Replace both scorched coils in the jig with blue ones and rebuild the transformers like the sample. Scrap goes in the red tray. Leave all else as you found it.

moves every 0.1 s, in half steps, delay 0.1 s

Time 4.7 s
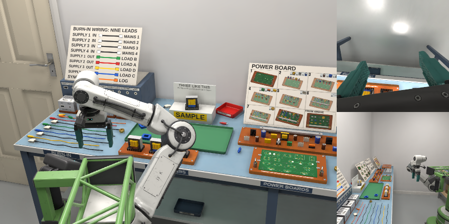C527 R428674540500600500400500501094e501656520

hold
R500498500
R500492500e500492500
R500484500e500484500
R500476500e500476500
R500470500e500470500
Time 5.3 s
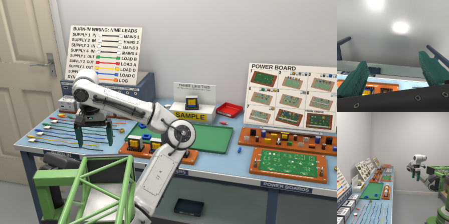C527 R428671540500600500400500501094e501653520

R500462500e500462500
R500454500e498458499
R500448500e496454498
R499452497e498456499
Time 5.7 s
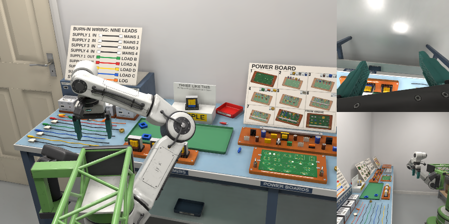C527 R428662540500600500400500501094e500644519

R499458497e500458500
R500458500e500460500
R500460500e500460500
R500460500e500460500
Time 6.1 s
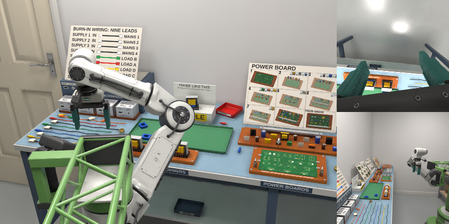C527 R428653540500600500400500501094e500635519

R500458500e500460500
R500460500e500460500
R500462500e502460501
R500460500e502458501
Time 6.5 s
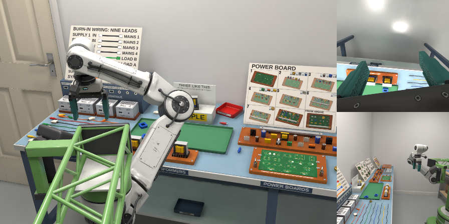C527 R428645540500600500400500501094e500629519

R500454500e500456500
R500456500e500458500
R501456498e500458500
R501458498e500458500
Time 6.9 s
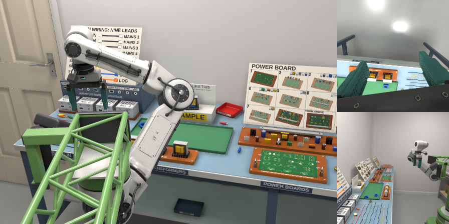C527 R428635540500600500400500501094e500617520

R500456500e500458500
R500458500e500458500
R498456499e500456500
R500456500e500456500
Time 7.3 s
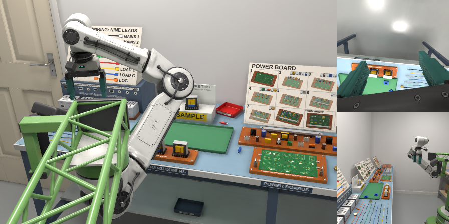C527 R428627540500600500400500501094e500610520

R500458500e500458500
R500458500e500460500
R500460500e500460500
R500460500e500460500
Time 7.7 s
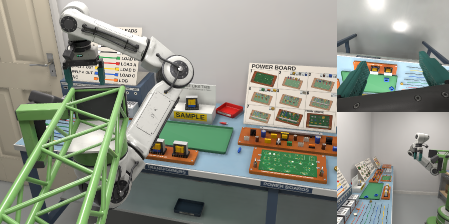C527 R428616540500600500400500501094e500599520

R501460498e500460500
R501460498e500460500
R500460500e500460500
R500460500e500460500
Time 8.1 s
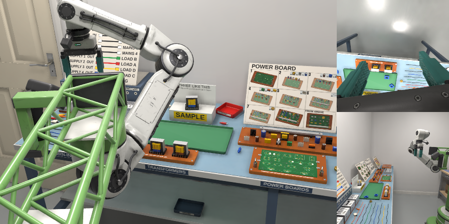C527 R429608540500600500400500501094e500590519

R498458499e500458500
R498458499e500458500
R500460500e500460500
R500462500e502462501
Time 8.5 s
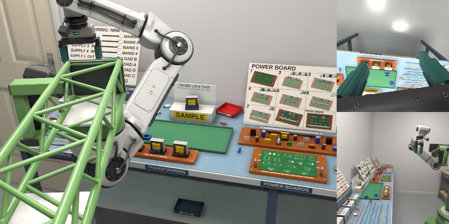C527 R428599540500600500400500501094e500581519

R500468500e504464502
R500474500e504470502
R500482500e502482501
Re500492500
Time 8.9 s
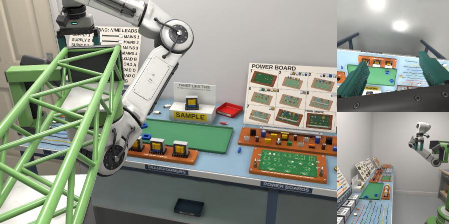C527 R428593540500600500400500501094e501576520

R501496498
hold
hold
hold
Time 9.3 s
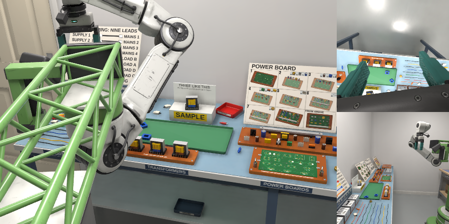C527 R428592540500600500400500501094e501575520

hold
B503502500
B508506500
B513510500
B518513500
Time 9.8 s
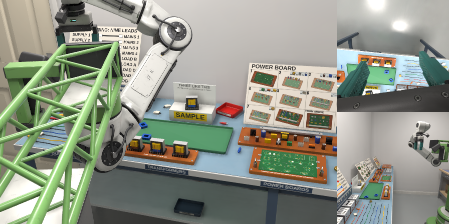C527 R427592542500600500400500501094e500575521

B522516500
R499500502 B527520500
B531522500
B533524499
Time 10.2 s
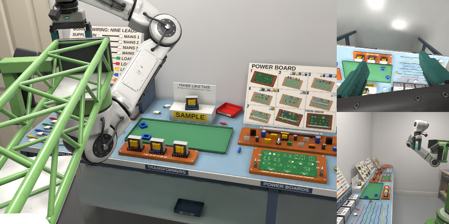C527 R419592553500600500400500501094e492575531

B535526499
B538528500
B539529500
B538528500
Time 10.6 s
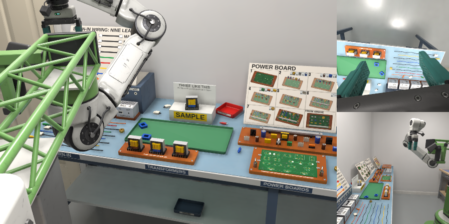C527 R407592570500600500400500502094e481575547

B538527500
B537527500
B535526500
B532523500
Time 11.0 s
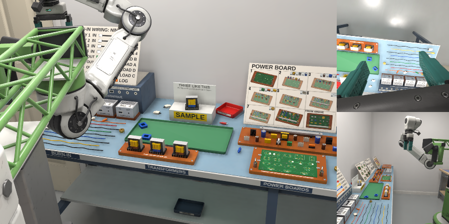C527 R394592588500600500400500502094e466575568

B528521500
B524518499
B520515500
B516511500
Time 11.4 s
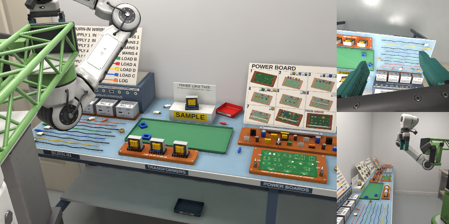C527 R386592600500600500400500502094e458575579

B511507500
B505504500
hold
hold
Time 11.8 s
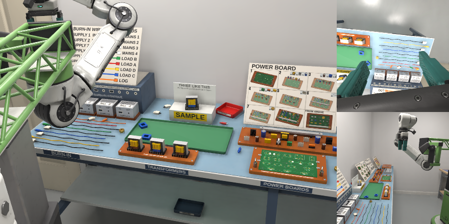C527 R384592603500600500400500502094e457575582

hold
hold
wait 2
B501496500
B501490500
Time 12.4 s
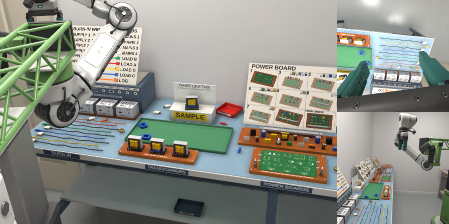C527 R384592603500600500400500502094e457575582

B502483500
B503477500
B503472500
B504466500
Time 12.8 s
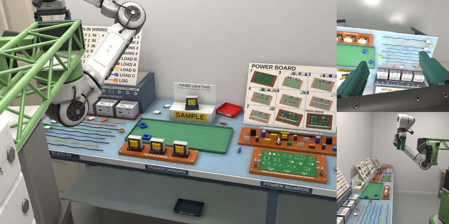C527 R393592604500600500400500502094e464575583

B504460500
B505455500
B506451500
B506446500
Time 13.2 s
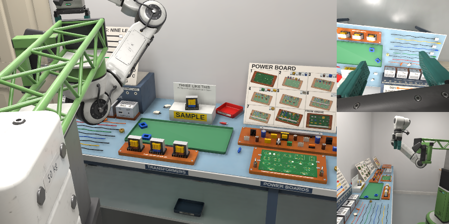C527 R415592606500600500400500502094e487575585

B507442500
B507440500
B507437500
B508435500
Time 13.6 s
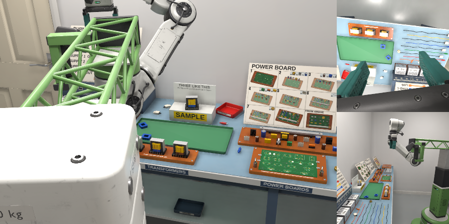C527 R438592608500600500400500502094e507575587

B508434500
B507433500
B507432500
B508433500
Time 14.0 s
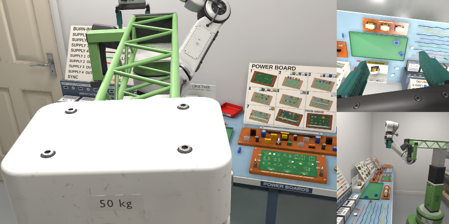C527 R472592611500600500400500502094e544575591

B508435500
B507436500
B507438500
B507441500
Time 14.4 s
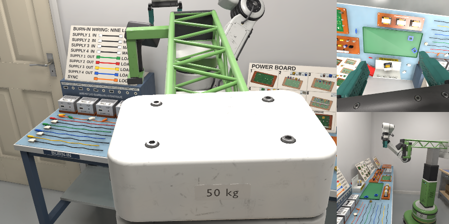C527 R501592614500600500400500502094e573575594

B507445500
B506449500
B505453500
B505458500
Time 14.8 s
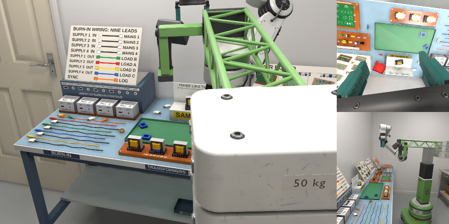C527 R521592616500600500400500502094e591575595

B504463500
B504469500
B503475500
B502481500
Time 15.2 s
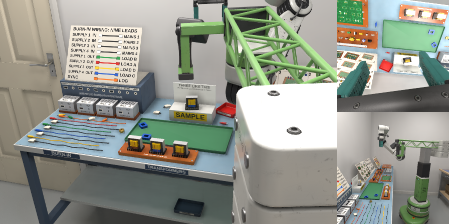C527 R538592618500600500400500502094e610575597

B502487500
B501493500
hold
hold
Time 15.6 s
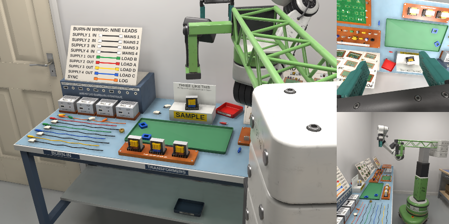C527 R542592618500600500400500502094e614575598

hold
hold
hold
R490520506500494500500
R476542514500486500500
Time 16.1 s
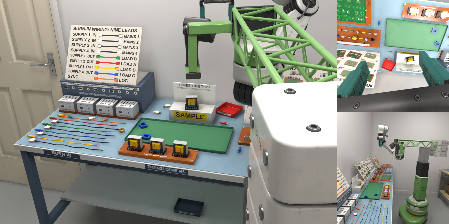C527 R541594618500600500400500500094e614576599

R461568522500478500500
R451584526500472500500
R449594527500468500500
R448594524500468500500e479536534
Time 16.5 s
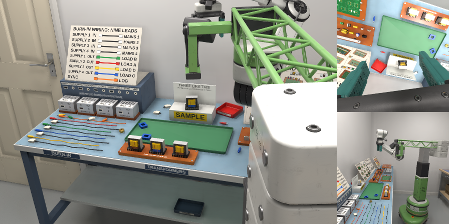C527 R533608623500600500401500483094e610583607

R449596518502468501500e478528527
R449596513502468501500e473544536
R449598506500468500500
R450600500502468501500e471546532
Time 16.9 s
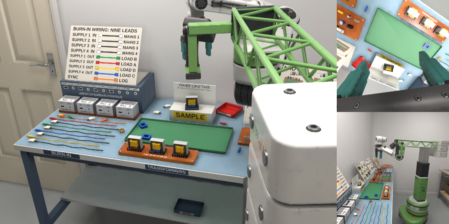C527 R522629627501600500408500460094e604592615

R453600490501466503500e475528520
R459600484499466502460e474536522
R463600475500468500460
R466600467502468501460
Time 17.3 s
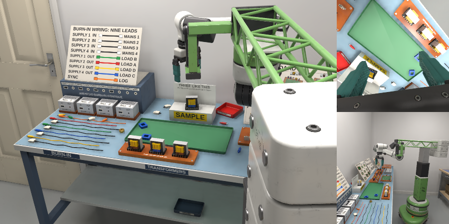C527 R512651624501600499421500439094e598601621

R471600461502466501500
R476600457499466502500
R480598453499468502500e479558513
R484598450502468501500
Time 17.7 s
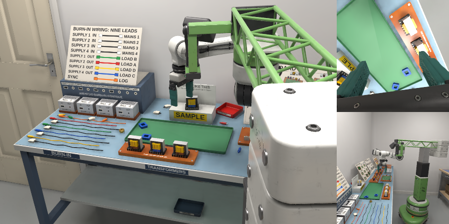C527 R505676615500600500441500419094e591618627

R488596448502468501500
R490596449500470500460
R492588452500472500460
R495576456500474500500
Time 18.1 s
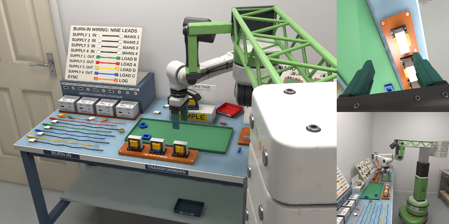C527 R503695605500600500459500409068e586629628

R497552469499482502500
R498528483499490502500
R499510493
hold
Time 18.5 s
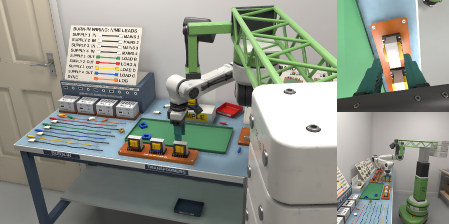C527 R502705599500600500470500405042e583638628

hold
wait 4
R500518500e496502500
R500536500501500498500e496514500
R500538500
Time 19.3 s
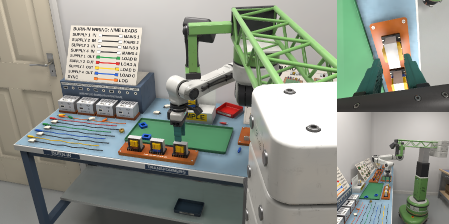C527 R502707599500600500470500405042e583639628

R500532500
R501520498
hold
R500500500
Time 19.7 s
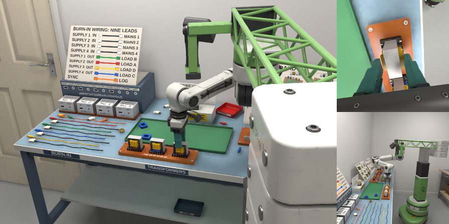C527 R502713599501600500470500405042e582642628

R500500500500500500460
R500498500500500500460
R500498500500500500460
hold
R500500500500500500467
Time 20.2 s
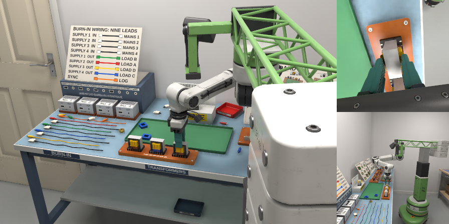C527 R502713599500600500470500405025e582642628

hold
hold
R500500500500496500500
R500500500500492500500
R500500500500488500500
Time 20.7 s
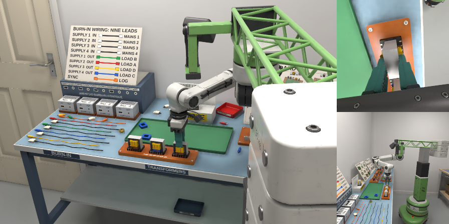C527 R502713599500600500471500404024e582642628

R500498500502488501500
hold
R500494500
R500492500500492500500
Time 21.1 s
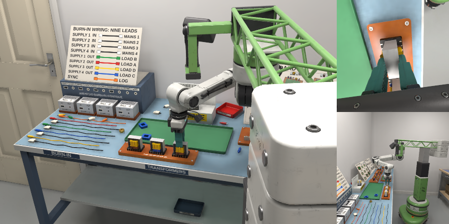C527 R502713599500600500474500403024e582642628

R500490500
hold
hold
R500500500500504500500
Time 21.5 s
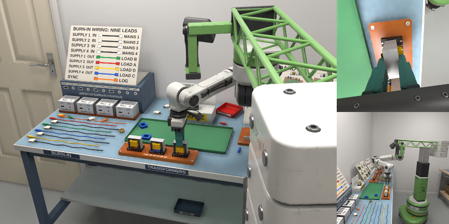C527 R502712599500600500477500403024e582641628

R500502500500508500500
R500504500500508500500
R500502500500506500531
R500500500500504500500
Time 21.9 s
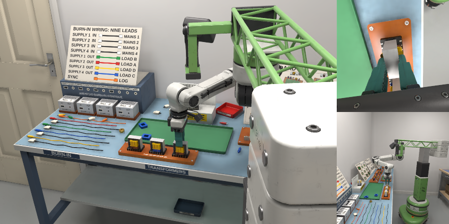C527 R502713599500600500473500404024e582642628

hold
hold
hold
hold
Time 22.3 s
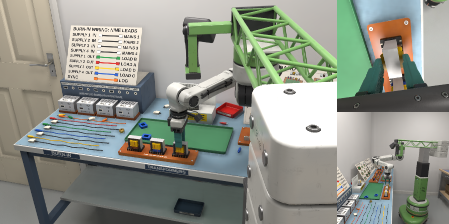C527 R502713599500600500472500404046e583642628

hold
hold
R500502500
R500510500
R501516498
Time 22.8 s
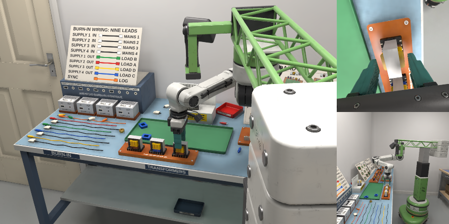C527 R502713599500600500472500404055e583643628

R501520498
R500518500
R500512500
hold
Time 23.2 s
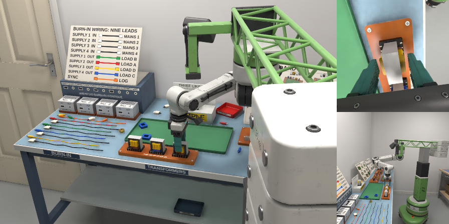C527 R502717599500600500472500404055e583645627

hold
R500498500500500500460
R500498500500500500460
R500498500500500500460
R500500500500500500460
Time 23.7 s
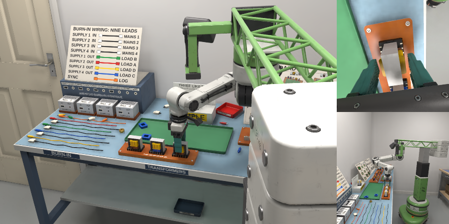C527 R502717599500600500472500404047e583645627

R500500500500500500460
R500500500500500500490
R500498500500500500490
R500484500500500500490
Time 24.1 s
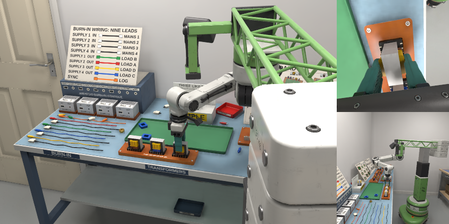C527 R502717599500600500472500404041e583645627

R502468501e500474504
R503458506
R505458516
R514480544
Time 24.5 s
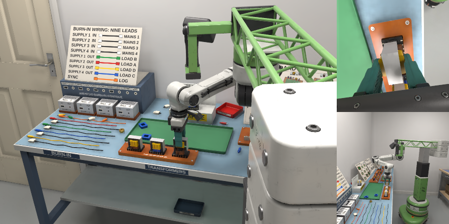C527 R503711600500600500472500404041e583641628

R522508572500502500500
R526526585
R526534585e538502489
R525538575502502501500e525502491
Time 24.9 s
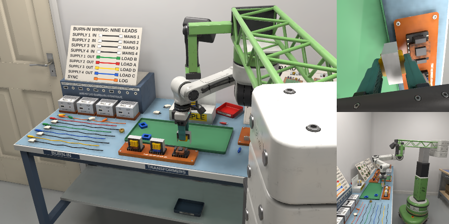C527 R508714618500600500471500404041e592639626

R521540562
R512538536
R504532514
R500526500
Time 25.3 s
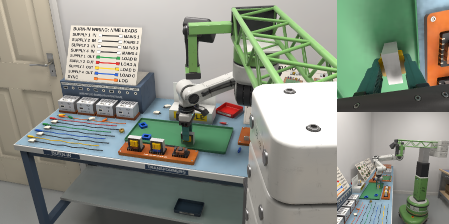C527 R511723626500600500470500405041e595643624

R500522500
R500514500
hold
hold
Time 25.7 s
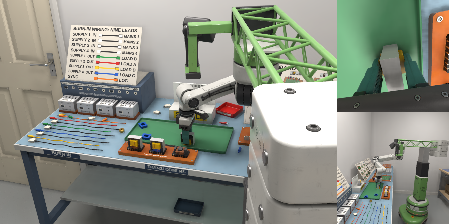C527 R511726627500600500470500405041e594645624

R500500500500500500514
hold
hold
hold
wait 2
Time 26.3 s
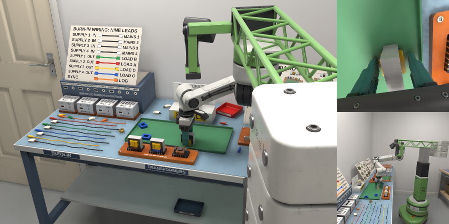C527 R511726627500600500470500405055e594645624

R501488498
R501466498
R497444489
R490430472e495458509
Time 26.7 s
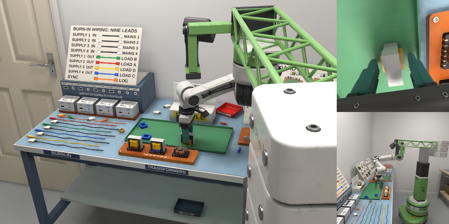C527 R511721626500600500470500405055e595643624

R483444445e483466511
R473476417500498500500
R469502403500496500500
R469518403
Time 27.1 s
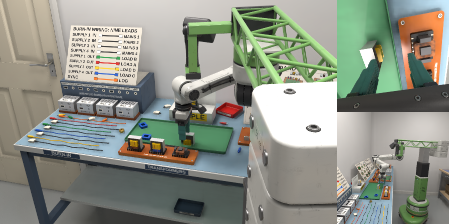C527 R507712612500600501471501404055e592638626

R477526426498498499500
R487532457
R495532484
R500530496
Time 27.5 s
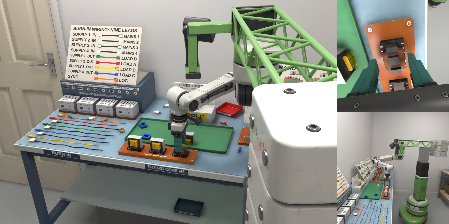C527 R502719599500600500472500404055e583647627

R500522500
R500510500
hold
hold
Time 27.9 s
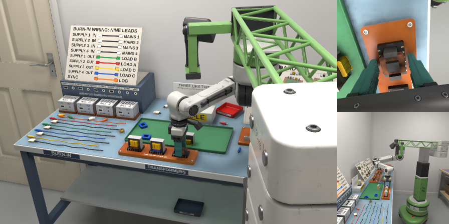C527 R503722599500600500472500404055e583649626

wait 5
R500498500500500500460
R500498500500500500460
R500500500500500500460
hold
R500500500500500500460
R500498500500500500460
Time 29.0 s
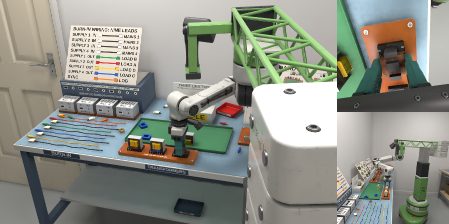C527 R503722599500600500472500404041e583649626

R500498500500500500490e501492503
R500500500500500500490
R500490500500500500490
R501470498
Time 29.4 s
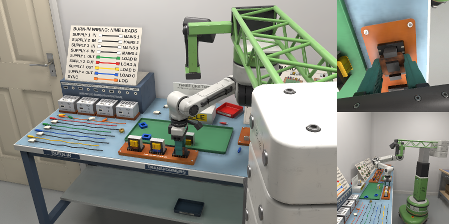C527 R502721599500600500472500404041e583647627

R507454504502504501500
R516450513500510500500
R531460526500520500500
R545478539500530500500
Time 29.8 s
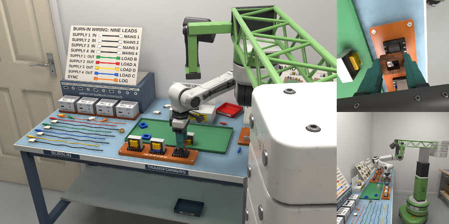C527 R505713601500600500467500406041e585643627

R554492546500536500500e568484480
R555498549500536500500e565488477
R556500547501536498500
R556500547501538498500
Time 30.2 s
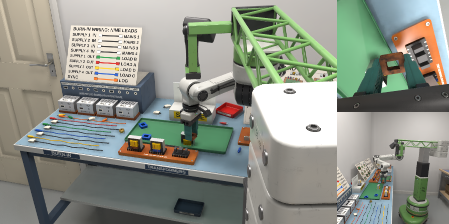C527 R518711612500600500441500419041e603640621

R556500547500538500500
R556502547500536500500
R556502547500536500500
R555502549500538500500
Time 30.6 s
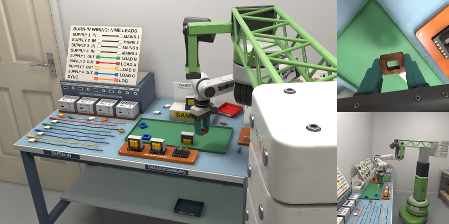C527 R529711621500600500423500436041e612640616

R556502547500538500500e544496470
R556502547501536498500e538494473
R555500549501536498500e535494474
R552500551500538500500e530500475
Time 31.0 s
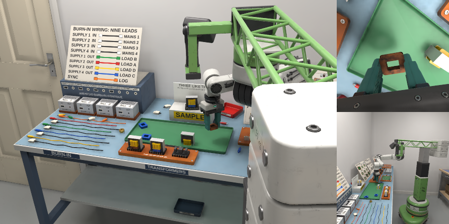C527 R542712633500600500407500463041e624639608

R551502553502538501500e523502479
R546504553500536500500e518500485
R542504555500536500500
R540504561501538498500
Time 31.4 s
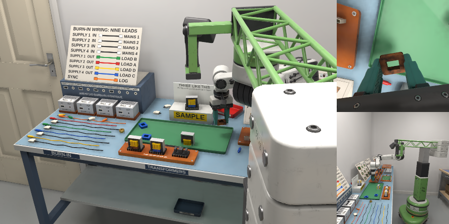C527 R553713645500600500400500490041e627640605

R534504562501538498500
R529504564500536500500
R527504567502536501500e487504511
R525504571502538501500e482502515
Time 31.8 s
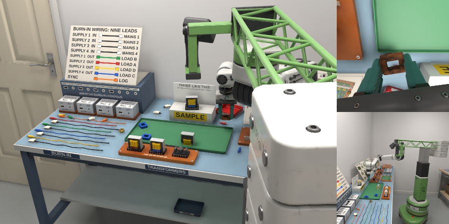C527 R559714659500600500402500519041e626641606

R522506572501534498500e475504520
R522506576501528498500e472504521
R520504575502520501500e468504526
R520502571502512501500e469500524
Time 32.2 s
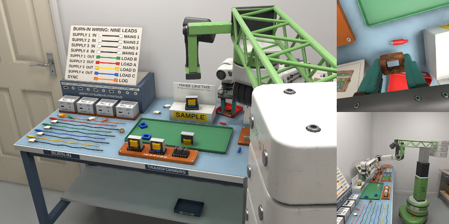C527 R564715675500600500408500539041e620642611

R519502570e466496525
R519500570
R518500563
R515500552
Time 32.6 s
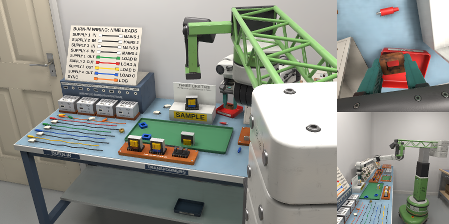C527 R568716688500600500409500541041e613642615

R509500537
hold
hold
R503498499
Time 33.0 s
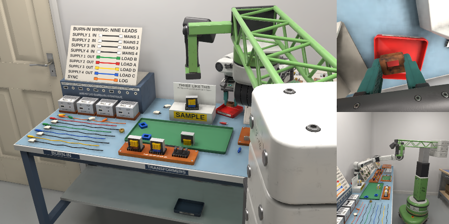C527 R570716695500600500409500541041e608642618

hold
R501500510
R502502526
R502510538
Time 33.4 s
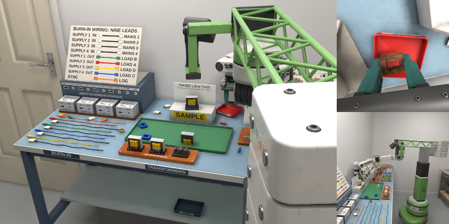C527 R570716696500600500409500541041e607642619

R502520542
R502532533500500500500
R501542514e467516509
R501540503
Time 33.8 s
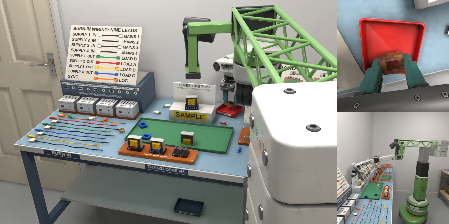C527 R571723704500600500409500541041e595646623

R500530500
R500520500
hold
hold
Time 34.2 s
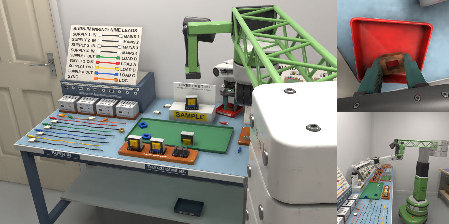C527 R571728704500600500409500541041e594648623

R500500500500500500515
R500500500500500500510
hold
hold
hold
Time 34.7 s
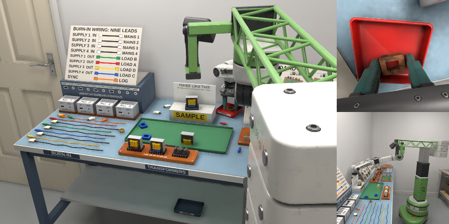C527 R571728704500600500409500541054e593648623

hold
R501494498
R501476498
R502454496
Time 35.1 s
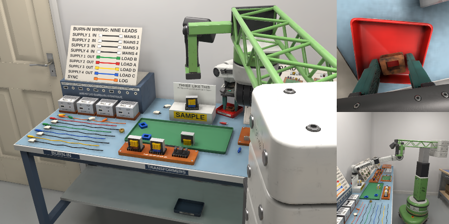C527 R571726704500600500409500541051e595647623

R503442479
R500444454e570468477
R493464430e581474465
R480488411
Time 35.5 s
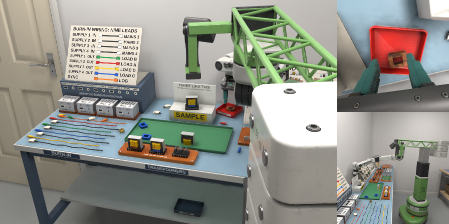C527 R571716697500600501409500541051e604642620

R472498402
R470498401
R469498398e546500466
R469496396e541500468
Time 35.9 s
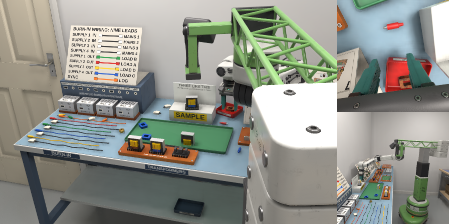C527 R565715677500600501409500541051e618642612

R467492395499498502500e538498468
R462492395
R446490404498498499500
R427492416498496499500
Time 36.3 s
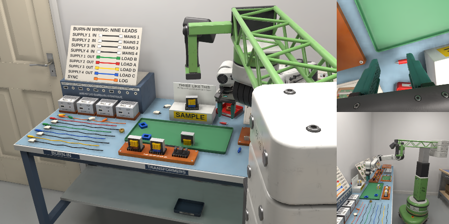C527 R555712652500600501408500540051e627642605

R410496439
R399498460e441512545
R391500478497498501500e424508554
R388500491500496500500e413510555
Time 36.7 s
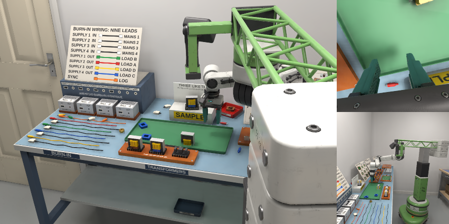C527 R534712643500600500408500538051e615645613

R388500495e408510550
R387498497499498502500e404506545
R389498498499498502500e401506539
R389500498500498500500e399502533
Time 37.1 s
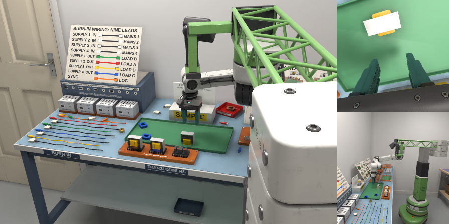C527 R510712642500600500407500537051e594647624

R389500498500496500500e396502527
R389500498e395502520
R390500496502498501500e395502513
R390500496502498501500e393500507
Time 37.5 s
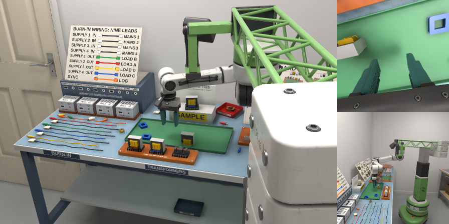C527 R489712642501600500406501535051e576647628

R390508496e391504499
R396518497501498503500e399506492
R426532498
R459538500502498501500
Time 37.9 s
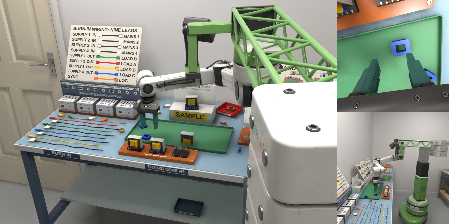C527 R466715641500600500406500534051e553647628

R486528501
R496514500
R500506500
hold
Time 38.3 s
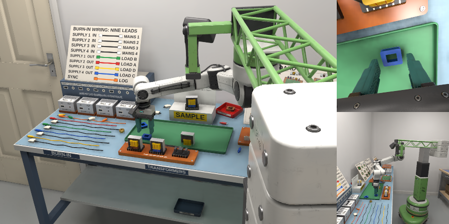C527 R463720641500600500406500533051e547650626

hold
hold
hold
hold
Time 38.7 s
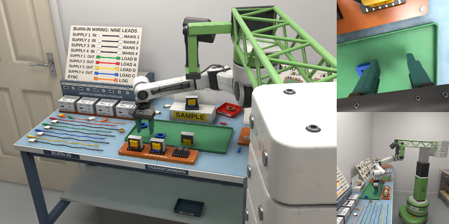C527 R463720641500600500406500533051e547651626

hold
R513488501
R529480502500498500500
R555484503500496500500
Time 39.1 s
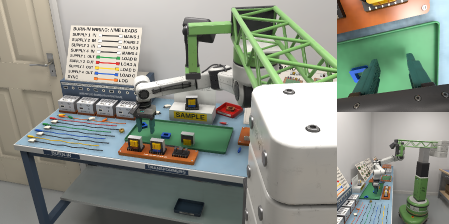C527 R466718642500600501405500532051e550650627

R576494503498494499500e573498508
R582504504498494499500e579498505
R576508503500494500500e572500501
R555510500500494500500
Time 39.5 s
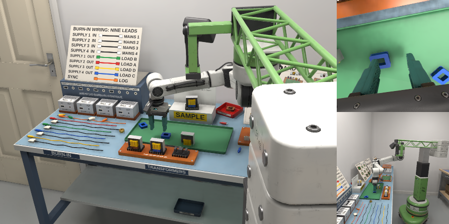C527 R480718642500600500404500529051e563650628

R531510501
R512508500
R504504500
hold
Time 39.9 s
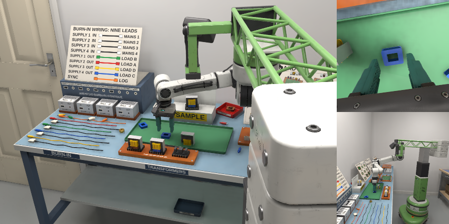C527 R486720642500600500404500527051e570651627

hold
R500500500
hold
R500502500
R500514500
R499528497
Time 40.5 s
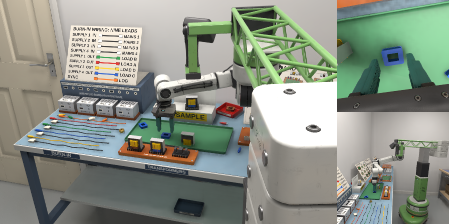C527 R486721643500600500404500527051e571651627

R499534497
R500530500
R500518500
hold
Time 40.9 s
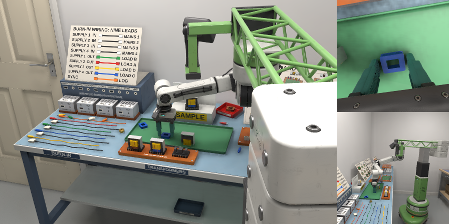C527 R486727642500600500404500527051e570655626

hold
R500498500500502500460
R500498500500502500460
R500498500500500500460
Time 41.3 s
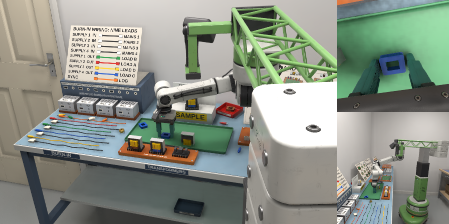C527 R486728642500600500404500527051e570655626

hold
R500500500500500500460
R501500498500500500490
R501496498500500500490
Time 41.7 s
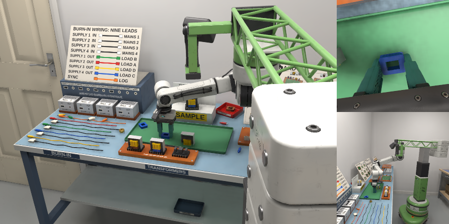C527 R486728642500600500404500527041e570655626

R500478500500500500490e502482505
R500454500500498500500e504470509
R503430490500490500500e510460510
R509420480500480500500e515456510
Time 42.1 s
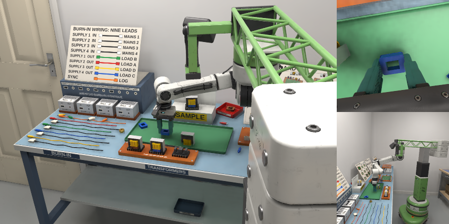C527 R486721642500600500403500526041e570652627

R511432472500472500500e518460508
R514456467498466499500
R513472464498462499500
R513482464500462500500
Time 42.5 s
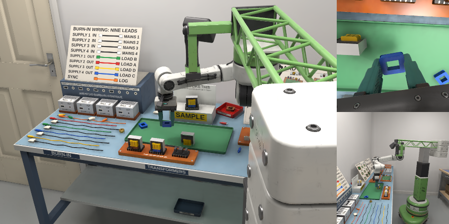C527 R489708635500600500400500500041e575643629

R513490464500464500500
R515496465500464500500
R513498464498462499500e511486501
R513498464498462499500e511486501
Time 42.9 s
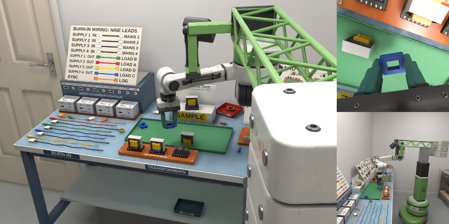C527 R492707627500600500404500472041e578642629

R514498462500462500500
R514498462500462500500
R513498464500464500500
R513500464500464500500
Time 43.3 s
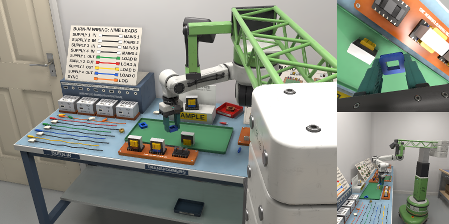C527 R495706620500600500414500449041e580641628

R513500464500462500500
R515500465500462500500
R515500465498464499500e506486501
R513500464498464499500
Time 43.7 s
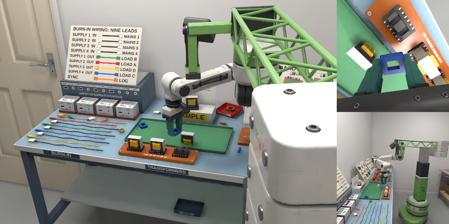C527 R498707612500600500431500427041e582640628

R514504462500462500500
R514506462500462500500
R513512464500464500500
R512520466500466500500
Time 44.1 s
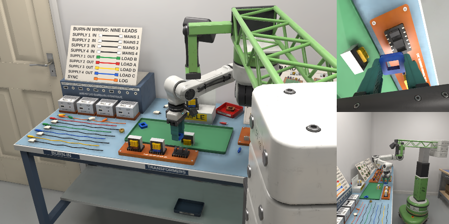C527 R501708604500600500455500411041e583639628

R511526472500472500500
R506528481500480500500
R503522490
R501514498500498500500
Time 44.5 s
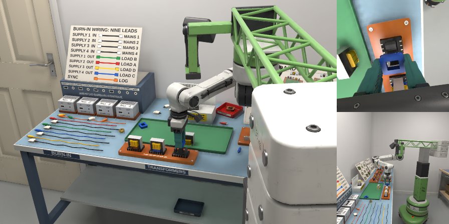C527 R503714599500600500472500404041e583642628

hold
hold
hold
R501508498
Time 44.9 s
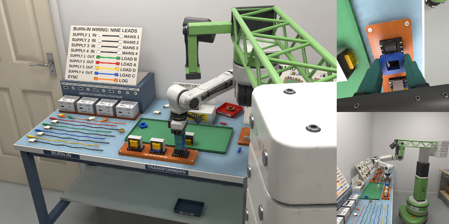C527 R503715599500600500472500404041e583643628

R499516497
R498522499
R500522500
R500524500e498508499
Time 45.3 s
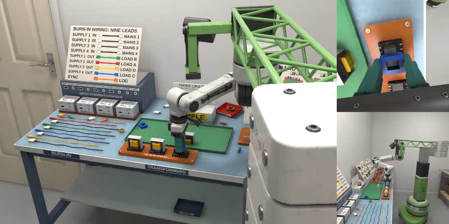C527 R502719599500600500472500404041e582646627

R500522500
R500512500
hold
hold
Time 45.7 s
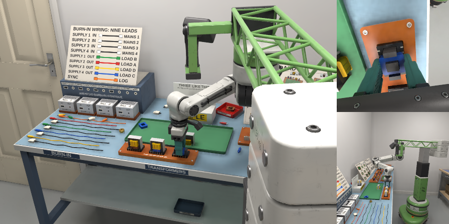C527 R503722599500600500472500404041e582647627

R501500498500500500515
R501500498500500500514
hold
R500500500
hold
R500500500
R500490500
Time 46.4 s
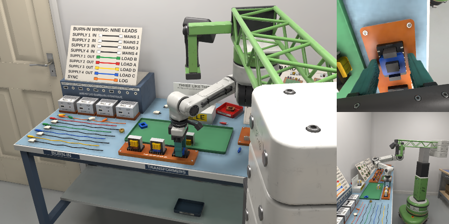C527 R503722599500600500472500404055e582647627

R500474500
R504460514
R513454539
R521460564
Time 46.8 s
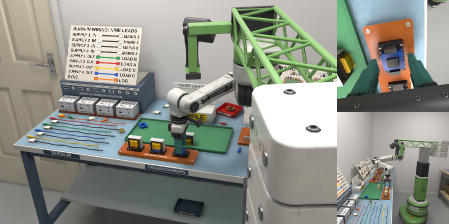C527 R503716601500600500472500404055e585641627

R526476581500502500500
R526488585e539474492
R525494583500502500500e532478492
R521500566e523482495
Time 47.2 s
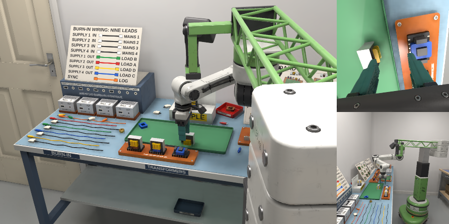C527 R508711616500600500471500404055e592637626

R513504542e511492497
R506504522
R504504509
R501504503
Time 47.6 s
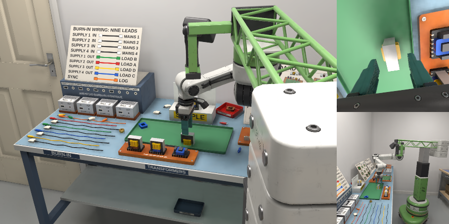C527 R511712626500600500471500404055e595634625

hold
hold
hold
R501514498
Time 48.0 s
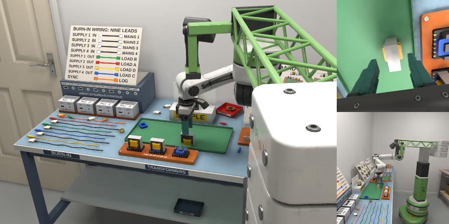C527 R511712627500600500470500404055e595635625

R503532499
R502544501
R500546500
R498542499
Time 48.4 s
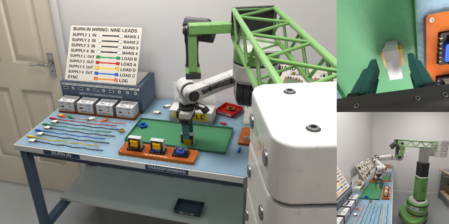C527 R511721626500600500470500404055e595641625

R500534500
R500520500
hold
hold
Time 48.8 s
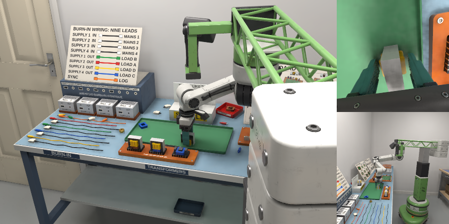C527 R511726626500600500470500404055e594644624

R500498500500500500460
R500498500500500500460
R500498500500500500460
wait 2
R501500498500500500460
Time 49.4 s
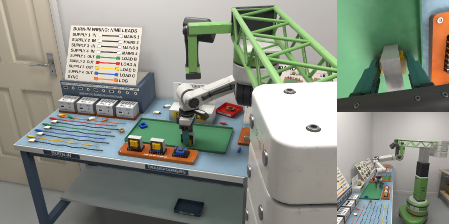C527 R511726627500600500470500404045e594644624

R500500500500500500460
R500500500500500500490
R500498500500500500490
R500484500500500500490
R500470500e503476504
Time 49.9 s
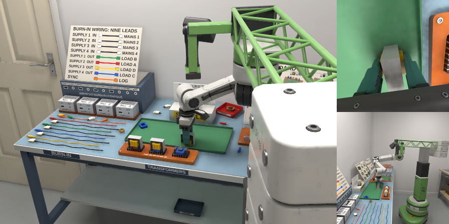C527 R511725626500600500470500404041e594644624

R501460498e504468505
R499456497
R494454483
R487454461
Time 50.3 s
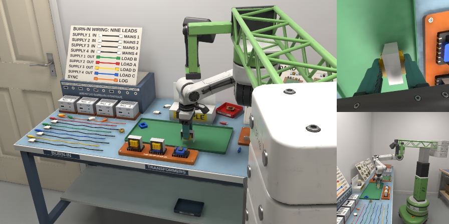C527 R511716625500600500470500405041e595637625

R480462437
R475470417500498500500e469494510
R472478409e457498513
R472484414500498500500e452504512
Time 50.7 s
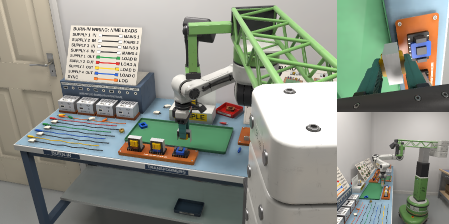C527 R506709609500600500471500404041e589636627

R479492438
R487498461
R495502481
R498502492
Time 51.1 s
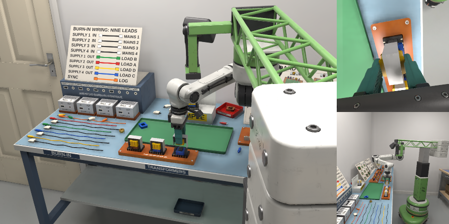C527 R503709599500600500472500404041e583637628

hold
hold
hold
R500506500
R500514500
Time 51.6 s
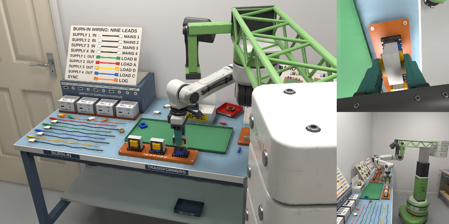C527 R503709599500600500472500404041e583639628

R501518498
R500516500
R500516500
R500518500
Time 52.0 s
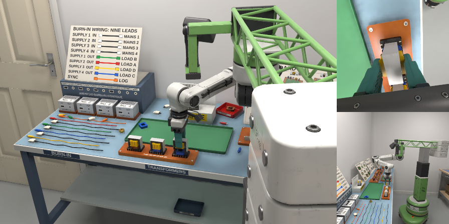C527 R503713599500600500472500404041e582641628

R500518500
R500516500
hold
hold
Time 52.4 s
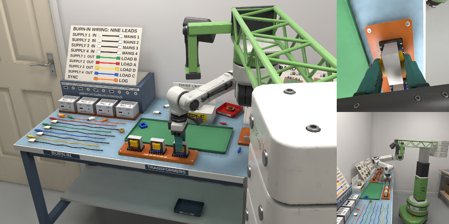C527 R503717599500600500472500404041e582644627

R501500498
hold
hold
R500502500500500500515
R500502500500500500508
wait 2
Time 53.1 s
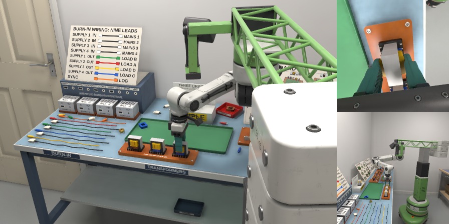C527 R503717599500600500472500404041e583644627

hold
hold
R500498500
R500490500
R500480500
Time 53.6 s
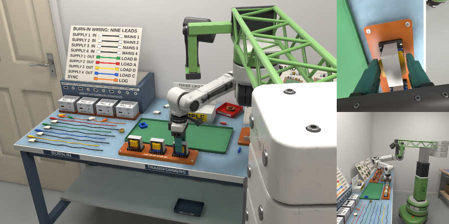C527 R503717599500600500472500404049e582644627

R500478500500502500500
R500480500
R500488500
hold
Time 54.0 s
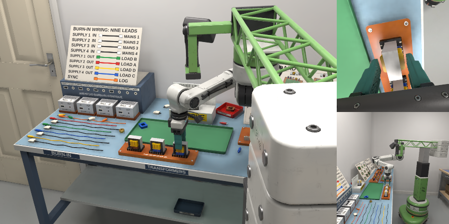C527 R503713599500600500471500404049e583642628

hold
R500498500500500500460
R500498500500500500460
R500500500500500500460
hold
R501500498500500500460
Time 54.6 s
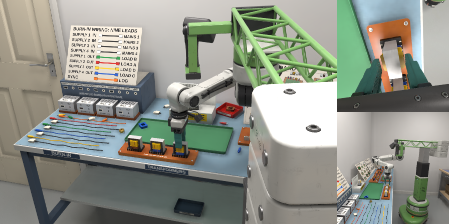C527 R503713599500600500471500404036e583641628

R501498498500500500464
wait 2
R500500500
R500502500
R500506500e497496501
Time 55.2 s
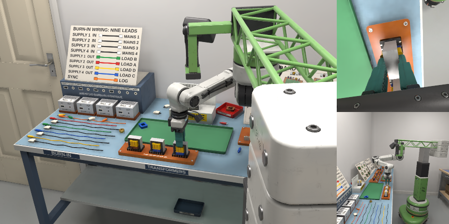C527 R503713599500600500471500404024e583641628

R500508500
R500508500
R500508500
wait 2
R500502500
R500496500
hold
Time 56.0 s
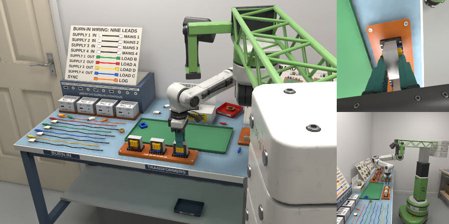C527 R503713599500600500471500404024e583641628

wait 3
R500494500
hold
R500494500
hold
hold
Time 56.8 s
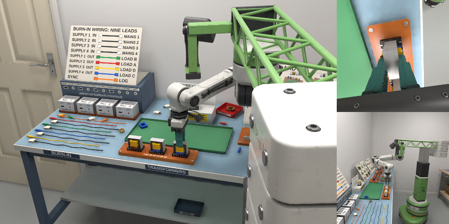C527 R503712599500600500471500404024e583640628

hold
R500500500
R500502500500500500518
R500502500
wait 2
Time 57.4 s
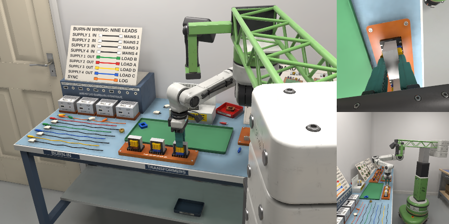C527 R503713599500600500471500404024e583641628

hold
hold
hold
hold
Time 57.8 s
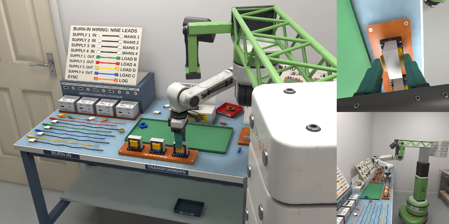C527 R503713599500600500471500404042e583641628

R498496499
R495480502
R484464505
R453466515
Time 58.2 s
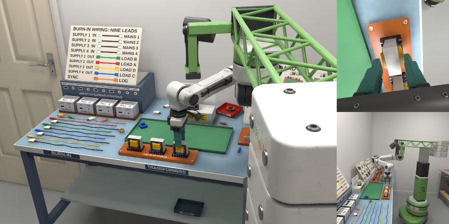C527 R502710599500600500471500404042e582640628

R419476526
R401488530e406488510
R397494530
R396496531
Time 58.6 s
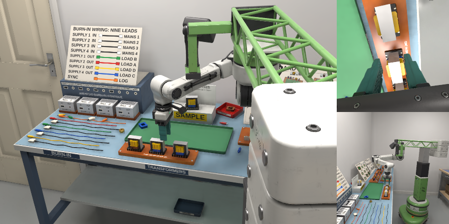C527 R481706606500600500471500404042e563636630

R397496532
R400498532e410496489
R404500529502502501500e415498485
R426504523e437500486
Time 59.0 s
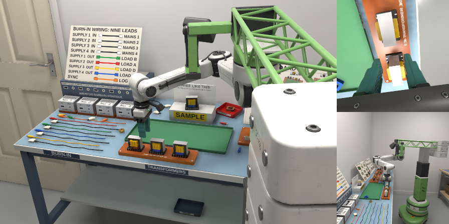C527 R462705612501600500471500404042e548636629

R453506515
R477506508
R492506502
hold
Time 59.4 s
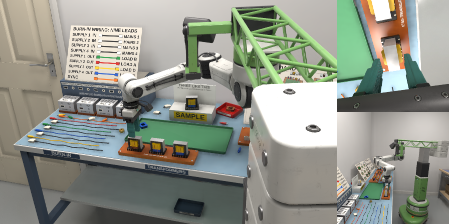C527 R453707614500600500470500405042e538637627

R499500502
hold
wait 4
R503502499
hold
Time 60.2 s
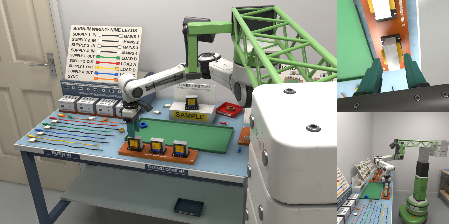C527 R453707615500600500470500405042e537637626

R500500500
hold
hold
R500512500
R500524500
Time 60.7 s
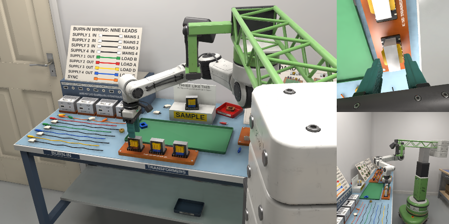C527 R453707615500600500470500405042e538638626

R500528500
R500524500
R500514500
R500504500500502500500
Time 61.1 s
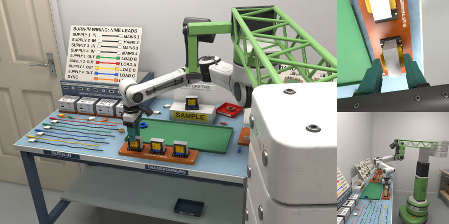C527 R453713615500600500470500405042e537641626

hold
R501500498500500500460
R501498498500500500460
R500498500500500500460
hold
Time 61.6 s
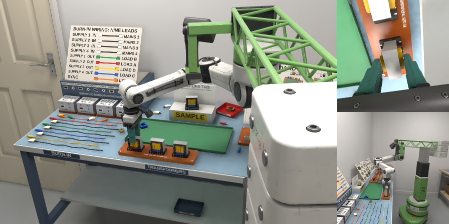C527 R453713615500600500469500405042e537641626

R500500500500500500462
hold
hold
hold
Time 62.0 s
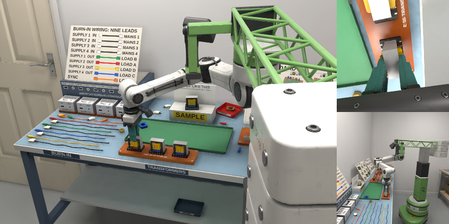C527 R453713615500600500469500405024e537641626

hold
R500500500500494500500
R500500500500490500500
R500500500500490500500
R500498500500488500500
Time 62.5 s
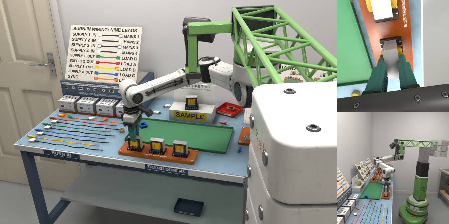C527 R453713615500600500472500404024e537641626

hold
R500494500
R500492500
R500490500
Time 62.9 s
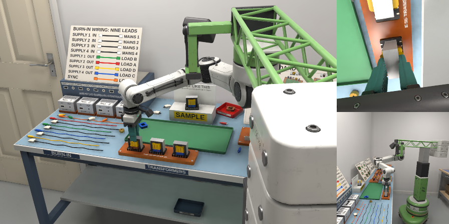C527 R453713615500600500474500403024e537641626

hold
hold
hold
R501502498500504500500e502494501
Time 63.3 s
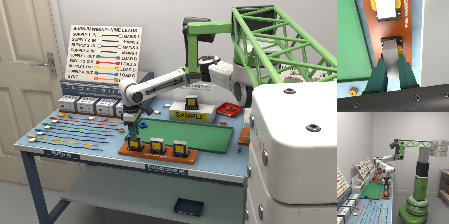C527 R453712615500600500477500403024e537640626

R501502498500508500500
R500502500500508500500
R500502500500506500531
R500502500500504500500
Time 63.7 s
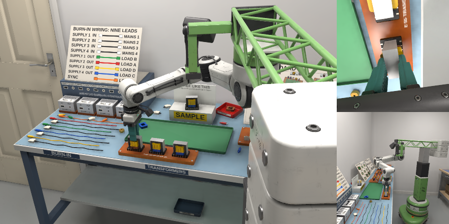C527 R453713615500600500472500404024e537640626

hold
hold
hold
hold
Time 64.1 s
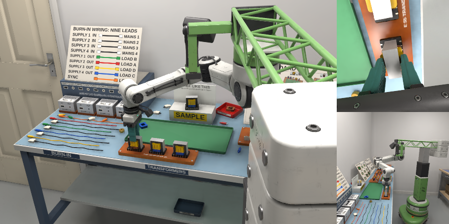C527 R453713615500600500471500404035e537640626

hold
hold
hold
R500508500
R500516500
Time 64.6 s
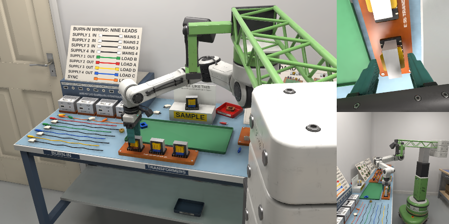C527 R453713615500600500472500404055e537641626

R501520498
R501520498
hold
hold
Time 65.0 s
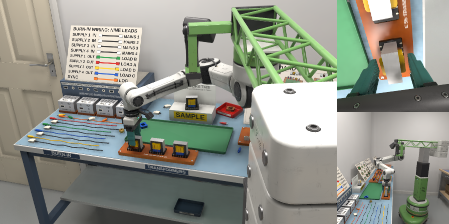C527 R453717615500600500472500404055e537643625

hold
R500500500500500500460
R500500500500500500460
R500500500500500500460
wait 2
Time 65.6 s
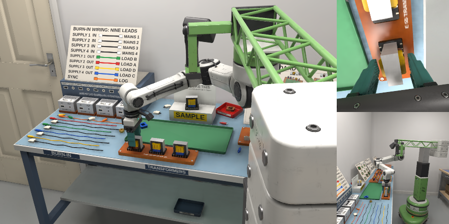C527 R453717615500600500472500404053e537643625

R500498500500500500460
R500498500500500500460
R500498500500500500490
R501490498500500500490
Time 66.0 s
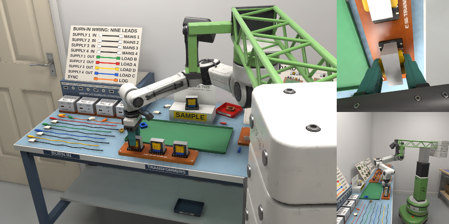C527 R453717615500600500472500404041e537643625

R501474498500500500490
R501462503
R503456511e508474507
R510468531e514476508
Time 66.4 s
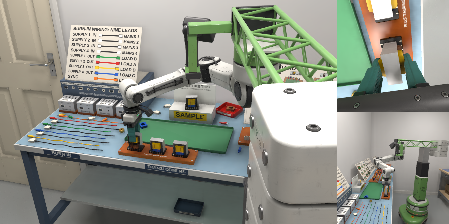C527 R453711616500600500472500404041e538639626

R519494561500502500500e523490508
R524520580e528504507
R529532584e525514505
R527536579e520518502
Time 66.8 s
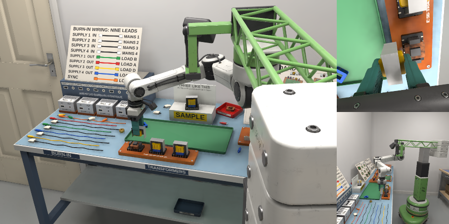C527 R457712629500600500471500404041e542639627

R521540569e514520499
R516540550502502501500e505520498
R508536523e499518497
R503528506500500500500
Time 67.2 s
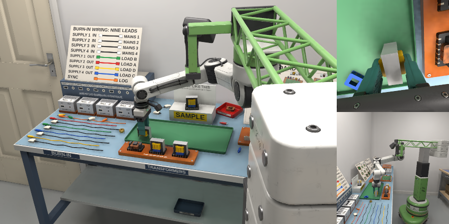C527 R462721642500600500470500405041e544643627

R499524502
R500518500
R501508498
hold
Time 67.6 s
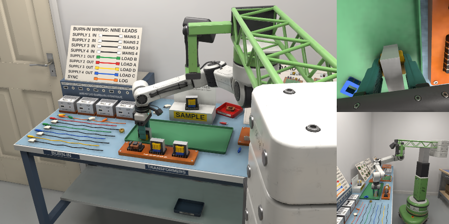C527 R462726642500600500470500405041e544646626

hold
R501500498500500500515
R501500498500500500514
hold
R500500500
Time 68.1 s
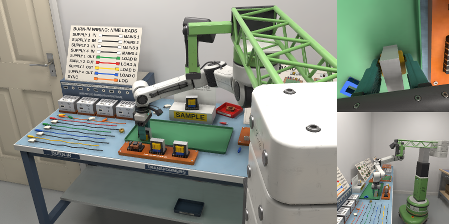C527 R462726642500600500470500404055e544646627

hold
hold
R500494500
R500476500
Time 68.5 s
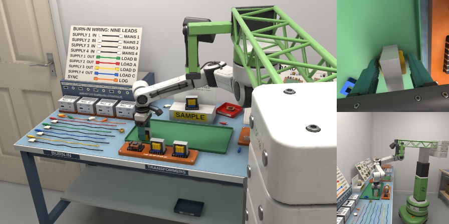C527 R462726642500600500470500405055e544646626

R499454497
R495436481
R487434458e499462506
R477458430500498500500e486474501
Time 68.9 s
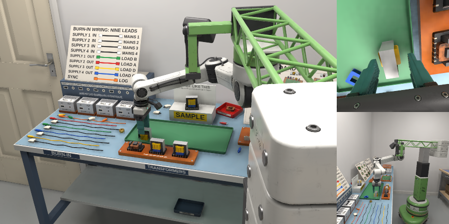C527 R460714638500600500470500405055e545640628

R471488408e475492495
R469512403500498500500
R471522411500498500500
R483530440498498499500
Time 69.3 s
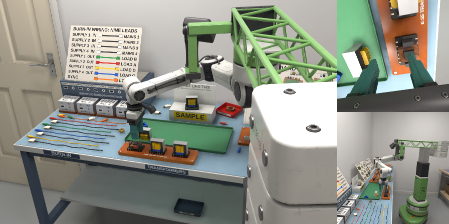C527 R454715618500600500472500404055e539641626

R492532473
R498532492
R499528497
R500516500
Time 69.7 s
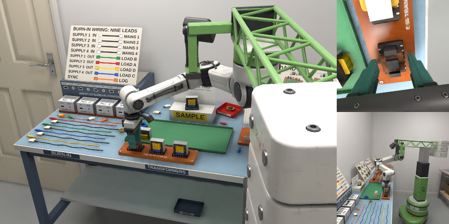C527 R453721615500600500472500404055e537645625

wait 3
R500500500500500500460
R500500500500500500460
R501500498500500500460
hold
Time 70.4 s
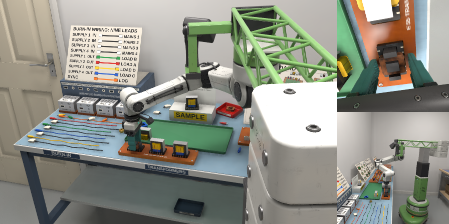C527 R453722615500600500472500404050e537646625

R500498500500500500460
R500498500500500500490
R500488500500500500490e501486503
R500468500502500501490
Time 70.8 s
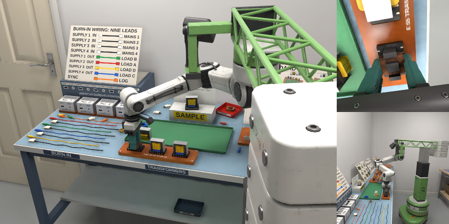C527 R453722615500600499472500404041e537645625

R504448502
R510432503500504500500
R532432508498512499500e532462516
R566448518498524499500e566468521
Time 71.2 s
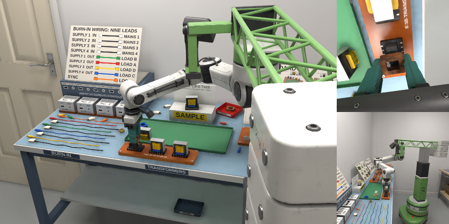C527 R454712615499600500471500404041e539640626

R591470525500534500500e590484520
R599492527500538500500e600498514
R602506527498538499500e599506507
R602510527498538499500e600508501
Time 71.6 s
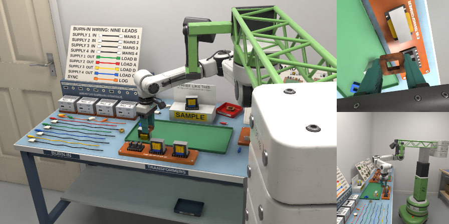C527 R474705620499600500447500415041e562637630

R601512528501538498500e603504495
R601510528501538498500
R601510528498538499500
R601510528500538500500
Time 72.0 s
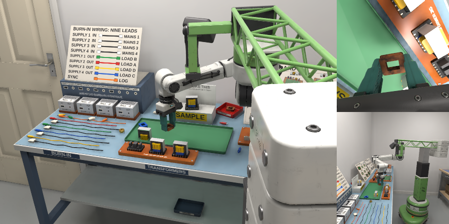C527 R493707626500600500428500431041e579638629

R601510528500538500500e596502471
R601510528500538500500e595500465
R601510528501538498500e590502461
R602510527498538499500e586502456
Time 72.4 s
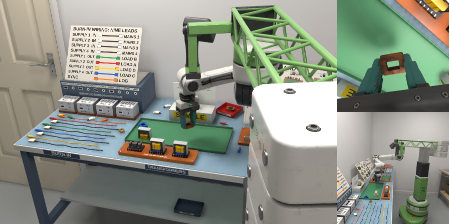C527 R518710633499600500409500458041e605640620

R601510528498538499500e581502453
R600510530501538498500e572502453
R594510533501538498500e565500453
R587508541500538500500e553500458
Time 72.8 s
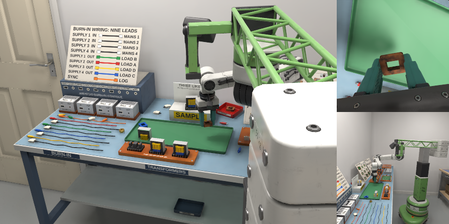C527 R539712639500600500401500485041e621640610

R578508552500538500500e539502467
R568508563500538500500e523504479
R555508574500538500500e506504494
R544506586501538498500e488506509
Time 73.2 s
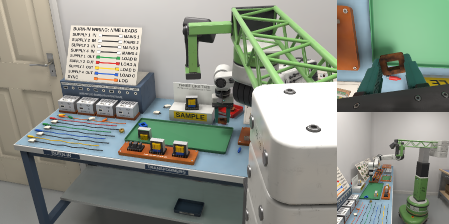C527 R554714649500600499401500510041e627640605

R535504595501536498500e474504522
R528504593501530498500e470500525
R525504587503522499500e467500527
R523502579502512501500e469498524
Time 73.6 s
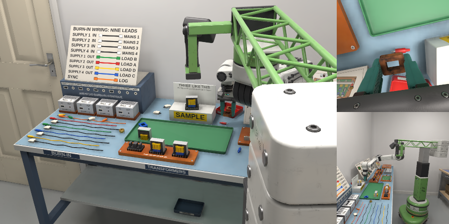C527 R563716669500600499407501536041e622641609

R519500572
R519500570
R517502564
R515500556
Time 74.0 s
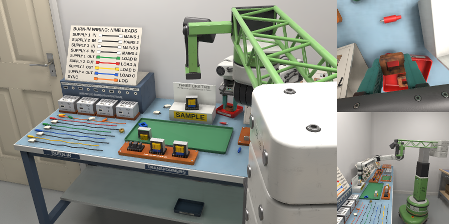C527 R567716685500600499409500541041e614641615

R509500537
R505500516
hold
R500498500
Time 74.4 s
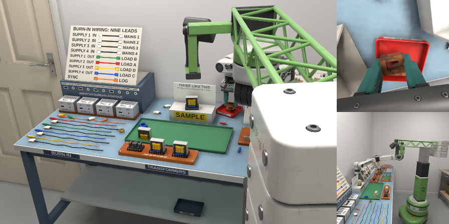C527 R570717693500600500409500541041e608642618

hold
R495506502
R484518505
R482532504e479514509
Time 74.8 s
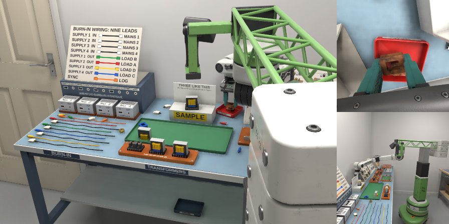C527 R568718694500600500409500541041e607643619

R492542502e484516505
R498542499
R500534500
R500520500
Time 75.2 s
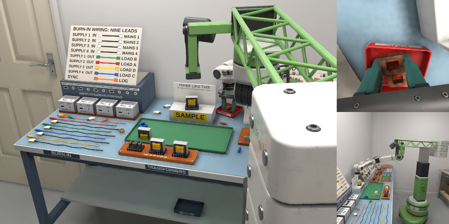C527 R567727694500600500409500541041e604647619

hold
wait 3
R500500500500500500515
R500500500500500500510
hold
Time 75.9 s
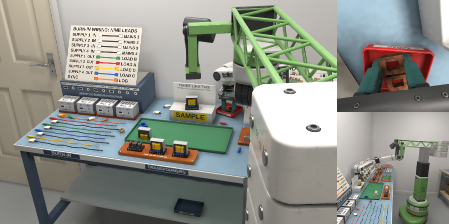C527 R567728694500600500409500541043e604648619

hold
hold
hold
R500488500
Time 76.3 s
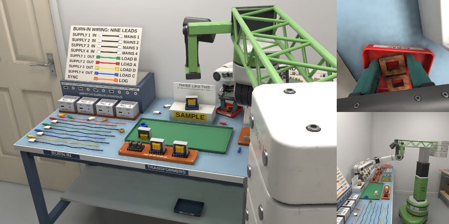C527 R567728694500600500409500541051e604648619

R500466500
R502448488
R505440466e544466486
R502452442e557470475
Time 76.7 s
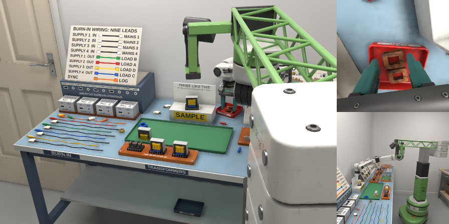C527 R567720693500600500409500541051e606645619

R492476420e560484467
R479492406500496500500e553496466
R472496402500486500500e546500466
R472496407498476499500e536498472
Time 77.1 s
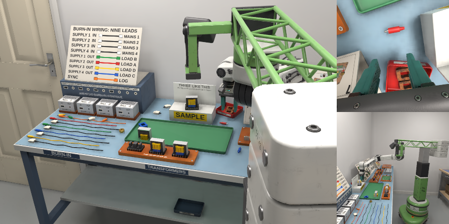C527 R564715675500600501408500539051e619641612

R475496417498468499500e529496477
R478496428498462499500e521496482
R477496435497460501500e517494486
R473496442499462502500e508494493
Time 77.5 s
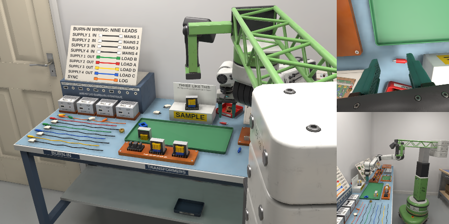C527 R558714656500600500401500511051e626640606

R467498452500462500500
R460498464500462500500
R454498475498462499500
R450498484498462499500
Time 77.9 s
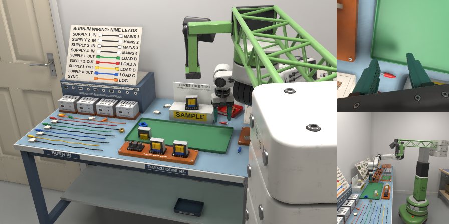C527 R550714648500600500402500483051e624639608

R446500491499462502500
R443500500499462502500e459494532
R438500509500462500500e449490538
R433500513500462500500
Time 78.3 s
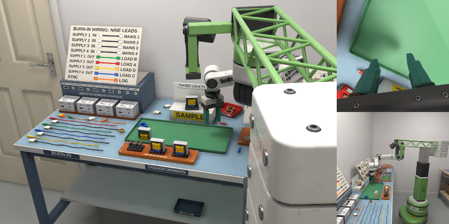C527 R538714648500600500411500455051e615638615

R432502515500462500500
R433502518500462500500
R432500520500462500500
R432500520502462501500e436494529
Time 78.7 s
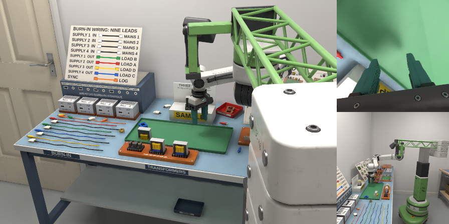C527 R525714651501600500425500434051e605638620

R431502517502462501500e435494526
R431502517500462500500e436500521
R433500518500462500500e435502519
R432500520500462500500e434500516
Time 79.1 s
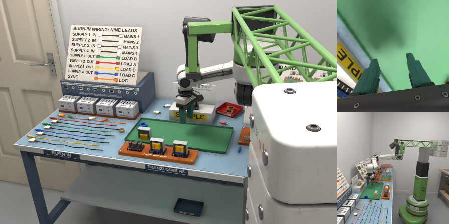C527 R510715655501600500447500415051e591638626

R432500520500462500500e433500513
R431500517500462500500e432498511
R431502517502462501500e429500509
R432502520502462501500e428498506
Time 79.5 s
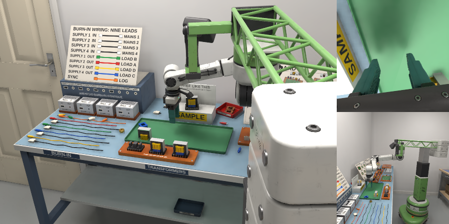C527 R493715660501600500477500403051e572638630

R432500520500462500500
R433500518500462500500
R431502517501462503500
R431502517501462503500
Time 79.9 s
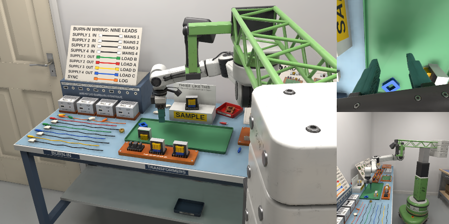C527 R480716663501600500502500400051e559638630

R433502518500462500500e418500487
R433504518500462500500e411500483
R432508520502464501500e409506475
R441514515502468501500
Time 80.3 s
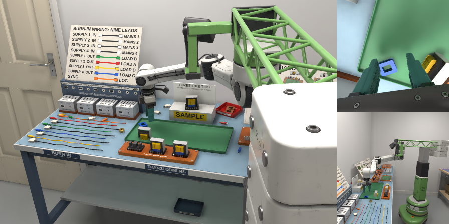C527 R464717668500600499533499406051e536640626

R457518511502476501500
R476518507502486501500
R489512503
R497506501
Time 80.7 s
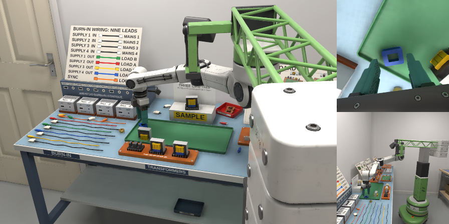C527 R457720670500600500544500410051e527642622

hold
hold
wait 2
R507508499
R512518500
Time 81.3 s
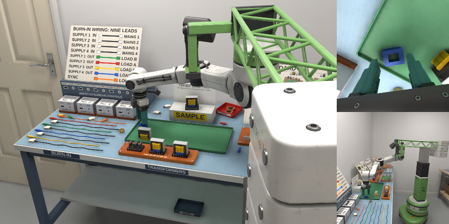C527 R457721670500600500544500410051e526643621

R511524501
R504524500
R503522499
R500518500
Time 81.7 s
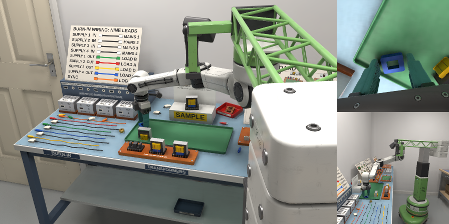C527 R459725670500600500544500410051e527645621

R500510500
hold
hold
R500500500500500500460
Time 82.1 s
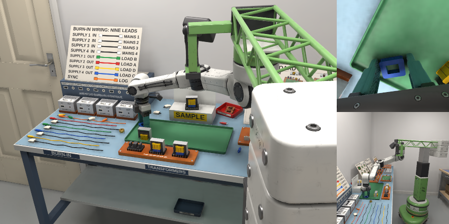C527 R459728670500600500544500410051e526647620

R500500500500500500460
R498498499500500500460
hold
R500500500500500500460
R500500500500500500490
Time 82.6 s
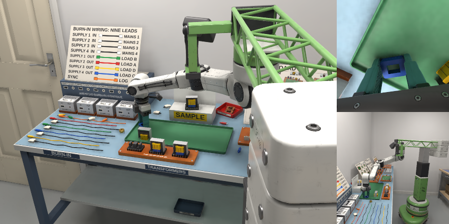C527 R459728670500600500544500410041e526647620

R501496498500500500490
R501480498500500500490
R501458498
R499436486500506500500e527458522
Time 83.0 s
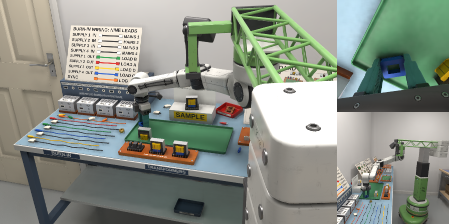C527 R459724669500600500544500410041e528645622

R497424469500512500500e537450525
R496438441498522499500e539460521
R493460421498530499500e537476516
R493482409498534499500e535488510
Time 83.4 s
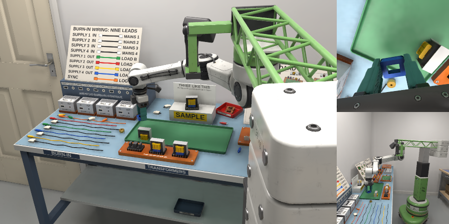C527 R458712660500600500533500406041e535637625

R494492408500536500500e523496508
R494498408500536500500e513498505
R491500408498536499500e506500501
R491500408497536501500e504504500
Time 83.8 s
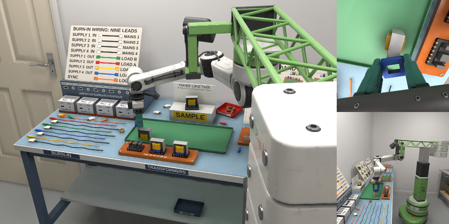C527 R456710638500600501503501400041e540636627

R491500408499536502500e498508499
R493506409500534500500e495510497
R495512415498532499500e487514495
R496516441498524499500e487514495
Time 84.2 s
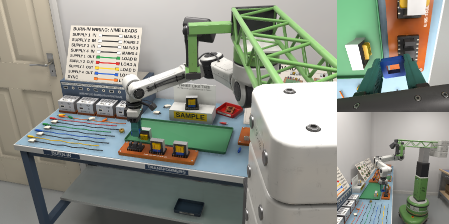C527 R455711621500600500481500402041e540637627

R497518464500514500500
R498514483500506500500
R498506495
R500502500
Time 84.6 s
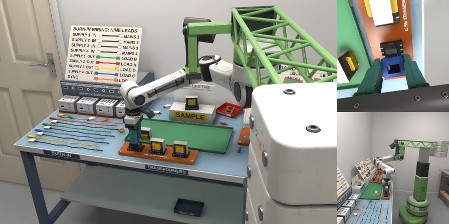C527 R454715614500600500472500404041e538640626

hold
hold
R502502501
R503504499
R503510499
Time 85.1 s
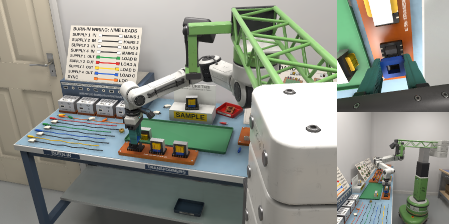C527 R455715614500600500472500404041e538640626

R503516499
R500520500
R500520500
R500522500
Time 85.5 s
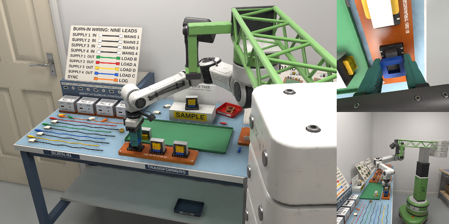C527 R455718614500600500472500404041e538642626

R500520500
hold
R500502500
hold
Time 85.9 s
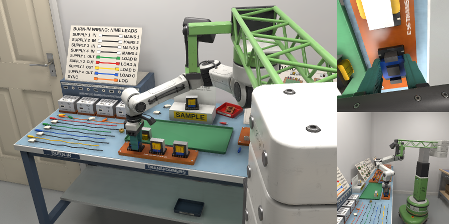C527 R455722614500600500472500404041e538645625

hold
R501500498500500500515
R501500498500500500514
hold
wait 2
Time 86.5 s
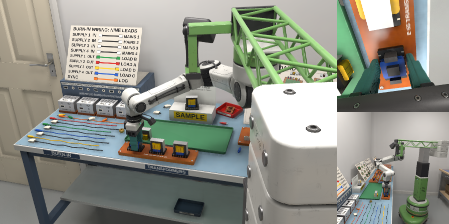C527 R455722614500600500472500404054e538645625

hold
R500496500
R500476500e503482504
R502454508e505468507
R511450543500502500500e521464512
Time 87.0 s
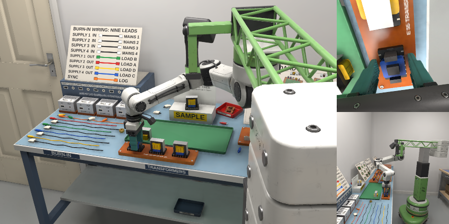C527 R455719614500600500472500404055e539641626

R520460580
R524474600
R524486600
R519498581500502500500e514494503
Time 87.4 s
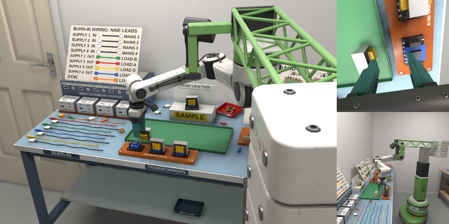C527 R458712629500600500471500404055e543638628

R515504556e508494502
R507504529
R503504511
hold
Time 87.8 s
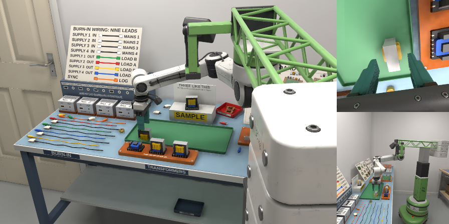C527 R462712642500600500470500405055e545637628

R500502500
hold
hold
R501514498
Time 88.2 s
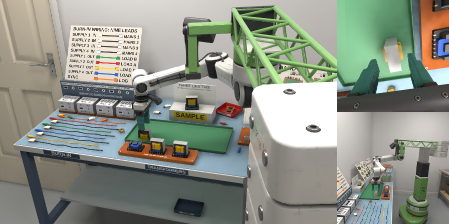C527 R462713642500600500470500405055e545637628

R501530498500498500500
R501544498
R501546498
R500542500
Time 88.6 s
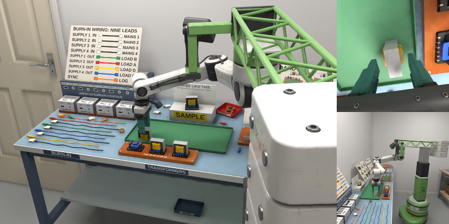C527 R462719642500600500471500404055e545641628

R500534500
R500520500
hold
hold
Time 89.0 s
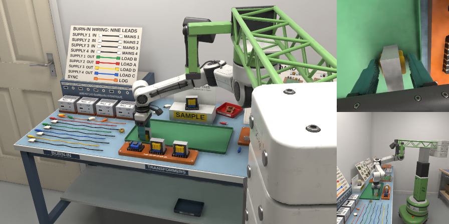C527 R462726642500600500471500404055e544646627

R501498498500500500460
R500498500500500500460
R500500500500500500460
Re497494501
hold
R500498500500500500460
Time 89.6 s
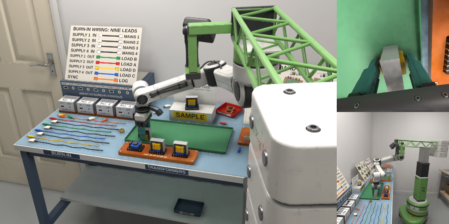C527 R462726642500600500471500404043e544645627

R500498500500500500490
R500498500500500500490
R500496500500500500490
R500484500
R500468500
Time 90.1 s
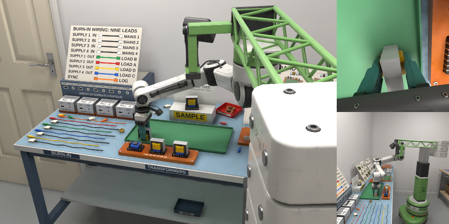C527 R462726642500600500471500404041e544644627

R500460500
R499456497
R496454482
R489454462e498474504
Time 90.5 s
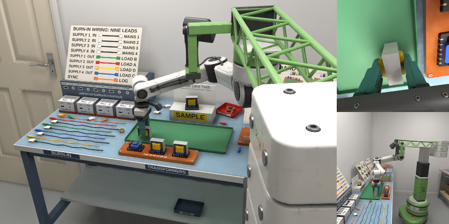C527 R462719642500600500471500404041e545641628

R479462438e488476500
R472470418e479482497
R471476411e475488495
R474482415e472494493
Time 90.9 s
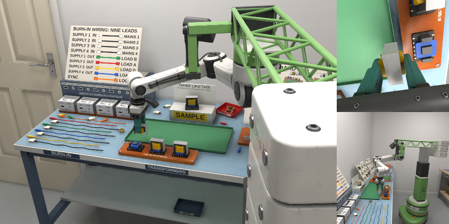C527 R457710627500600500471500404041e541636628

R480492437e476498494
R487498461
R495502481
R498502492
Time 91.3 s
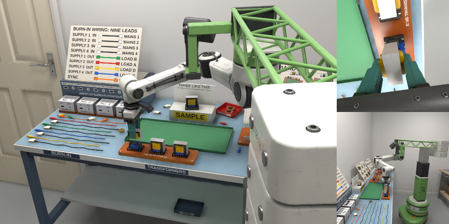C527 R453709615500600500471500404041e537636627

hold
hold
hold
R500506500
R500514500500498500500
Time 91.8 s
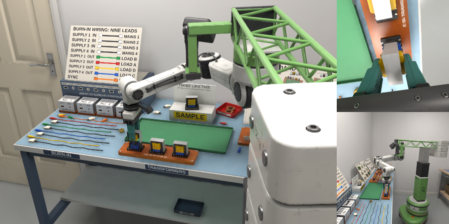C527 R453709615500600500471500404041e537636626

R501516498
R500516500
R500516500
R500518500
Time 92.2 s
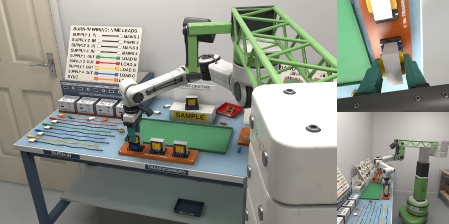C527 R453713615500600500472500404041e537639626

R500516500
R500514500
R501508498
hold
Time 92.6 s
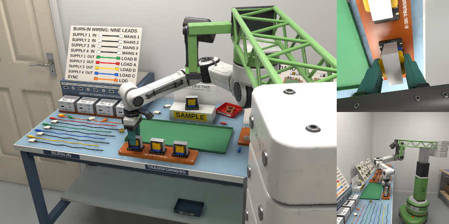C527 R453717615500600500472500404041e537641626

hold
hold
R500500500500500500514
R500500500500500500508
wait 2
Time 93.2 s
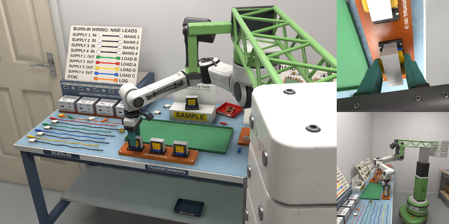C527 R453717615500600500472500404042e537642626

hold
hold
R500494500
R500486500
R500480500500502500500
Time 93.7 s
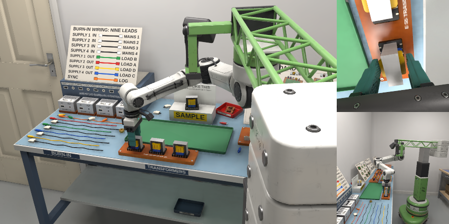C527 R453717615500600500472500404049e537641626

R500478500e501484503
R500482500e501484503
hold
hold
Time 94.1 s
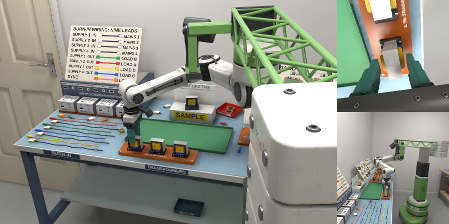C527 R453713615500600500471500404049e537638626

hold
R500498500500500500460
R500500500500500500460
R500500500500500500460
hold
R501498498500500500460
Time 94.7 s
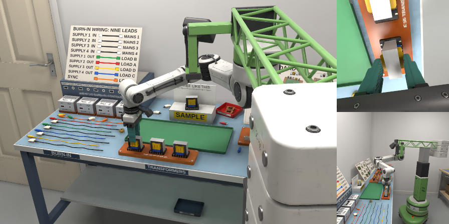C527 R453713615500600500471500404035e537639626

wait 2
R500500500
hold
R500504500
R500506500
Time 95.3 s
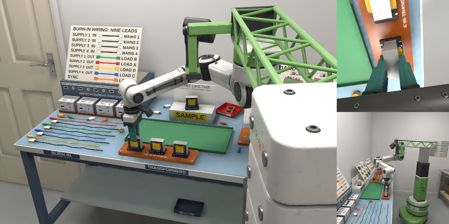C527 R453713615500600500471500404024e537639626

R500508500
R500508500
hold
hold
R501502498
R501496498
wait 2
R500498500
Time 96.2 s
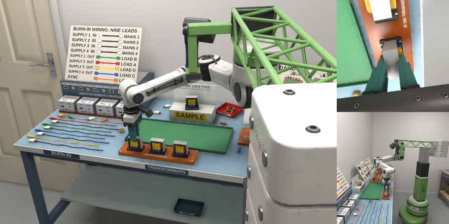C527 R453713615500600500471500404024e537639626

R500502500500500500518
hold
hold
hold
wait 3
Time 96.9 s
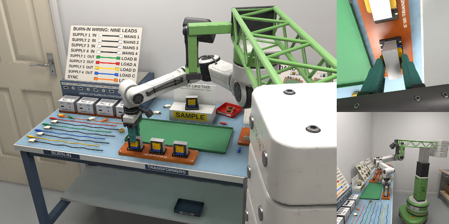C527 R453713615500600500471500404038e537639626

hold
R500496500500500500540
R501480498500500500540
R501460498500500500540
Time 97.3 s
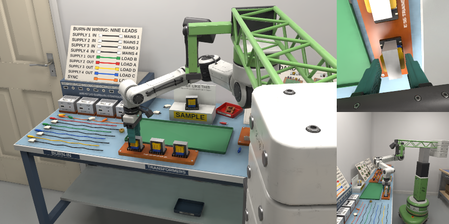C527 R453713615500600500471500404051e537639626

R499436493500500500534e500460504
R495418484e498450504
R490416469e491452500
R487426458e481458497
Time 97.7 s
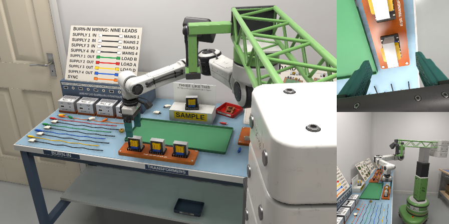C527 R452698612500600500471500404091e536629627

R488446464
R495468477
R497482489
R498492492
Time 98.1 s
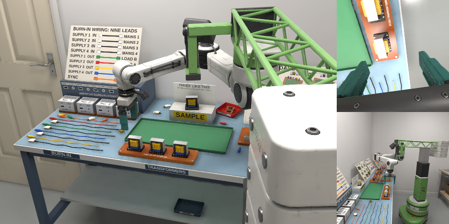C527 R450688606500600500471500404094e534625626

hold
hold
hold
hold
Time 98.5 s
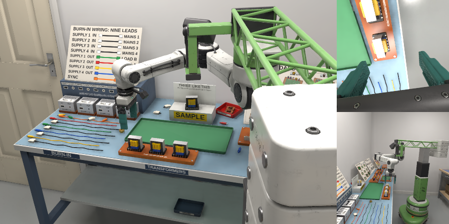C527 R450688605500600500471500404094e534625626

hold
hold
hold
hold
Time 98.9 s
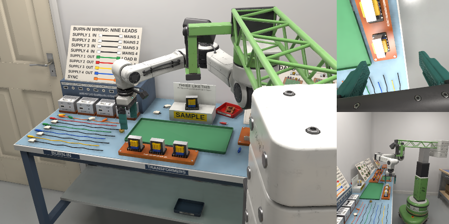C527 R450688605500600500471500404094e534625626

hold
hold
hold
hold
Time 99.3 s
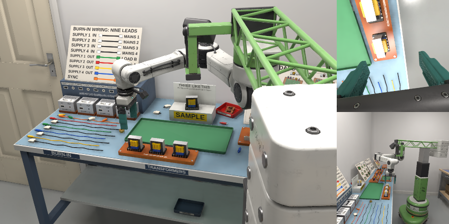C527 R450688605500600500471500404094e534625626

done
